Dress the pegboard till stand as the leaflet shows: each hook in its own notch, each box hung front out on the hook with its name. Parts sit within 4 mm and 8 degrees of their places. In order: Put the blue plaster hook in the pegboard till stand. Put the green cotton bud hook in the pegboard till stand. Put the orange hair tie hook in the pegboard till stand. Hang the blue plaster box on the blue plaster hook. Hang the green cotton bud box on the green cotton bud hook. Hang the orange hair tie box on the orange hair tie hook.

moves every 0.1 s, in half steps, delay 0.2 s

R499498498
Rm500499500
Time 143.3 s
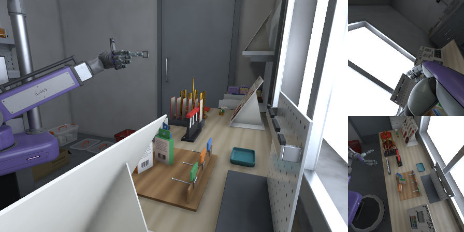C515 R461496467596493474474503404093t515490622i521603619m504605623r487605619l472601598e402513493

Ri498500500m500485501r500493502l500498501
Ri496500500m500461494r500464501l501481507
Ri495500500m501443477r501442485l504457503
Rm502449466r503440464l509440482
Rm502471471r504462462l509452467
Rr503484473
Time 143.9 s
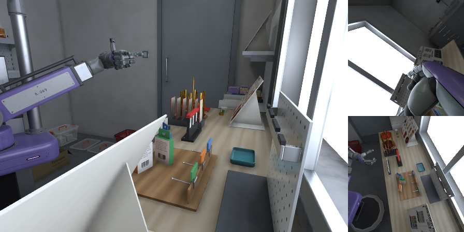C515 R461496467596493474474503404074t515490622i517603619m505555611r487557615l474570605e402513493

Rm501497494r501496488l502495487
Rr500499495l502498494
R507506492501500502500t500504500i499497501r500500497l501499497
R519518484502500504500t500508500i499494502
R538534473502502508500t500505500i500496501
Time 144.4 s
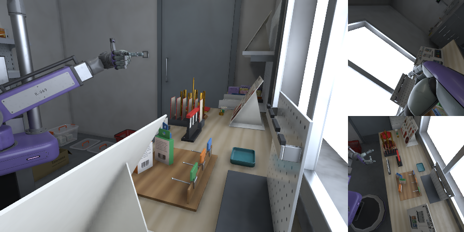C515 R461496467596493474474503404064t515490622i516603619m507536588r491532580l481533572e402513493

R556546463502502514500t500505500i500496501
R569556454506502522500t500501500i500499500
R578560450508502527500t500513501i500488502m500499498r500499497l501500499
R582562448510504531500t500501500i500501500m500500499r500500499l501500500
R584564448509504533500t500501500i500502500
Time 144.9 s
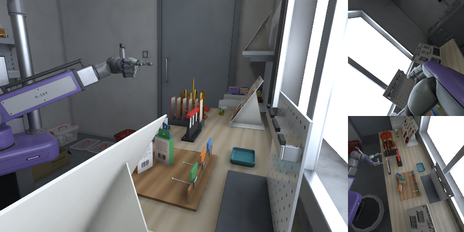C515 R474507459596504472472502404053t515498622i515597620m507536587r491532578l481532571e411516489

R584564448509504533500t500502500i500497501
R585564445509504533500t501520499i501478502m500499497r500499497l501500498
R583566446510504531500t500498500i500501500m500500501r500499500l500500501
R584566448510504531500i500507499
R584566448510504531500m500501502r500500501
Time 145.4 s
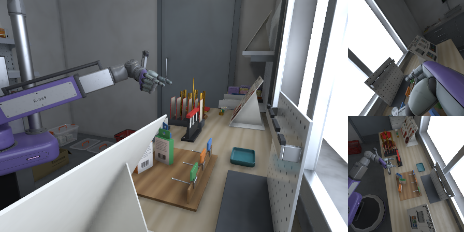C515 R495524446590531470468501405032t515512623i516582623m507536585r491531577l482532569e432519480

R585566447511504532500
R584566448511504532500t500499499
R584568448510502531500
R574568450507502525500
R560572454507502519500
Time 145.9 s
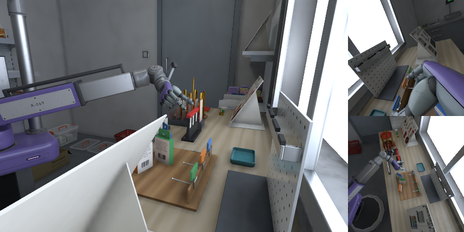C515 R515542433578556471464501407049t515501622i515594621m507536587r491531578l481532571e458522470

R545566464506502513500
R528554474503500507500
R514532482502500504500
R503514492
hold
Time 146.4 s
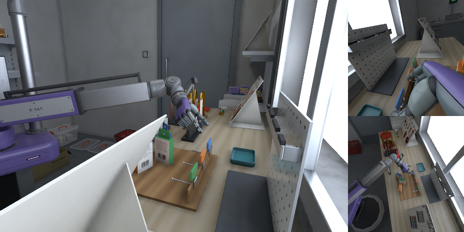C515 R528559424570566473463500407049t515501622i515594621m507536587r491531578l481532571e475531461

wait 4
R497496499
hold
R496496500
hold
hold
hold
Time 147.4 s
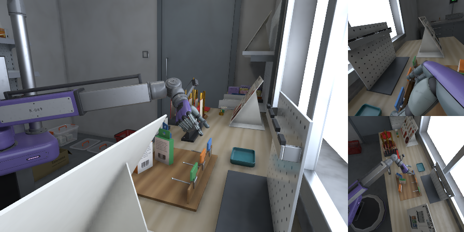C515 R528560424569567473463500407049t515501622i515594621m507536587r491531578l481532571e476532460

R504512489
R508528479
R513542476
R515544480
R516540486
R512532492
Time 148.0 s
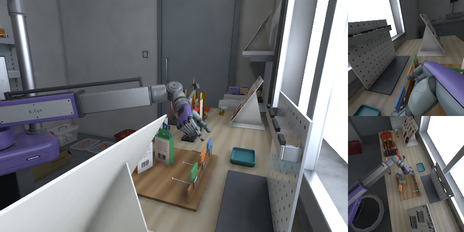C515 R529564421569567473463500407049t515501622i515594621m507536587r491531578l481532571e477536458

R505518497
hold
hold
hold
Rt500503500i500497500
Rt500506500i500493501
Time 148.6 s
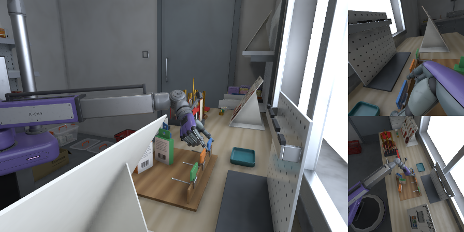C515 R532571419569567473463500407049t515501622i515594621m507536587r491531578l481532571e480542456

Rt500509500i500491501
Rt500511500
Rt500509500i500493501
Rt500507500i500492500
Rt500505500i500492500
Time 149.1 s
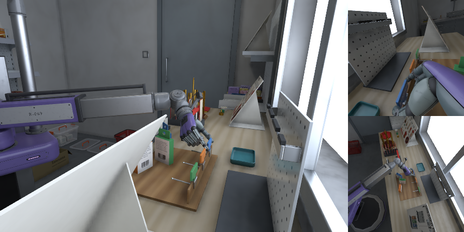C515 R532571419569567473463500407034t515511622i516585622m507536587r491531578l481532571e480542456

Rt500496500i500495500l501500500
Rt500504499i500489500m500499497r500499497l501500497
Rt501513498i501483499m500498496r500499496l502499496
R497490499t501517498i501484499m500498496r500499496
R497474499t501521496i502480497m500498496r500499496l502500496
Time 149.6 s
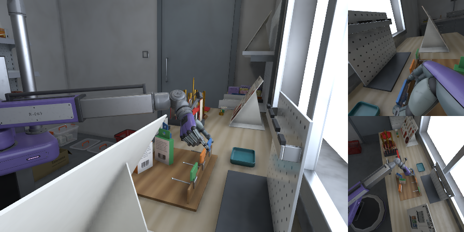C515 R532571419569567473463500407030t515512622i515578623m507536585r492531577l482532569e480542456

R497454499m500498496r500499496l502500496
R497438499m500498496r500499496l501499496
R497434499t501518497i502479498m500499496r500499496l501499496
R500436500m500499496r500499496l500499496
R500456500m500499496r500499496
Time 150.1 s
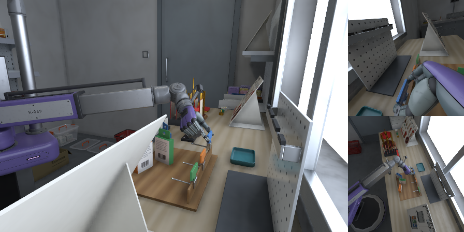C515 R532562419569567473463500407027t515513622i515579623m507533579r492529572l484530562e480536456

R500476500m500499496r500499496l500500498
R497492499
Rm500500497r500500497l501501499
hold
hold
Rm500501498r500500497l500501500 B499507500
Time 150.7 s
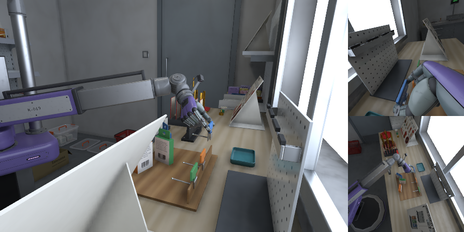C515 R532555419569567473463500407027t515513622i515578623m507532573r492528567l484530558e480528456

B498518500
B497532500
B497543500
B496552501
B495559501
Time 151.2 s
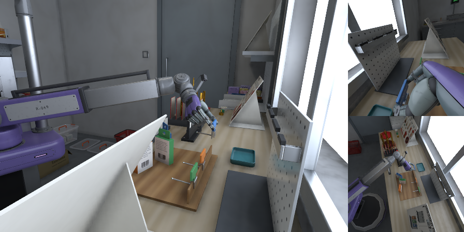C515 R538555426569567473463500407027t515513622i515578623m507533570r492528565l483531557e485528462

B494563500
B494564500
B495561501
B496555501
B496548500
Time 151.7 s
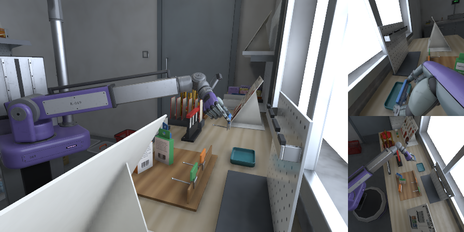C515 R558555451569567473463500407027t515513622i515578623m507533570r492528565l483531557e504528485

B496538500
R497496499500500500500 B498525500
B499512500
hold
hold
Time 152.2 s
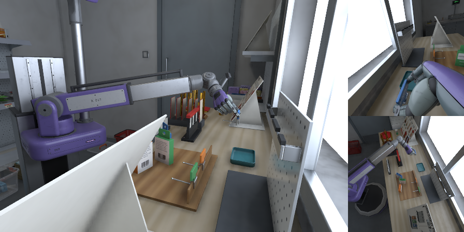C515 R571555466569567473463500407027t515513622i515578623m507533570r492528565l483531557e519528502

hold
hold
R498496501
R497490499e502494499
R497478499e501482502
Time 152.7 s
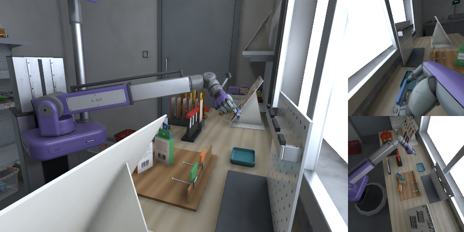C515 R571555466569567473463500407027t515513622i515578623m507533570r492528565l483531557e520528503

R497468499e503472501
R497458499e502462504
R497450499e503452501
R497442499e503446501
R497436499e503442501
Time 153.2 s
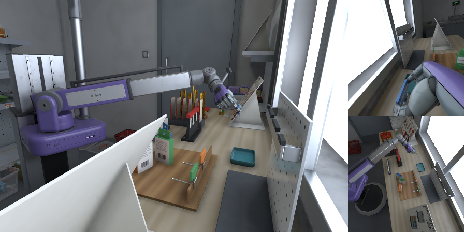C515 R571548466569567473463500407027t515513622i515578623m507533570r492528565l483531557e519522503

R497438499e503444501
R497446499e503450501
R498450501e503454501
R498454501e503458501
R497456499e503460501
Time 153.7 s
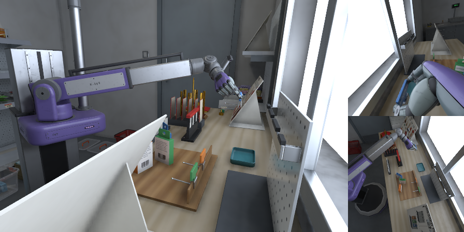C515 R571534466569567473463500407027t515513622i515578623m507533570r492528565l483531557e519509503

R497454499e503458501
R497450499e503454501
R497448499e503452501
R497450499e503452501
R497446499e503450501
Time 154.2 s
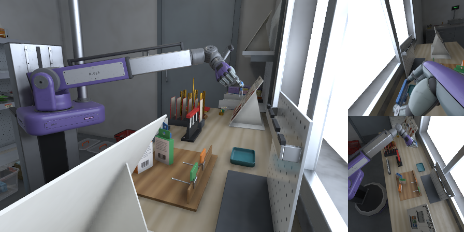C515 R571523466569567473463500407027t515513622i515578623m507533570r492528565l483531557e519498503

R498448501e504452503
R497448499e503452501
R497450499e503452501
R497446499e503450501
R497448499e503450501
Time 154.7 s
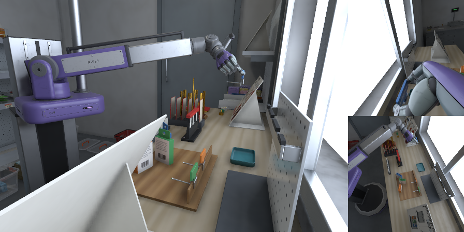C515 R571511466569567473463500407027t515513622i515578623m507533570r492528565l483531557e519485503

R497448499e503452501
R497450499e503454501
R497458499e504460503
R497468499e504472503
R497480499
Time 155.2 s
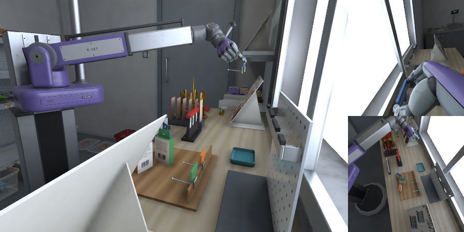C515 R571499466569567473463500407027t515513622i515578623m507533570r492528565l483531557e519473503

hold
hold
R498494501
hold
hold
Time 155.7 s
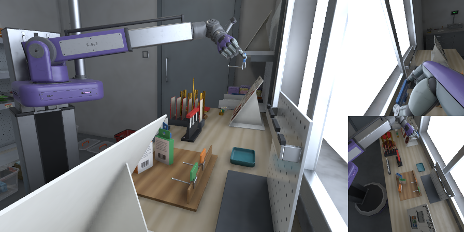C515 R571496466569567473463500407027t515513622i515578623m507533570r492528565l483531557e519469503

R496496495
R493498481
R489500463
R485502439
R478504415
R474504397
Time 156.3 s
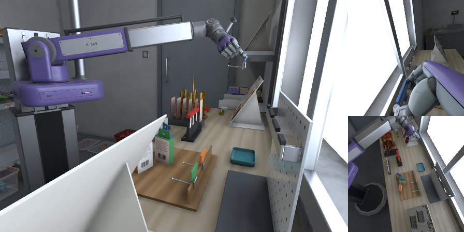C515 R571496463569567473464500407027t515513622i515578623m507533570r492528565l483531557e519469500

R471506386
R471506381
R471506381500500500500
R471506381
R471506381
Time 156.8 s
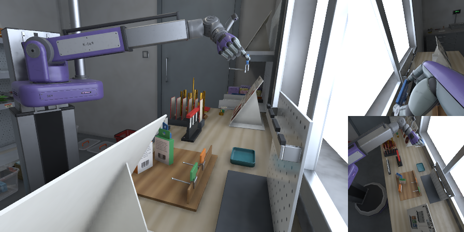C515 R565498438569567473464500407027t515513622i515578623m507533570r492528565l483531557e513471479

R469504382502500499500
R469504382
R468506380
R470508379
R471508381500500500500
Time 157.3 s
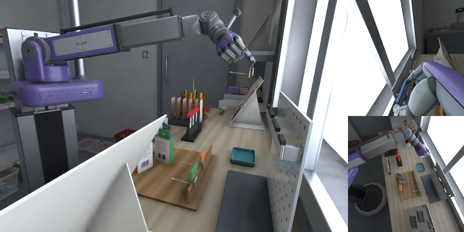C515 R558500409569567474464501407027t515513622i515578623m507533570r492528565l483531557e506472453

R471506381
R469508382
R468508380
R469508382500500500500
R471506381
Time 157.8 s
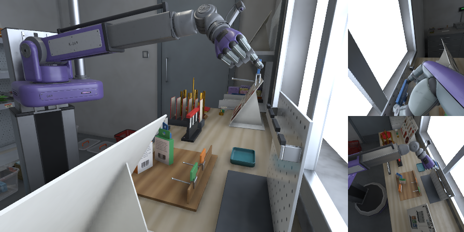C515 R552503379569568475464502407027t515513622i515578623m507533570r492528565l483531557e501474428

R470508384
R471510386
R473522394t500518496i502479497r500501498
R475534408500500500500
R483544440
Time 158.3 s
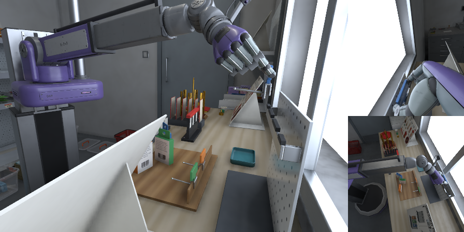C515 R545506350569568475465502406027t515513622i515578623m507533570r492528565l483531557e496477402

R488542470
R494528492
hold
hold
hold
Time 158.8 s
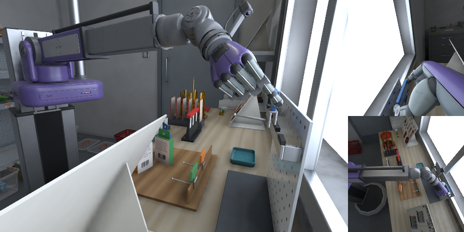C515 R542515336569568475465502406027t514513622i515578623m507533570r493529564l483531557e494485390

R499506498
R502514499502498499500
R502518499
R502514499
R507506497
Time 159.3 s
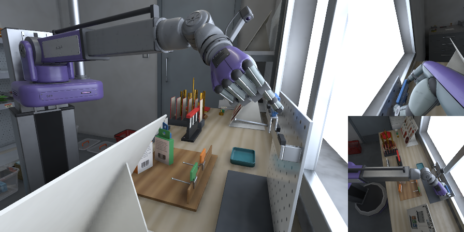C515 R542518336569568476465502406027t514513622i515578623m507533570r493529564l483531557e494486390

R515500493
R516498492
R515500493
R505504497
R496508502
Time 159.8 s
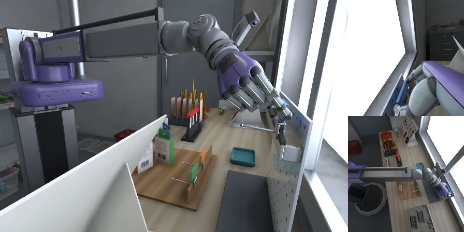C515 R545520335569568476466503406027t514513622i515578623m507533570r493529564l483531557e497488388

R490512502
R490514502t502518496
R492516502
R496518500
R497512499
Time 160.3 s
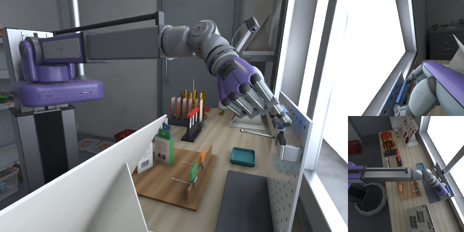C515 R545523335570568476466503406027t514513622i515578623m507533570r493529564l483531557e497491388

hold
hold
R496498502t501514498i501484499
R496500502t500505500i500495500r500500499l500499500
Rt500499500i501500500r500500501l500500501
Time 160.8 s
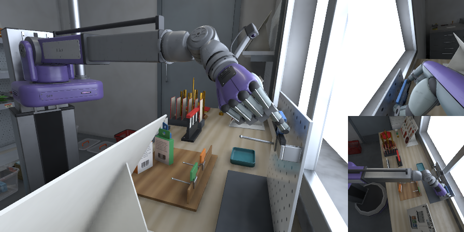C515 R545525335569568476466503406027t515513622i515578623m507533570r493529564l483531557e497493388

Ri501500500r499500500l500501500
Rt500499500i500501500r500500499l500501500
Rr500500499
Rt500497500i500502500
R496494500t500494499i500507499m500501505r500500503l500499504
R492480502t500492500i500510499m500502509l501498507
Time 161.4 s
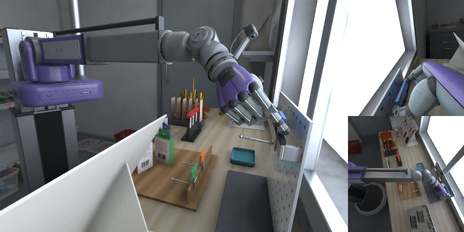C515 R545525335569568476466503406031t515511622i515581623m507533570r492529564l483532557e497493388

R486462504t500491499i500511498m500502509r499501509l500500506
R479440507t500495500m500502508r499501506l500501508
R472430511m499502507r499501504l500501507
R456440529m499501506r500501503l500501506
R444464550499502498500m500501504r500501503
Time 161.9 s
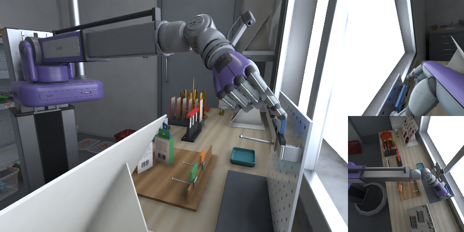C515 R543517336569568476466503406049t515500622i515594621m507535581r492529573l482531565e495488389

R440506565497502499500r500501503
R440542570l500501502
R441564572
R442564575
R442566574
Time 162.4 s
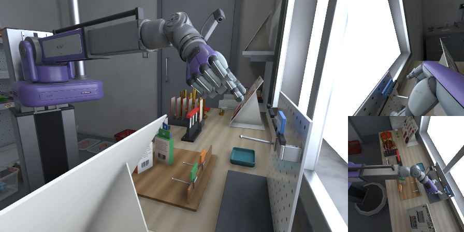C515 R530517349570567475465502406050t515500622i515594621m507536586r492531578l482532570e483485401

R443568571500502500500
R444570570
R447572571
R446574569500500500500
R449576566498500501500
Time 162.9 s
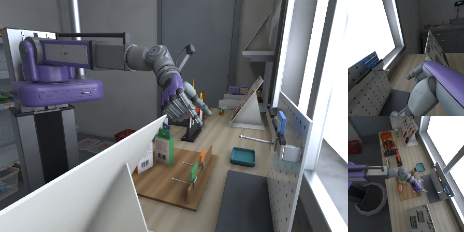C515 R516534368570567474464501407050t515500622i515594621m507536586r492531578l482532570e469500419

R464578546
R482580524
R497568504
R504548494
R503526492
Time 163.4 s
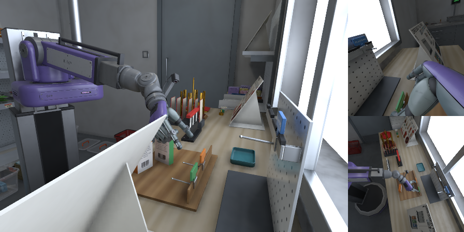C515 R508554379570567473464500407050t515500622i515594621m507536586r492531578l482532570e459516431

hold
hold
hold
R505512487500502500500
R511530475
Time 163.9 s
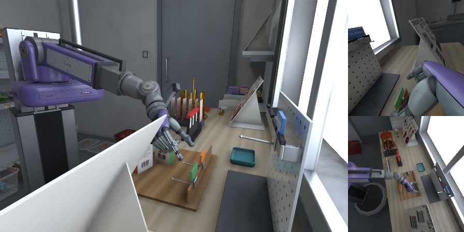C515 R509559378569567473464500407050t515500622i515594621m507536586r492531578l482532570e460522430

R516544473
R517548479
R515542484
R511534490
R505518496
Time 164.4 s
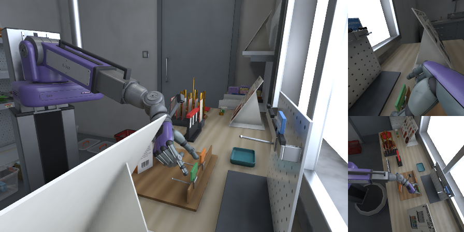C515 R512568373569567473463500407050t515500622i515594621m507536586r492531578l482532570e464529426

R500506500
hold
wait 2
Rt500504500i500497501
Rt500507500i499493501
Rt500510500i499491501
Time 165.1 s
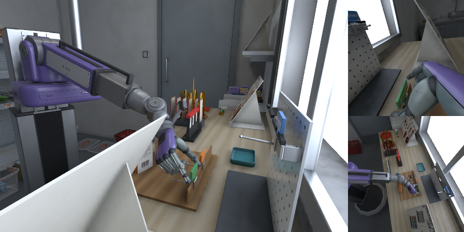C515 R514571372569567473463500407050t515500622i515594621m507536586r492531578l482532570e466533425

Rt500510500i500490501
Rt500508500i500491501
Rt500506500i500491501
Rt500503500i500499500
Rt501499500i501493500m500500499r500500499
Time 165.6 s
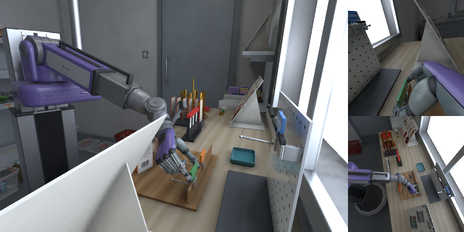C515 R514571372569567473463500407031t515513622i515582623m507536586r492531578l482532570e466533425

Rt501507499i502486499m500498496r500499496l501499497
Rt501514498i502481498l502499496
R497488499t500516498i501485499m500498496r500499496
R497470499t501522496i501480497m500498496r500499496l502500496
R497448499m500498496r500499496l501499496
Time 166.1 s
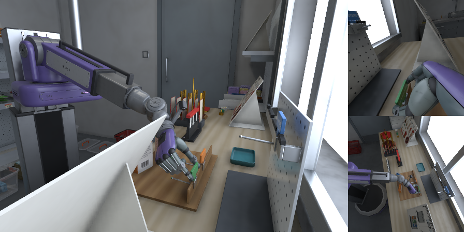C515 R514571372569567473463500407029t515511622i516577623m507535583r492530575l483531567e466533425

R498428501m500499496r500499496l501499496
R500414500t501519496m500499496r500499496l501499496
R502404499m500499496r500499496
R511400495m500499496r500499496l500500498
R528396489m500499496r500499496l500501498
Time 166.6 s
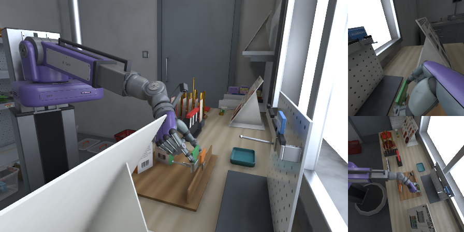C515 R514556372569567473463500407027t515513622i515578623m507532577r492529570l484530561e466522425

R549400482502500499500
R564406477m500500497r500500497l500501499
R573412473502498499500
R575414472
R575414472m500501499r500501498l501500500
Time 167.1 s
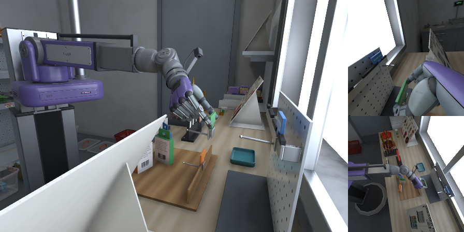C515 R525532369569568473463501407027t515513622i515578623m507531572r492528566l483531557e474501422

R578416473500498500500
R578426473
R573444473501498497500
R554474479
R528508489
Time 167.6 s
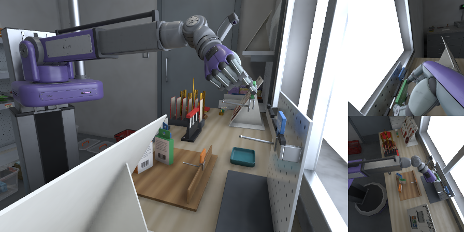C515 R544513362569568475464502407027t515513622i515578623m507532570r493529565l484531557e493484414

R507526497
R497518499500500500500
hold
hold
hold
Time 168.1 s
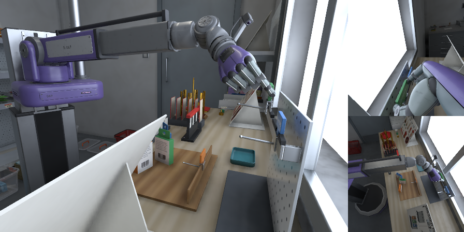C515 R551515359569568476465502406027t515513622i515578623m507532570r493529565l484531557e501484410

R496506500498496496500
R497516499498494496500
R497520499498496496500
R501516497499498498500
R507506497
R513500494
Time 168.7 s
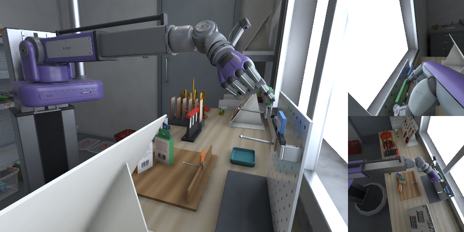C515 R551518359571567477467502406027t515513622i515578623m507532570r493529565l484531557e500488410

R516498492
R515498493
R505504497
R495508503
R488512503t500518496i503478497r499500498
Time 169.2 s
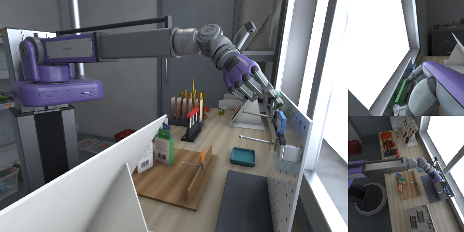C515 R554519358571566477468502405027t515513622i515578623m507532570r493529565l484531557e503489408

R490512502
R494516501
R496518500
R496512500
hold
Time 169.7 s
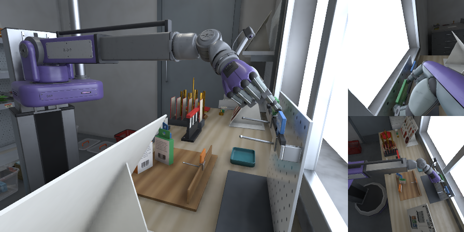C515 R554523358571566477468502405027t514513622i515578623m507532570r492528564l483531557e502492409

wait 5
R496496500
hold
hold
R496498500t501509499i501489499r500500499
Rt500501500i500501500r500500501l500500501
Rt500499500r499500500l499500500
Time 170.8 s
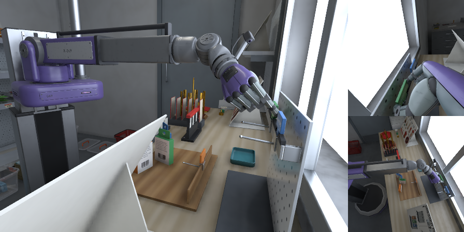C515 R554525358571566477467502405027t514513622i515578623m507532570r492528564l483531557e502494409

Rr500500499l501500500
Rt499499500i500499500r500500499l501500500
Rt500499500i500501500l501500500
Rt500495500i500505500m500500501r500500501l500500501
R496494502t500492499i500510499m500501508r500501506l499501505
R492482502t500491499i500511498m500501511l500499507
R486464504t500493500i500509499m500502511r500500506l500500507
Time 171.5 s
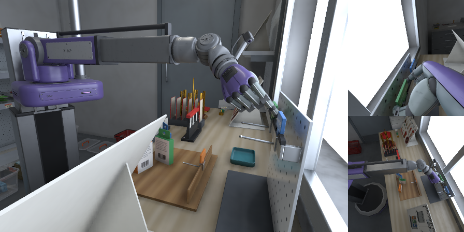C515 R553525358571566477468502405033t514509622i515582623m507532570r492528565l483531556e502494409

R478442506t500497500m499503508r499501504l500500505
R472430511m499503506r499501503
R460438528500500504500r499501503l500501502
R450458545502502508500r500501503l500501502
R445500563503502512500r500501503l500501502
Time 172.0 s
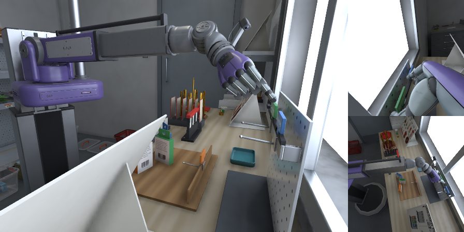C515 R550516360571566477468502405049t514500622i515594621m506536585r492530574l482531565e499486410

R448538568504502514500l500501502
R449562575505502515500r500501502l500501504
R448564573505502515500
R448566573505502515500l500500502
R449568570505502515500l500500501
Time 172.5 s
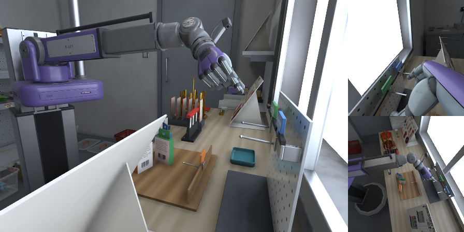C515 R538518374564573478466501406050t514500622i515594621m506536586r491531577l482532568e490485423

R452570568505502515500
R452572568505502515500
R453572566507502515500
R456574562506500513500
R467576544505500511500
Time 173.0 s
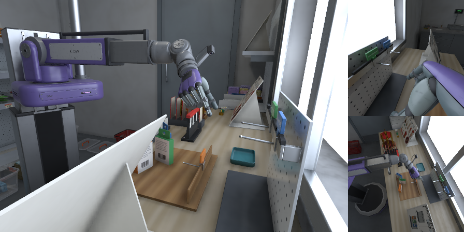C515 R526535392554581479464500407050t514500622i515594621m506536586r491531579l482532570e482496438

R481576522504500509500
R495564503503502505500
R501548493
R501526493501500502500
hold
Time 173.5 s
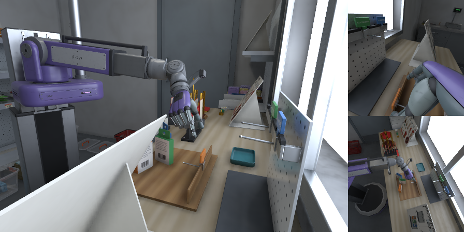C515 R520554401547586482463500407050t514500622i515594621m506536586r491531579l482532570e479510445

hold
hold
R499514489
R503530479
R507546477
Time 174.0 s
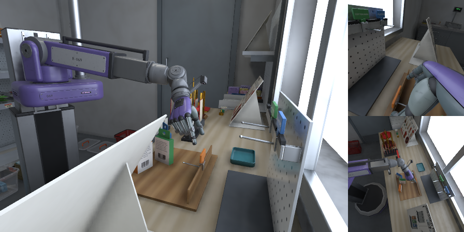C515 R520558400547587482463500407050t514500622i515594621m506536586r491531579l482532570e480512444

R507550481
R508544489
R506534495
R504518498
R499508498
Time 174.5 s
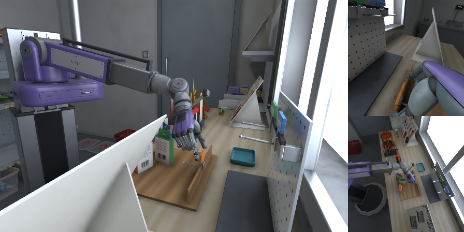C515 R522569396547587482463500407050t514500622i515594621m506536586r491531579l482532570e482521441

R497500499
hold
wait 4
R500498500
hold
hold
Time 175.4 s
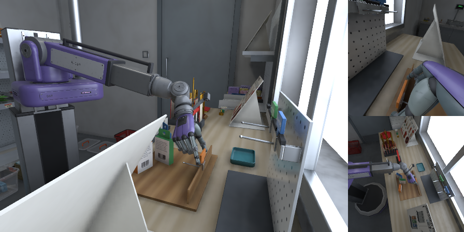C515 R523571396547587482463500407050t514500622i515594621m506536586r491531579l482532570e483523440

hold
Rt501501500i500498500
Rt501505500i500495501
Rt501508500i500492501
Rt500510500i500493501
Rt500510500i500492501
Rt500508500i500491501
Ri500491500
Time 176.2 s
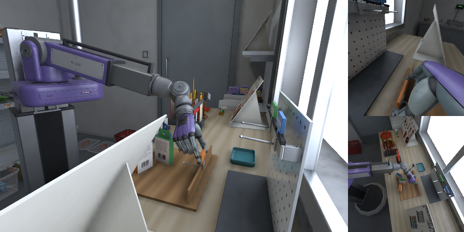C515 R523571396547587482463500407039t515508622i515587622m506536586r491531579l482532570e484524440

Rt500498500i500499500
Rt500501500i500493500m500499499r500499498l500500499
Rt501509499i501487500m501498496r500499496l501499496
R497496499t501515498i501482499
R497480499t500516498i501485499m500498496r500499496l502499496
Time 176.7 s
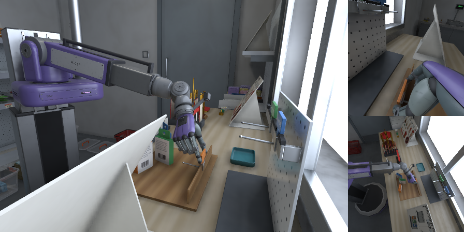C515 R523571396547587482463500407032t515512622i515580623m506536586r491531578l482532570e484524440

R497460499t500519497i501482498m500498496r500499496l502500496
R497436499m500498496r500499496l501500496
R498420501m500499496r500499496l501499496
R500408500t502518497m500499496r500499496l500499496
R504404498m500499496r500499496l500500496
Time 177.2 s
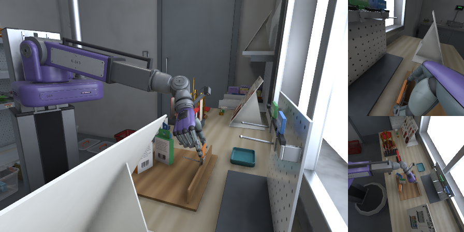C515 R523564396547587482463500407028t515512622i515578623m507533580r492530573l484531563e483518440

R520400491m500499496r500499496
R537398485m500499496r500499496l500501498
R556402478500498500500
R568410475t500518497m500500497r500500497
R576414473
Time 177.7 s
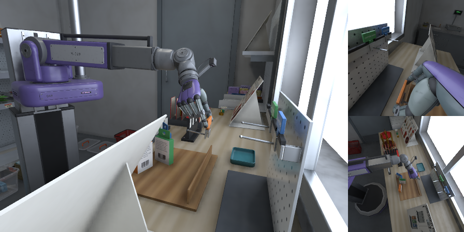C515 R527541394546587482463500407027t515512622i515578623m507531574r492528567l483531558e487498439

R578414473502500499500
R578416473m500501499r500501498
R577422471501498497500
R573438473
R566456476
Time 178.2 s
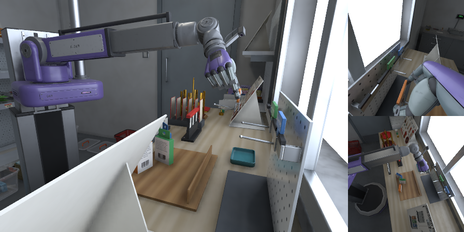C515 R546519388546587484464501407027t515512622i515578623m507532571r492528565l483532557e506479432

R543492484
R519520493
R501524497
hold
hold
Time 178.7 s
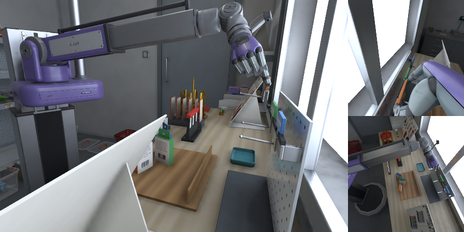C515 R560513383547587484465502406027t514512622i515578623m507532570r492529565l483532557e519474427

hold
hold
R496508502500502496500
R496516502500502491500
R498520501498502492500
R501514497
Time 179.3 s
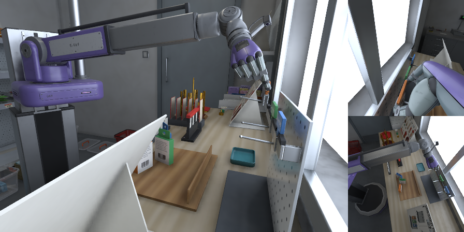C515 R560515383548586484465502407028t514512622i515578623m507532570r492529565l483532557e519476427

R507508497
R513500494
R516498492
R515498493
R505504497
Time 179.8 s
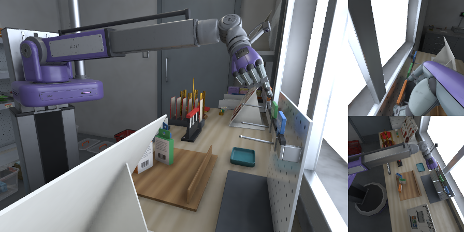C515 R561519382550585483464502407027t514512622i515578623m507532570r492529565l483532557e519480427

R496508500
R490512502
R490512502
R492516502
R496518500
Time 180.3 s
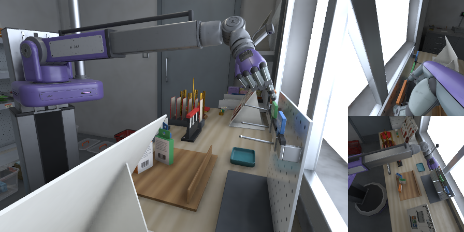C515 R563521381550585483464502407027t514512622i515578623m507532570r492529565l483532557e521481426

R497512499
hold
hold
hold
R496498502t500509499i501491500
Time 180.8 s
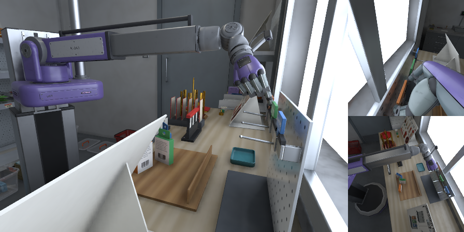C515 R563524382550585483464502407027t514512622i515578623m507532570r492529565l483532557e521484426

R496500502t499500500i500501500r500500501
Rt500499500r500499500
Rr500500499
Rt500499500i500501500r500500499
Rt500498500
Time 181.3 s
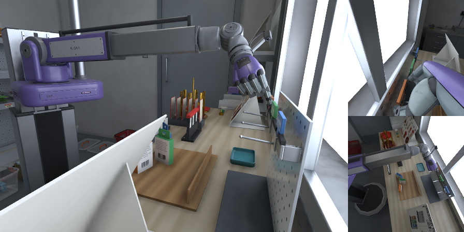C515 R562525382550585483464502407029t514512622i515579623m507532570r492528565l483532557e520485426

Rt500494500i500505500m500500501r500500501
R497494499t500492500i500510499m500500503r499501505l499501504
R492480502t501491499i501512498m500502510r499501506l499500506
R486464504m500503510l500500510
R483452506m500503509r500501504l500500506
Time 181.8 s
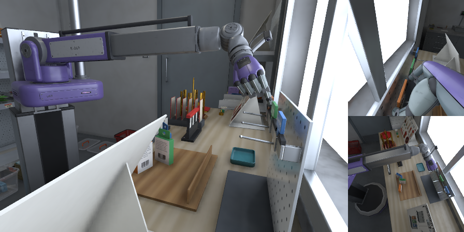C515 R563525382550585483464502407038t514506622i515585623m507532571r492529567l483532558e520485426

R485450505m499502507r500501503l500501504
R488466503i500501500m499501506r500501503l500500505
Rr500501503l500500505
Rr500501503l500501504
Rl500501502
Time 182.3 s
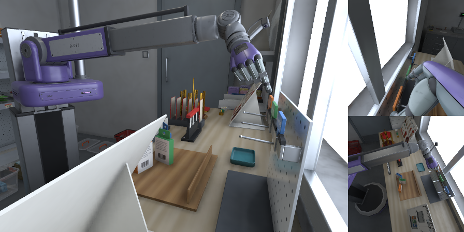C515 R560516383550585483464503407049t515500621i515593621m506536585r491530575l482532567e518477427

hold
B496499500
B486495500
R494494501 B475490500
B473489500
B482493500
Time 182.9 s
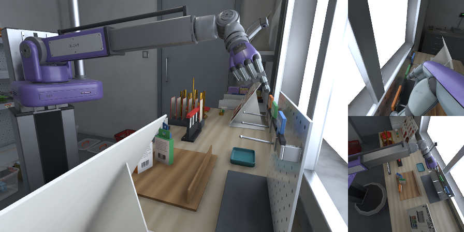C515 R558516384550585483464502407050t515500621i515594621m506536587r491531578l482532570e516477428

hold
hold
hold
hold
R493496503
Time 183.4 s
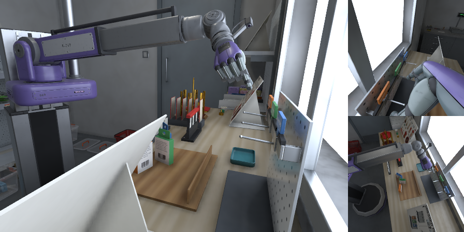C515 R550516387550585483464502407050t515500621i515594621m506536587r491531578l482532570e508477431

R485502511
R472508524500502500500
R453512542499508498500
R438518557498514496500
R426524570498520496500
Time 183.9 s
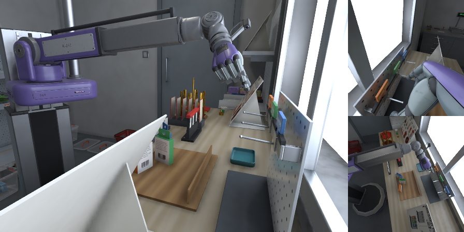C515 R548517389550585482463502407050t515500621i515594621m506536587r491531578l482532570e506478433

R420528575498526496500
R417528578496530495500
R416526581496532495500
R417528583496532495500
R416530581496532497500
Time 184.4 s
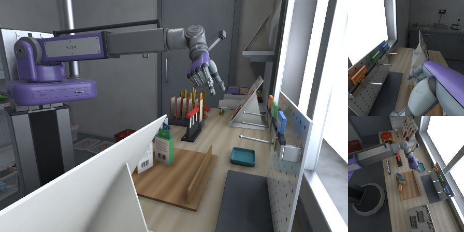C515 R531522406550582472448502415050t515500621i515594621m506536587r491531578l482532570e494484451

R418532580496532497500
R417532578496534497500
R419534577495534498500
R419534577495534498500
R420532579495534498500
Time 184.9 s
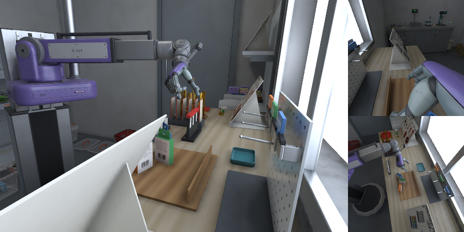C515 R511530425543579456427502432050t515500621i515594621m506536587r491531578l482532570e482493472

R423534576495532498500
R436548556496530500500
R453564533497524499500
R477562508498516501500
R495548494500508500500
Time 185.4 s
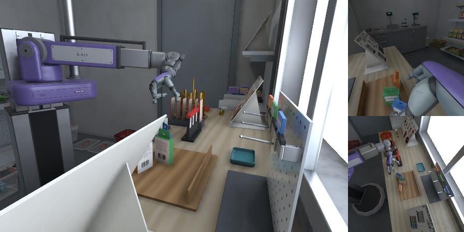C515 R492539443531575441412500453050t515500621i515594621m506536587r491531578l482532570e474502488

R500528491
hold
R497500499
hold
hold
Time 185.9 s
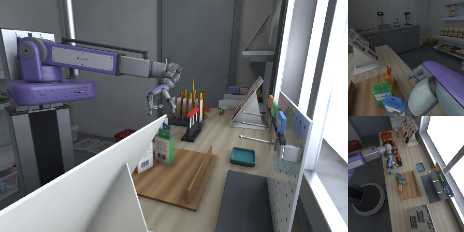C515 R489549443527574438408500460050t515500621i515594621m506536587r491531578l482532570e475511488

Ri500501500m500501501
Rt500498501i501503500m500506511r499501503l500500502
Rt500494501i504506499m499520527r498508523l499504513
Rt500492500i505508498m498549533r495536541l494524531
Rt500493500m499559524r497561537l490552531
Ri502504499m500546509r498558518l491558516
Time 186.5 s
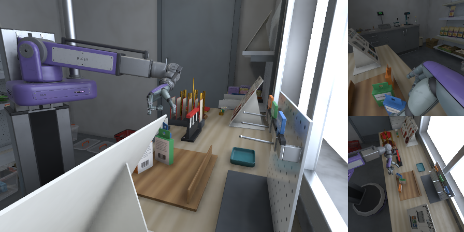C515 R489549443527574438408500460062t515496622i518598621m505548607r490535593l481534579e475511488

Rt500498500m500525500r500537502l495542500
Rr501516498l500519494
Rr500509498l501510495
R500504496500502500500t500503500i500497501m500495500r500500498l501496502
R504516489t500507500i500494502m500491500r500494499l500491504
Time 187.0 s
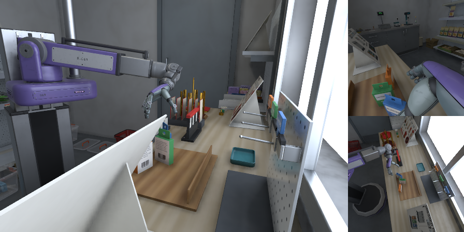C515 R489549443527574439408500460093t515490622i521603619m504605623r488602621l472597601e475511488

R506528484t500510500i500491503m500489500r500490499
R506532484t500511500i500490503m500489500r500490500l500493503
R506530484501502502500t500511500i500490502m500489500r500490500
R506530484t500511500i500489501m500489500r500489500l500496501
R506530484t500509500i500489501m500494500r500490500l500496501
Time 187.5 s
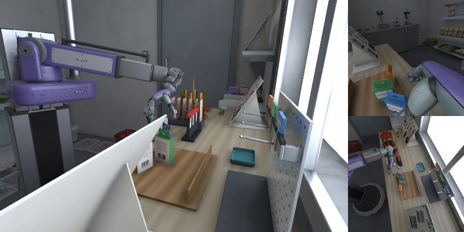C515 R491555441526574438408500461075t515502622i521593622m504591623r488592619l472588605e477515486

R504530485t500507500i500494500m500495500r500496500
R504530485t500503500i501500500m499500500r500497500
R504530485t500500499i500498500m500498500l501498501
R504530485t500496500i500499500l500503499
R502528486t499500500i500498500m500497500l501500500
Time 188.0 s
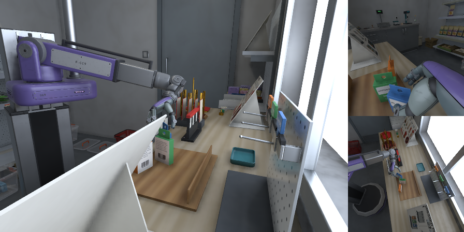C515 R493563437525574438408499462054t515513622i521582623m504583623r488582620l472583606e480522482

R501520488t500503500i500499500l500499500
Rt500506499i500498500m500498500
Rt500501500i500499500l499500500
R498498501t500502500l500499500
Rt500500501
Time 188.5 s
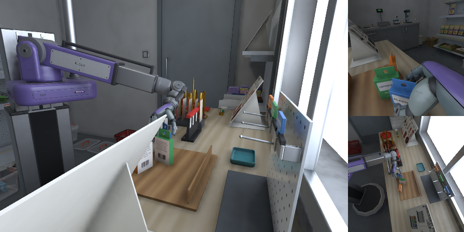C515 R493568434525574438408499462049t515515622i521579623m504580623r488581620l472582606e481527480

Ri500499500m500498500r500498500l500503499
Rt500503500i500495500m500495500r500495500l500501500
Rt500507500i500492500m500492500r500492500l500497501
Rt500510500i500490500m500490500r500490500l501495501
Rt500509500i500489500m500489500r500489500l501493501
Rt500509500i500493500m500489500r500489500l500492501
Rt500509500i500493500m500495500r500495500l500490501
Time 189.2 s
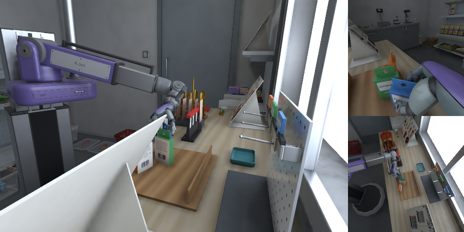C515 R493568434525574438408499462032t515523622i521570623m504569623r488571620l472579607e481527480

Rt500505499i500495499r500495500l500491501
Rt500505497m500498498r500494500l500491500
Rt501512495i500493499m500495498l500491500
R499496498t501519493i499490498m500494498r500497499l500493500
R499480498r500496499
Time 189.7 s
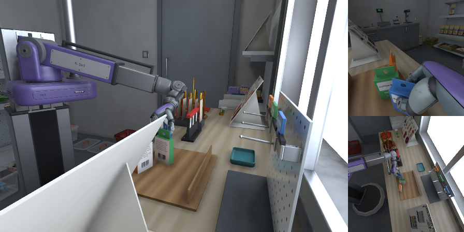C515 R493568434525575438408499462021t516527622i521563623m504563623r488561620l472565608e481527480

R499460498i499489497l500497500
R503432496500494500500r500497499
R510412493500486500500r501497499
R520402482502476499500t500518494
R530402469502466499500
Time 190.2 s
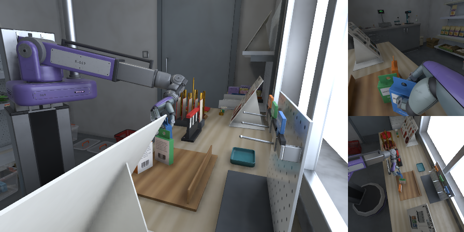C515 R494559434527575439409499459018t516529622i520563623m504562623r487560620l472559608e481521480

R528412452500462500500
R521420435500458500500
R508432417500458500500
R497446404500456500500
R491476396497456499500
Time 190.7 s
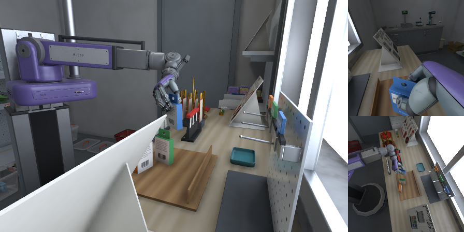C515 R501537424543576451425500434018t516528622i520563623m504562623r488560620l472558608e475502473

R489506397497458499500
R490538399497458499500t499518494i500490498
R492562402498460496500
R493578404498460496500
R492582407498460496500
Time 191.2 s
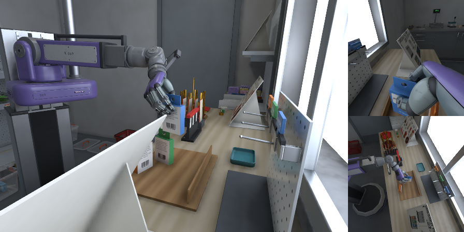C515 R500537400557576469453499412018t516529622i520563623m504562623r488560620l472558608e460499452

R491582409499462498500
R490582416499466498500
R492576435499472498500
R493568457499480498500
R494554478t498517494r500496499
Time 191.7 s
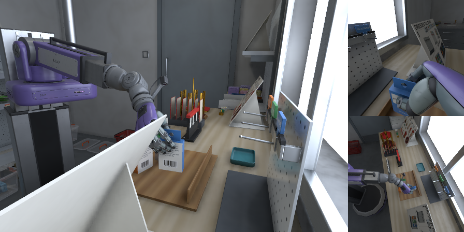C515 R500557379565575488483499402018t516528622i521562623m504562623r488560620l472558608e449516428

R496540491502496499500
R497520499
R498508501500500500500
hold
hold
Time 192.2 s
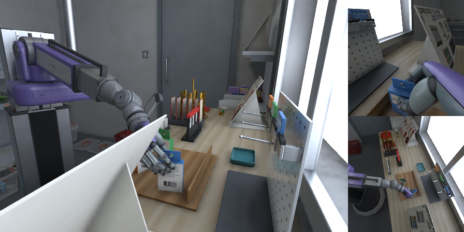C515 R499568375566575493490500401019t514528622i521562623m504561623r487560620l472558608e446526421

Rt502518494i500491498r500495498
Rt501509497i500495499m500498499r500498499
Rt499500500i499500500m500501500r501500500
R497500499t499500500i500501500r500501500l500501500
Rt499500500m500501500r500501500
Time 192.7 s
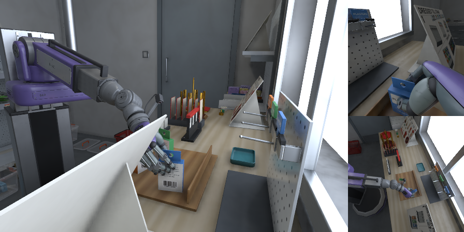C515 R499568375566575493490499401019t514527622i521562623m504561622r487560620l472558608e446526421

Rt500500499i500501500m500501500r500502500l500502500
Rt500499500i500501500m500502500r500502500l500502500
Rt500496500i500506500m500505500r500505500l500505500
Rt501493500i500510500m500510500r500509499l500508500
R494488501t501491500i500512500m500512500r500514499l499516499
R486472502t501491500i500511500m500512500r500511500l499517499
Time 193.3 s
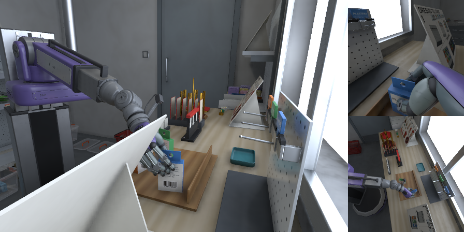C515 R499568375566575493490499401026t513524622i520565623m504565623r487563620l472561608e446527421

R475452503t501495500r500510500l501512498
R466436503t501499500r500505500l501506499
R462422504500504500500
R460414508499510498500
R467424511501520497500
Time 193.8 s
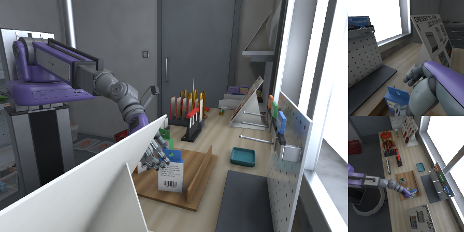C515 R495560375566575493490499401050t515515622i521580623m504580623r487580619l472581607e442520422

R481446516500530496500
R497470517498538496500
R509486520498542496500
R516494519498542496500
R516498519497542495500
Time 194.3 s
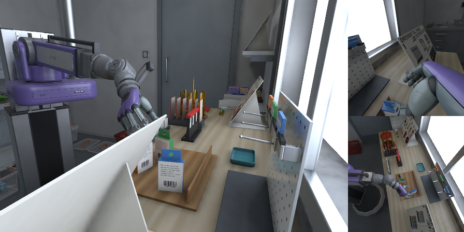C515 R489545378565573480471500404049t515516622i521580623m504580623r487580619l472582606e441507429

R516498519497542495500
R516496519496544497500
R516496519496544497500
R516496519496542497500
R515498517498540496500
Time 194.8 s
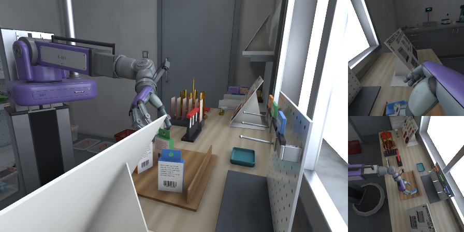C515 R492544382556571457439500421049t515515622i521580623m504580623r487580619l472582606e457508438

R516500515496542497500
R515502513496542497500
R518504514496542497500
R518504514496542497500
R518504516496542497500
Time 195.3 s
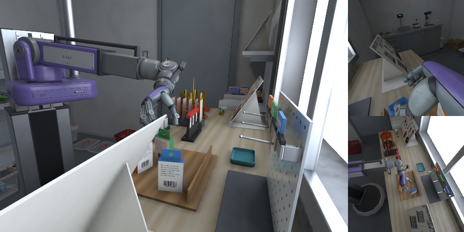C515 R495543386539568438415500447049t515515622i521580623m504580623r487580619l472582606e475509443

R518500516497542499500
R517498517497542499500
R517496518496542500500
R518498516496542500500
R517508508497540499500
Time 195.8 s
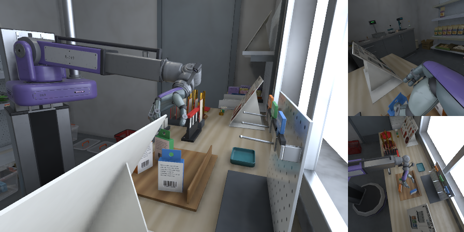C515 R499544389515565426402500480049t515515622i521580623m504580623r487580619l472582606e494511442

R512522497498538501500
R507536486498530501500
R501540479498520501500
R498532481
R495516489
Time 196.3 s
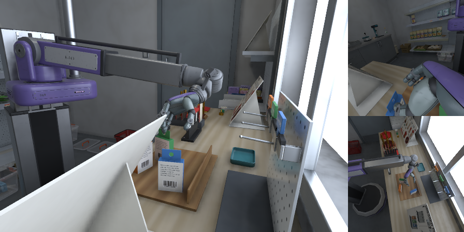C515 R502547390490563423401500513049t515515622i521580623m504580623r487580619l472582606e511515435

hold
hold
hold
R497514493t500498500i500501500m500501500r500502500l500502500
R492532484t500495500i500505500m500505500r500505500l500505499
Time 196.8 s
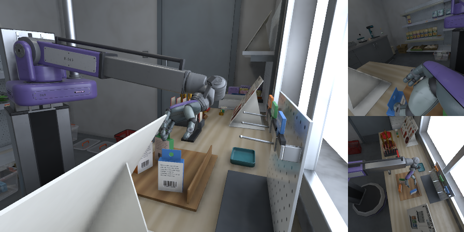C515 R502552388487563423401500517049t515515622i521580623m504580623r487580619l472582606e512519432

R492546477501498497500t500491500i500508500m500508500r500509500l500508498
R491548476t500489500i500510499m500511500r500510500l500508497
R492546473500498500500t500489500i500510498m500511500r500511500l500508497
R492544473t500489500i500510498m500511500r500508500l500508497
R494538477i501508498m500508500r500507500l500507497
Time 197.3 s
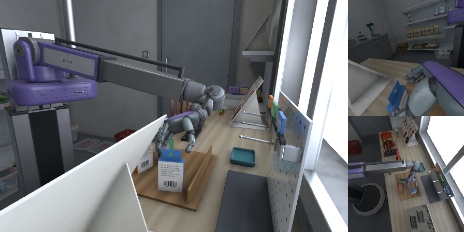C515 R501561383488563423401500516070t515505622i521590623m504590623r487590619l472590604e511526429

R494526483r500505500
R495514489
hold
hold
hold
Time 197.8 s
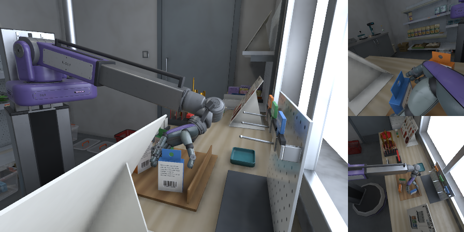C515 R500569379488563423401500515088t515496622i522599621m504599623r487600620l472598600e511534424

Rt500504500i500497501m500496500r500497500l500498501
R498498501t500507500i499494502m500493500r500493500l500495502
Rt500510500i499491502m500490500r500490500l500492503
Rt500511500i500490502m500489500r500490500l500493503
Rt500510500i500489501m500489500r500489500
Rt500502500i500499500m501500500r500496500l500496502
Rt500509500i500498500m500502500
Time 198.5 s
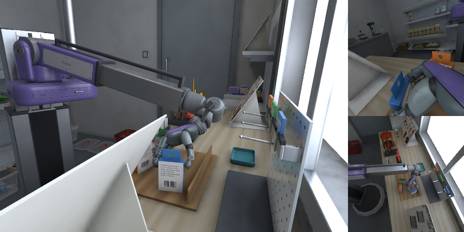C515 R500569379488563423401500515069t515505622i521590623m504589623r487590620l472591603e511534424

Rt500516499i500495501m501500500
R497488499t500516499i500492501m500497500
R497470499t501518498i499486501m500492499r500499500l500499500
R498448496500494500500r500496500l500496501
R501428493500488500500
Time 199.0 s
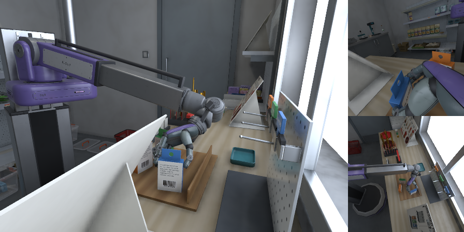C515 R500568379488563423401500515065t515509622i521590623m504588623r487586620l472587605e511534424

R504424485499478498500r500497500
R506440475499468498500t502519498i500489501m500495500
R507462468500460500500
R510478464498458501500
R511484466498458501500
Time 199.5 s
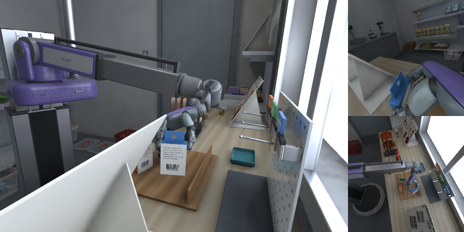C515 R502554376499563423400500502063t515508622i521587623m504586623r487582620l472583606e507521426

R510484464500458500500
R509482463500458500500
R512480464499460498500
R512480464499458498500
R511482462499458498500
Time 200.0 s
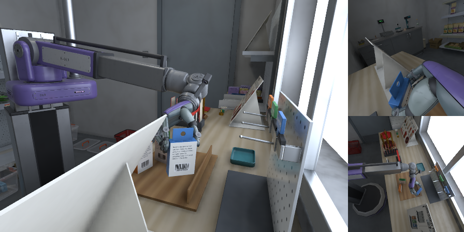C515 R506549367525564427406500467063t515508623i521587623m504585623r487582620l472583606e495517425

R513484461500458500500
R513486461500458500500
R513486461499458498500
R513488461499458498500
R513486461499458498500
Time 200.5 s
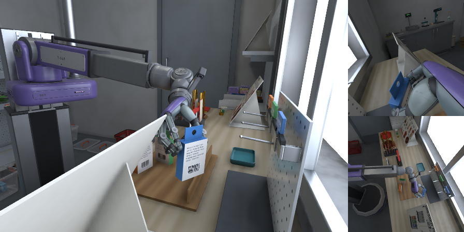C515 R511545358549564440423500436063t515508623i521587623m504585623r487582620l472583606e484513419

R512486459499460498500
R519486460500460500500
R529488458500462500500
R537488461499468498500
R540492468499480498500
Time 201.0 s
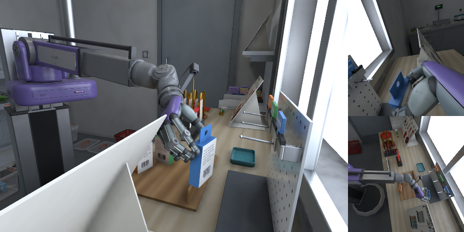C515 R516543349567563461449500414063t515508623i521587623m504585623r487582620l472583606e473511408

R532496479499490498500
R515498491
R502498499502498499500
hold
hold
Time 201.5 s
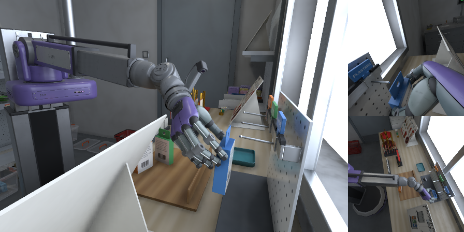C515 R524542343572563471464499407063t515508623i521587623m504585623r487582620l472583606e475510399

R505498496499494494500
R511496490499490489500
R516496488
R522496490
R524496491
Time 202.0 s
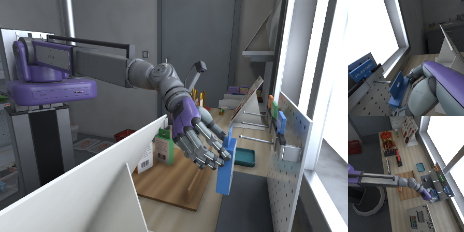C515 R526541342575561475467501405063t515508623i521587623m504585623r487582620l472583606e475511397

R526498490
R528500489
R528500489
R523500492
R516500492
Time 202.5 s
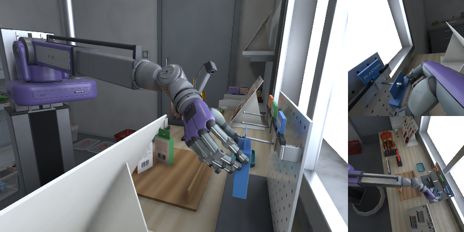C515 R532542340576560475468501405063t515508623i521587623m504585623r487582620l472583606e481511394

R509504496
R502504499
R498502501
hold
hold
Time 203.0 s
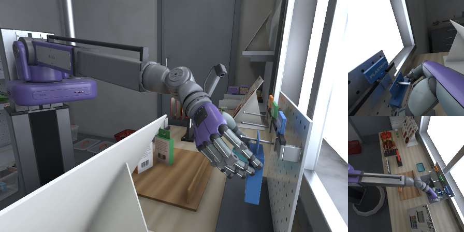C515 R537543338576560475468501405063t515508623i521587623m504585623r487582620l472583606e485512392

hold
Rt501510499i499495500m500498500
R498500501t500499500i500499500m500499500
Ri500501500m500501500r500501500l500501500
Rm500501500
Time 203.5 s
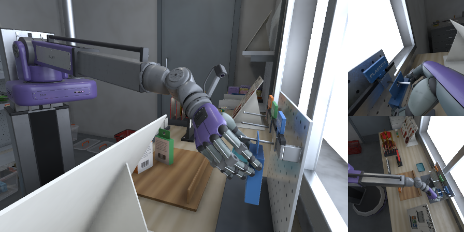C515 R537543338576560475468501405064t515507623i521587623m504585623r487582620l472583606e485513392

Rt499500500i500501500m500502500r500502500l500502500
R496498500502500499500t500499500i500501500r500502500
Rt500495499i500504499m500505500r500506500l500505498
R494496501t500492499i500509498m500508500r500512500l500509497
R483492506t500491499i500512497m500511500r500515500l500510496
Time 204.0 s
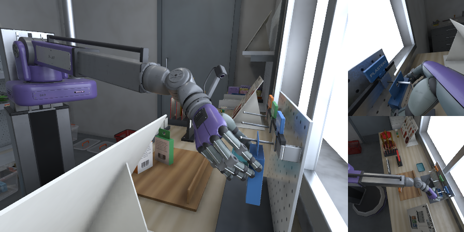C515 R537543338576560476468502405069t515504623i521590623m504587623r487584620l472585606e485513392

R467490511i500508498l500508497
R449486517i500503499l500505498
R436484523i500499500
R430484530500506500500t500501500i500498501l500502499
R433488536502514499500t500501500
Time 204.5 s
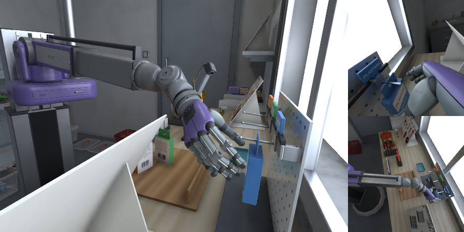C515 R530542341577560476468502405090t515495622i521601620m504599623r487599620l472597601e479512394

R452494535504526498500
R474500530504532500500
R485502525504536500500
R485502520504538500500
R484500518504536498500
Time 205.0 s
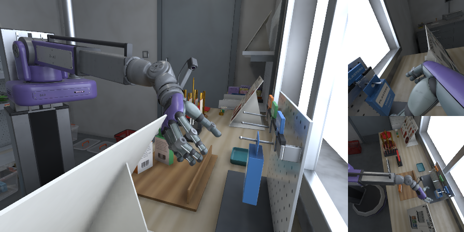C515 R518540348572560464453504412088t515496622i521599621m504599623r487600620l472598600e472509405

R486500518504534498500
R484500518504528498500
R482500517504520498500
R486500513502510499500
hold
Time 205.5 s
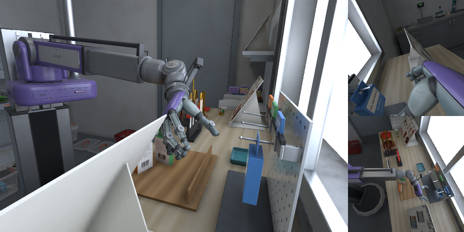C515 R514541352560560448431508428088t515496622i521599621m504599623r487600620l472598600e480509412

hold
R497498499
hold
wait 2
B499505500
B496513500
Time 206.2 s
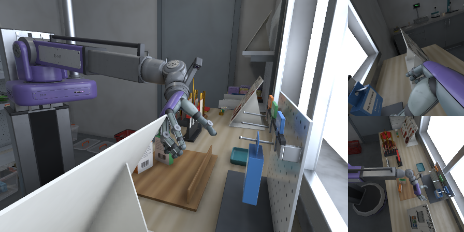C515 R513541353559561447429508430088t515496622i521599621m504599623r487600620l472598600e480509414

B492522500
B489530500
B487539500
B485547500
B483553500
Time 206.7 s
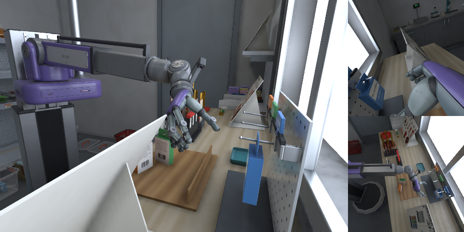C515 R517541363559561447429508430088t515496622i521599621m504599623r487600620l472598600e484509422

B481556500
R497498499500502500500 B479560500
B479562500
B479563500
B479563500
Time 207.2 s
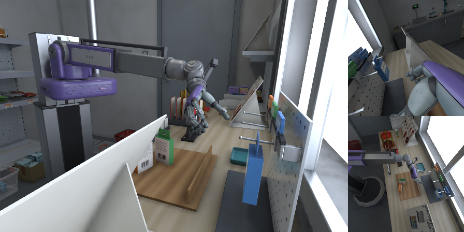C515 R531541390559561446428508431088t515496622i521599621m504599623r487600620l472598600e497509448

B480561501
B481556501
B483551500
B485545500
B487537500
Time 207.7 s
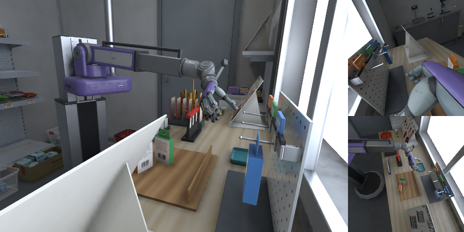C515 R546541420558561446428508431088t515496622i521599621m504599623r487600620l472598600e512509478

B490528500
B493520500
R497498499 B497511500
hold
hold
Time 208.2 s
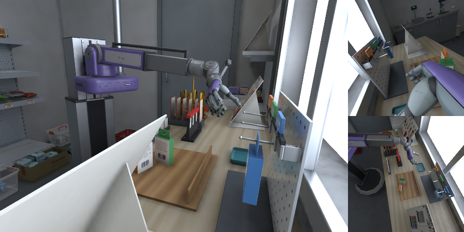C515 R553541435559561446428508431088t515496622i521599621m504599623r487600620l472598600e520509494

hold
hold
hold
hold
R494498501
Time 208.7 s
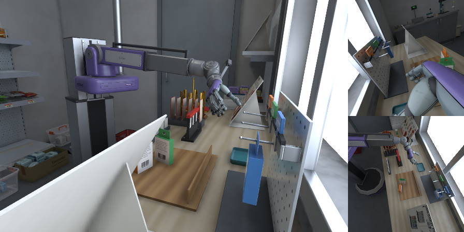C515 R554541435558561446428508431088t515496622i521599621m504599623r487600620l472598600e521509495

R478498499500504500500
R460498499502512499500
R445500499504522498500
R440502499505530497500
R440502499505536497500
R445502499505540496500
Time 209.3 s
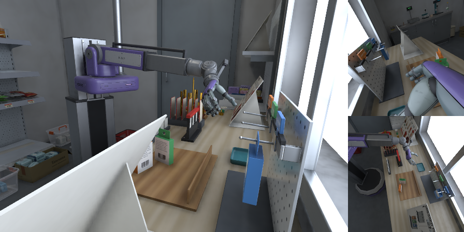C515 R547541435555561443423509437088t515496622i521599621m504599623r487600620l472598600e518508496

R446502498503542497500
R448500498503542497500
R446500498505542496500
R446502498505542496500
R443504496505542496500
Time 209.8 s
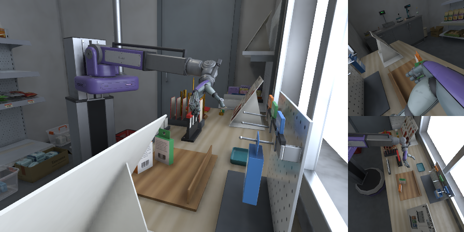C515 R533542434536562430407514465088t515496622i521599621m504599623r487600620l472598600e519508494

R439506493505542496500
R437508492505542496500
R439510493504542494500
R446508492504542494500
R451502494502542495500
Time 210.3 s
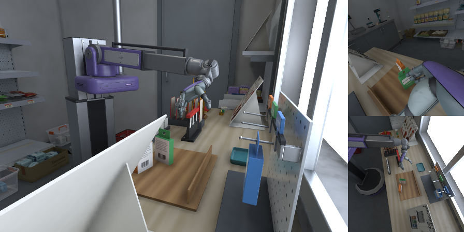C515 R518544433513563424402519499088t515496622i521599621m504599623r487600620l472598600e519507488

R458496500500542496500
R463492502500542496500
R468492502498542496500
R471496500498542496500
R472510493497540497500
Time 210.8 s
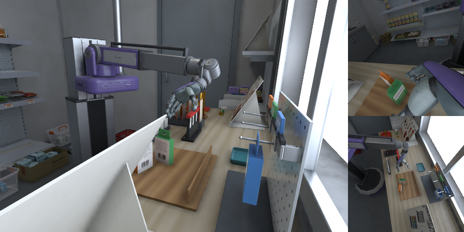C515 R506545433488564424409523534088t515496622i521599621m504599623r487600620l472598600e518507478

R473524484499536498500
R475536479499524498500
R481536478500514500500
R487524486500506500500
hold
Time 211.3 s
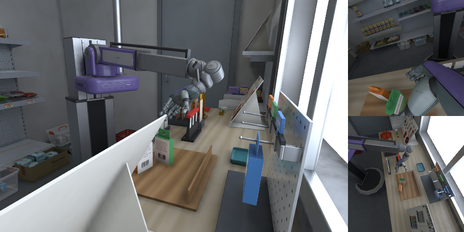C515 R499548430467563430424526559088t515496622i521599621m504599623r487600620l472598600e519510466

hold
hold
R496514491
R493530481
R492544473
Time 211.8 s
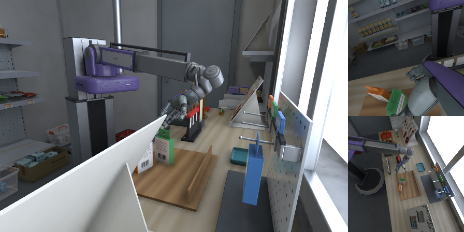C515 R498552429465563431425526561088t515496622i521599621m504599623r487600620l472598600e519513464

R489546472
R487546471
R486544474
R485538478
R488528484
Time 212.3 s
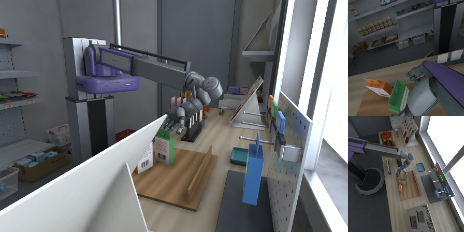C515 R496563422465563431425526561088t515496622i521599621m504599623r487600620l472598600e518522458

R494514492
R497506497
hold
hold
hold
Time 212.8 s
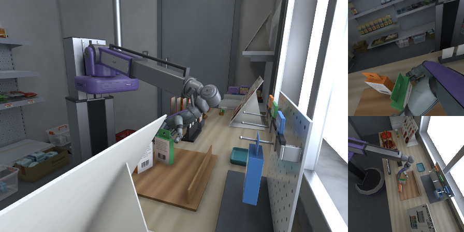C515 R494569419465563431425526561088t515496622i521599621m504599623r487600620l472598600e517527455

Rt500504500i500497501m500497500r500497500l500498501
Rt500508500i500494502m500493500r500494500l500495502
Rt500510500i500491502m500490500r500491500l500492503
Rt500511500i500490502m500489500r500490500l500493503
Rt500505501i500498501m501500500r500494500
Rt500505500i500499500m501500500l500497501
Rt500511500i500497501m500497500
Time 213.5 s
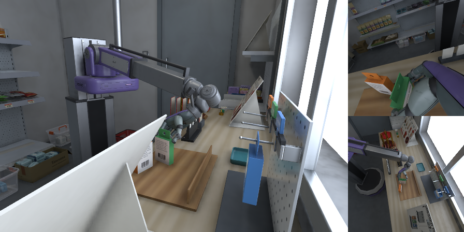C515 R494568419465563431425526561069t515505622i521588623m504590623r487589620l472590604e516527455

Rt500516499i500492501m500494500
R498488501t500514499m500493500
R498470501t500516498i500490501m500490499r500497500l501498501
R503446505499496498500t501517498r500496500
R509424514499488498500l500498501
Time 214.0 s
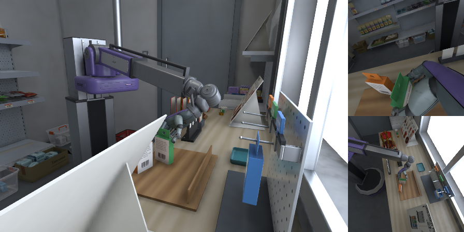C515 R494567419465563431425526561066t515508622i521588623m504591623r487588620l472588604e516527455

R524416528500478500500m500492500
R543422544500468500500
R557436555500462500500
R564452561500460500500
R564466561498458501500
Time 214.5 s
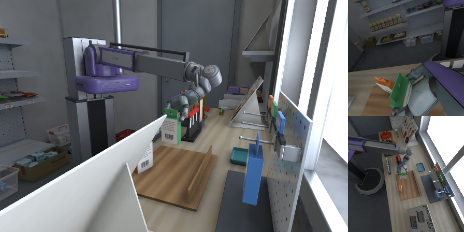C515 R501550425478564426416526548066t515508622i521587623m504590623r487584620l472585605e518512464

R564472563498458501500
R563478564500458500500
R564482563500458500500
R564486561500458500500
R566488562500458500500
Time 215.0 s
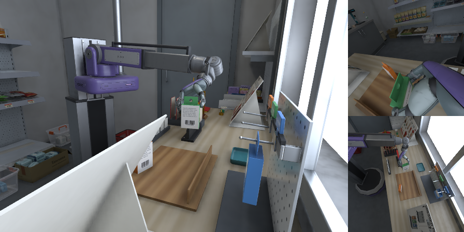C515 R519543440504564423405526516066t515508622i521587623m504590623r487584620l472585605e522505488

R566492562500458500500
R567496564500458500500
R567500564500458500500
R569506563500458500500
R567512559500458500500
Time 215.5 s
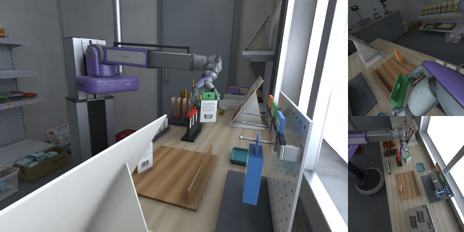C515 R537541456531564429405525481066t515508622i521587623m504590623r487584620l472585605e525503508

R565516560500458500500
R568518561500458500500
R572520564502460499500
R576516568501464497500
R576508568501472497500
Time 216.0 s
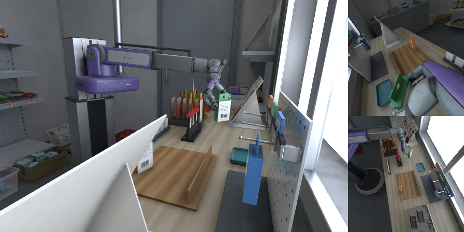C515 R556545471553564444417524449066t515508622i521587623m504590623r487584620l472585605e527506523

R567498559500480500500
R552492546500488500500
R534492531
hold
hold
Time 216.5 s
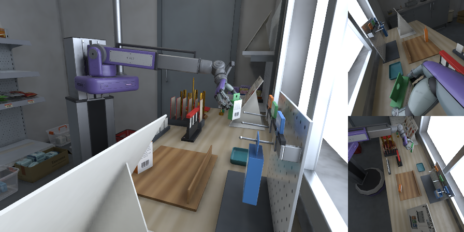C515 R573546486562564455428524435066t515508622i521587623m504590623r487584620l472585605e535508534

hold
hold
hold
B501497500
B503491500
B506483500
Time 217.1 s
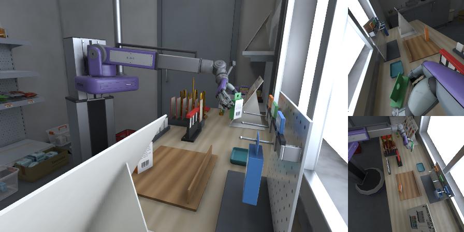C515 R574546487563564455428524435066t515508622i521587623m504590623r487584620l472585605e537508536

B509476500
B512469500
B514463500
B516457500
B519451500
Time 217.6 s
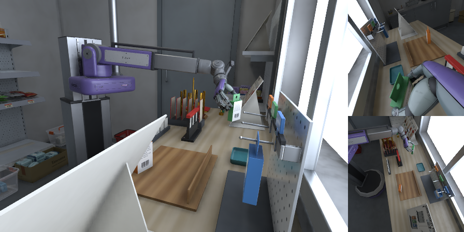C515 R569546476563564455428525435066t515508622i521587623m504590623r487584620l472585605e532508526

B521446500
B522442500
B523438501
B524434501
B525432500
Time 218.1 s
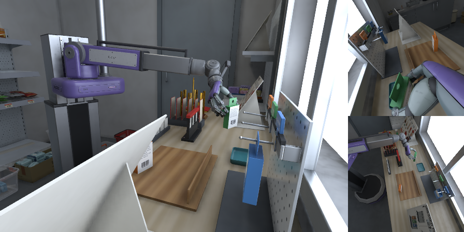C515 R557546449563564455428525435066t515508622i521587623m504590623r487584620l472585605e521508501

B526430500
B527430500
B527429500
B526431500
B525432500
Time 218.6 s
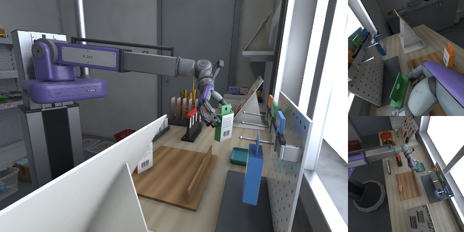C515 R541546414563564455428525435066t515508622i521587623m504590623r487584620l472585605e506508467

Rt502518498 B525434500
B524436500
B523439500
B521444500
B519449501
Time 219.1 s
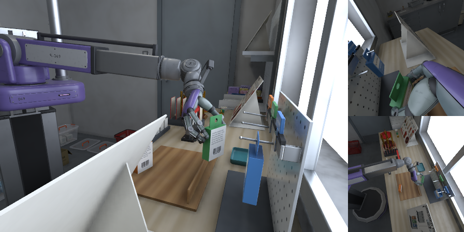C515 R526546381563564455428525435065t517508622i521587623m504590623r487584620l472585605e490508433

B517455501
B515461500
B513466500
B510473500
Rt500518498 B507480500
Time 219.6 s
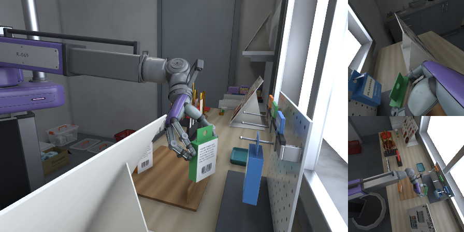C515 R516546357563564455429525434065t517508622i521587623m504590623r487584620l472585605e479508408

B504487500
hold
hold
hold
hold
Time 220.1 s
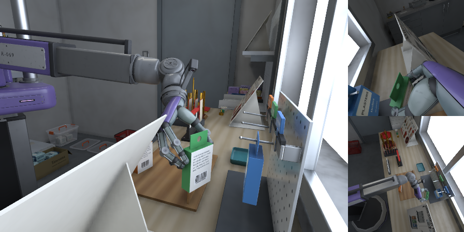C515 R512546350563564455429525434065t516508622i521587623m504590623r487584620l472585605e475508399

hold
R506494513500494500500t499518498
R516490526500486500500
R526486538500476500500
R528486542500468500500
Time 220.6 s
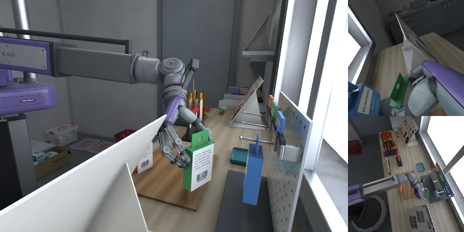C515 R513546352564564457430524433065t516508622i521587623m504590623r487584620l472585605e475508399

R534484546499462498500
R538484544499460498500
R542484543500460500500
R544484537500464500500
R544488519500474500500
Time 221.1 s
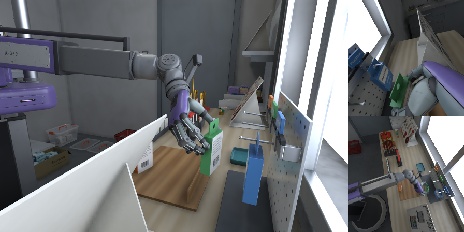C515 R523543363574564477452524415065t515508622i521587623m504590623r487584620l472585605e473505404

R543494502499486498500
R528498494499494498500
R512498497
hold
hold
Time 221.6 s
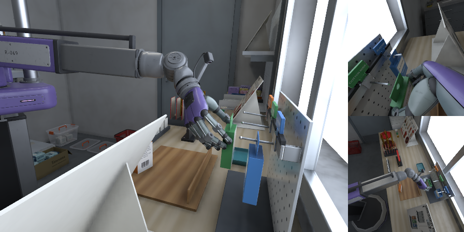C515 R533541366576563488466524409065t515508622i521587623m504590623r487584620l472585605e477504404

hold
hold
hold
R495498498
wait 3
R507494497502498499500
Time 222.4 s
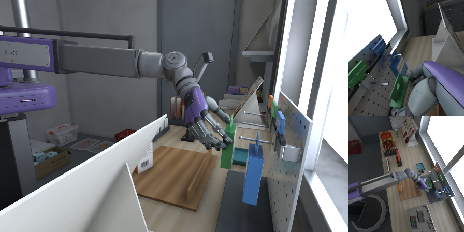C515 R533541366577563488466524409065t515508622i521587623m504590623r487584620l472585605e477504404

R516494492501496497500
R522494490
R524496491
R526498490
R528500489t501518498
R527500487
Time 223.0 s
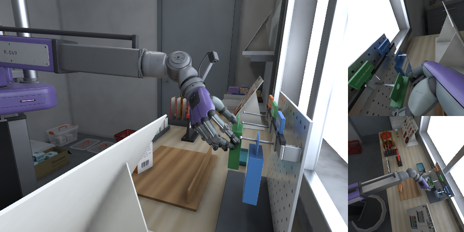C515 R537541365577563490468524408065t515508622i521587623m504590623r487584620l472585605e480504402

R525498488
R522500490
R516502492
R509504496
R502504499
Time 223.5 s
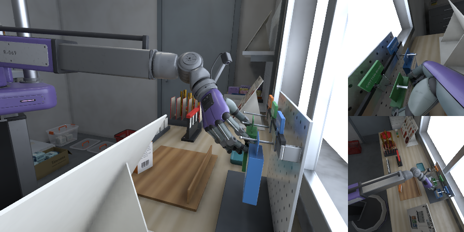C515 R544542362577563490468524408065t515508622i521587623m504590623r487584620l472585605e487504399

hold
hold
R497496499
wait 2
R497498499t501509500i500496501m500496500
R497500499t499500500i500499500m500499500
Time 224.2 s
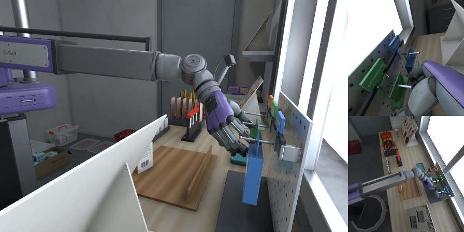C515 R546543361577563490468524408065t515508622i521587623m504590623r487584620l472585605e489505399

Rt500499500i500501500m500501500r500501500l500501500
R496498502i500501500m500501500
Rt500500499i500501500m500501500r500502500l500502499
Rt500499500i500501500m500501500r500502500
Rt500495500i500505499m500505500r500506500l500505498
R496496500t500490500i500510498m500508500r500512500l500508497
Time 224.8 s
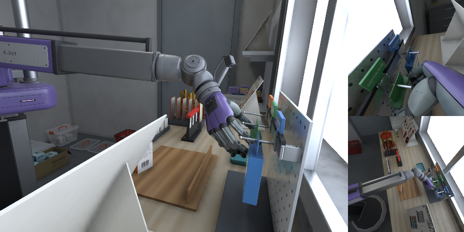C515 R546543362577563490468524408069t516506622i521589623m504592623r487585620l472586605e489506399

R480494505t500490500i500509498m500508500l500510496
R464490512t500494500i500505499m500504500r500508500
R443484520t500499500r500504500
R430482525
R414482533500502500500
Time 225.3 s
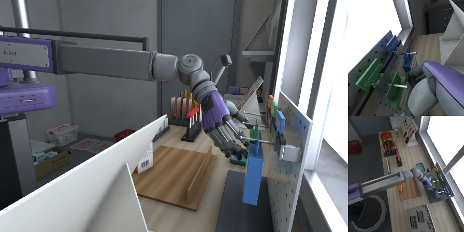C515 R543543363577563490468524408089t515495622i521599621m504600623r487598620l472597601e486505400

R405486542498504501500
R401490552495508503500
R402494560493510503500
R407496565493514503500
R406500569491514504500
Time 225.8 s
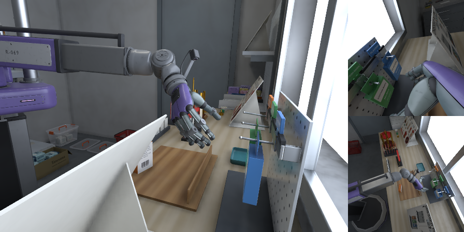C515 R522539372577563487466523409089t515496622i521599621m504600623r487600620l472598600e466503409

R407500571492514506500
R406502569492514506500
R408502569492516506500
R408504569492516506500
R407506571492516506500
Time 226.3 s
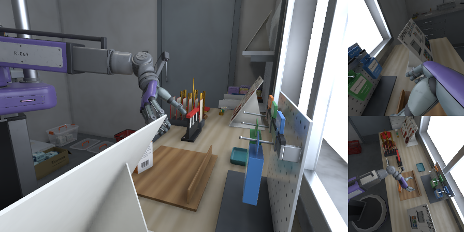C515 R499539388572564474455515412089t515496622i521599621m504600623r487600620l472598600e448504428

R407508571493516508500
R408506569493516508500
R414508566493516508500
R429524552494514507500
R452544535494512507500
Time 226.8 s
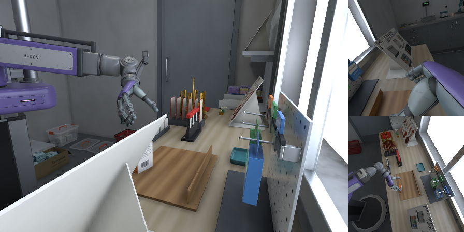C515 R476541405564565460443506418089t515496622i521599621m504600623r487600620l472598600e433506446

R482550513
R502542499499504503500
R507524492
R503510497
hold
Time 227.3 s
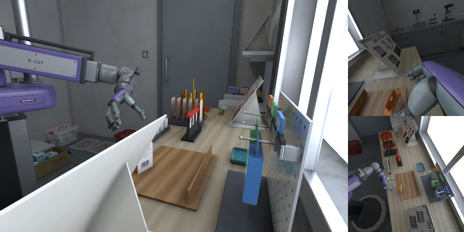C515 R466550412558565452436500423089t515496622i521599621m504600623r487600620l472598600e429515454

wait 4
R499498498
hold
hold
R508516488
R515532480500498500500
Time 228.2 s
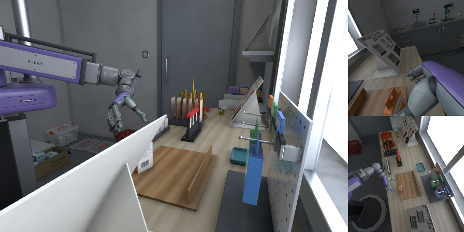C515 R467551412558566452436500423089t515496622i521599621m504600623r487600620l472598600e430516453

R521544475
R522546477500498500500
R523548478
R521548479
R518540483
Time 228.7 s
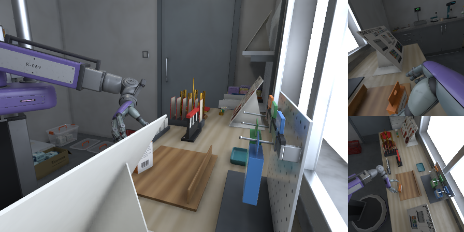C515 R472560407559566453437500422089t515496622i521599621m504600623r487600620l472598600e433522450

R514530487
R507516492
R500506496
hold
hold
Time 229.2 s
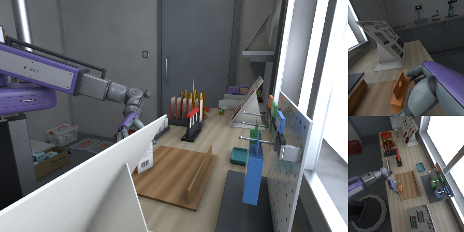C515 R475568404559566453437500422089t515496622i521599621m504600623r487600620l472598600e438530447

hold
Rt500503500i500497501m500498500r500498499l500498501
Rt500506500i500494502m500494500r500495499l500495502
Rt500509500i500491502m500491500r500492500l500492503
Rt499511500i500490502m500490500r500490500l500492503
Rt499511500i500489501m500489500r500489500l500496502
Rt500507500i500495500m500495500r500495500l500497502
Rt500496500i500501500m500496500r500496500l501495502
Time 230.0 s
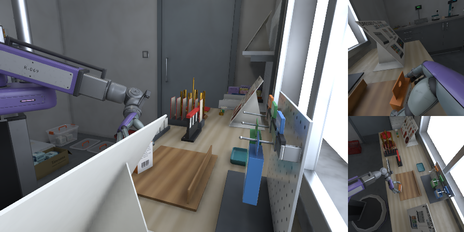C515 R475568404559566453437500422071t515504622i521590623m504591623r487591620l472590603e438530447

Rt500499500i500498500m500499499r500495500l501497501
Rt500508500i499494501m500497500l500496501
Rt501517499i499490500m500495499l500497501
R497490499t501518498i499490500
R497474499t500519498i500487500m500492499
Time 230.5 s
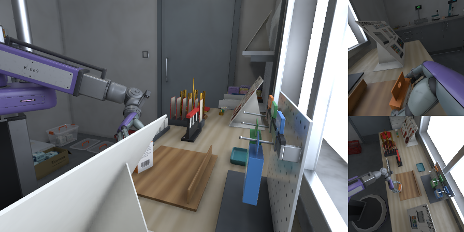C515 R475568404559566453437500422066t515505622i521586623m504585623r487582619l472585606e438530447

R502452499500498500500t500519498i500487500m500491499r500496500l500496501
R510432498
R532428492499494498500
R561438485499490498500
R587454480497486499500
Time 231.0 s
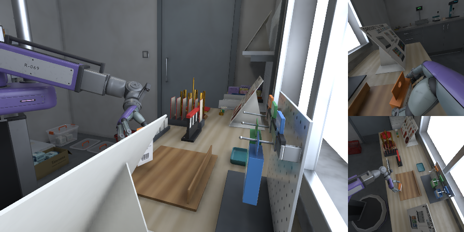C515 R476560404559566453438500422062t515507623i521585623m504584623r487578619l472579607e438523447

R600464478498484501500
R603472479500482500500
R605472478501484497500
R605474478499484498500t500516497i500489500m500492499
R606476478499484498500
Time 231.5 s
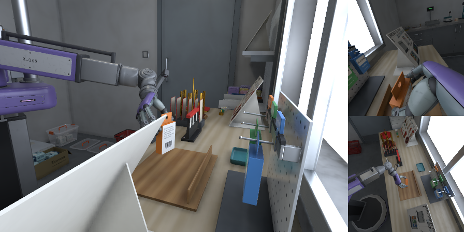C515 R497549400563566460447500415062t515508623i521585623m504584623r487577619l472579607e453514442

R606478478499482498500t500515498
R604480477499482498500t500514498
R599482476499484498500i500489500
R593484477501488497500t500513498m500492499
R580488478502492499500i500490500
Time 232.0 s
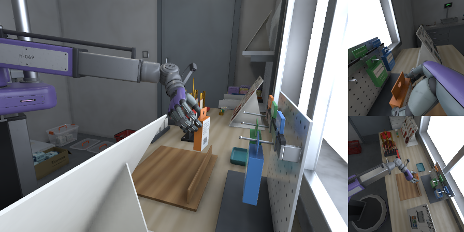C515 R523544394568566469459500409062t515508623i521585623m504585623r487577619l472579607e473510436

R561494481500494500500m500493499
R536496488t500512498
R515498493i500491500
Rt499511498
hold
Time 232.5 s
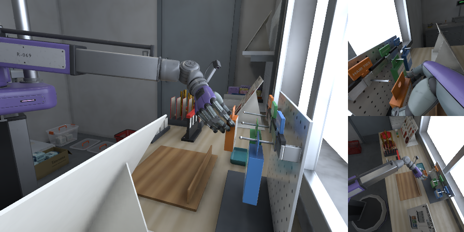C515 R542542390570566474465500406062t515508623i521585623m504585623r487577619l472579607e489509430

Rt499510498
hold
hold
R498496501
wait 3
R505496496503496497500
R512494492505492496500
R519494489
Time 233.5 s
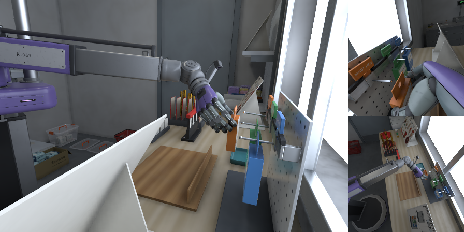C515 R542541390570566474465500406062t515508623i521585623m504585623r487577619l472579607e489509430

R521496488
R526498490
R526498490
R528500489
R525500488
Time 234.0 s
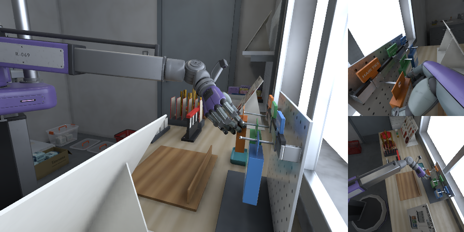C515 R548541387572565477468502405062t515508623i521585623m504585623r487577619l472579607e492508427

R522500490
R518500492
R509504496
R503506497
hold
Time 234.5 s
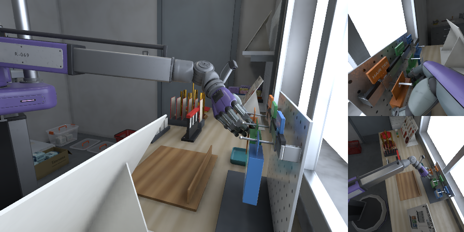C515 R555542385572565477468502405062t515508623i521585623m504585623r487577619l472579607e499509425

hold
hold
R498498501t500505499i500496500m500497500
Rt500499500i500499500m501500500
Ri500501500m500501500r500501500l500501500
R496498500t500499500
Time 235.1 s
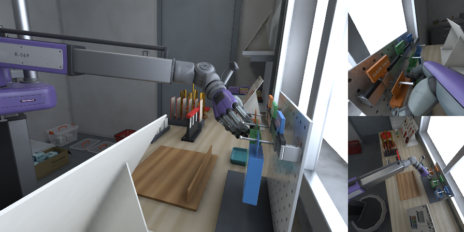C515 R555543385572565477468502405063t515508623i521586623m504586623r487577619l472579607e500510424

Ri500501500m499501500r500502500l500502500
Rt500499500i500501500m500501500r500502500l500502500
Rt500495499i500504500m500505500r500506500l500505499
R496496500t500493498i500507499m500508500r500512500l500509498
R483494506t500492499i500508499m500510500r500514500l500513496
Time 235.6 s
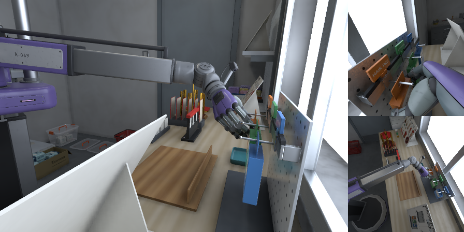C515 R555543385572565477468502405068t515505623i521588623m504588623r487579619l472581607e500510424

R464490512t500493500i500508498m500510500r500513500l500514495
R443486520t500496500i500505499m500506500l500508497
R429482524t500499500m500502500r500507500l500505498
R420476528
R417472529
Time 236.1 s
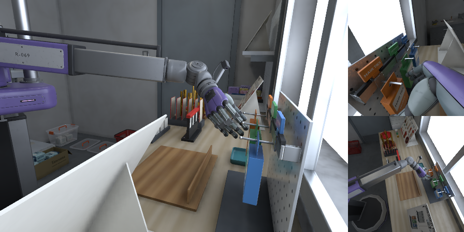C515 R547542388572565477468502405089t515495622i521599621m504600623r487597620l472597601e494509426

R428472526
R445478519
R469486510
hold
hold
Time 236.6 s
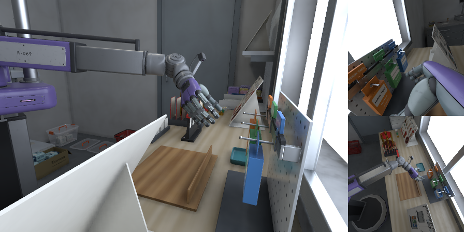C515 R531536394572565477468502405089t515495622i521599621m504600623r487601620l472598600e476504432

hold
hold
hold
hold
hold
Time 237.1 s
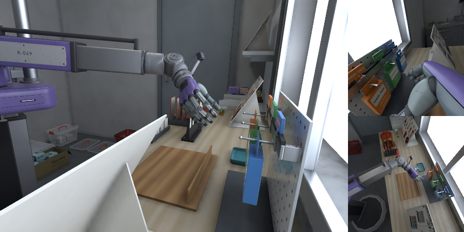C515 R530536394572565477468502405089t515495622i521599621m504600623r487601620l472598600e475504432

hold
hold
hold
hold
hold
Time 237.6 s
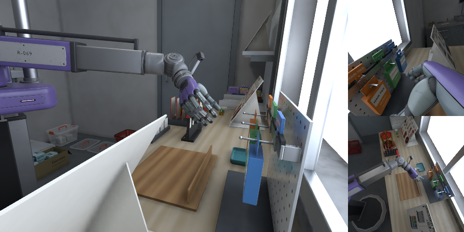C515 R530536394572565477468502405089t515495622i521599621m504600623r487601620l472598600e475504432

done
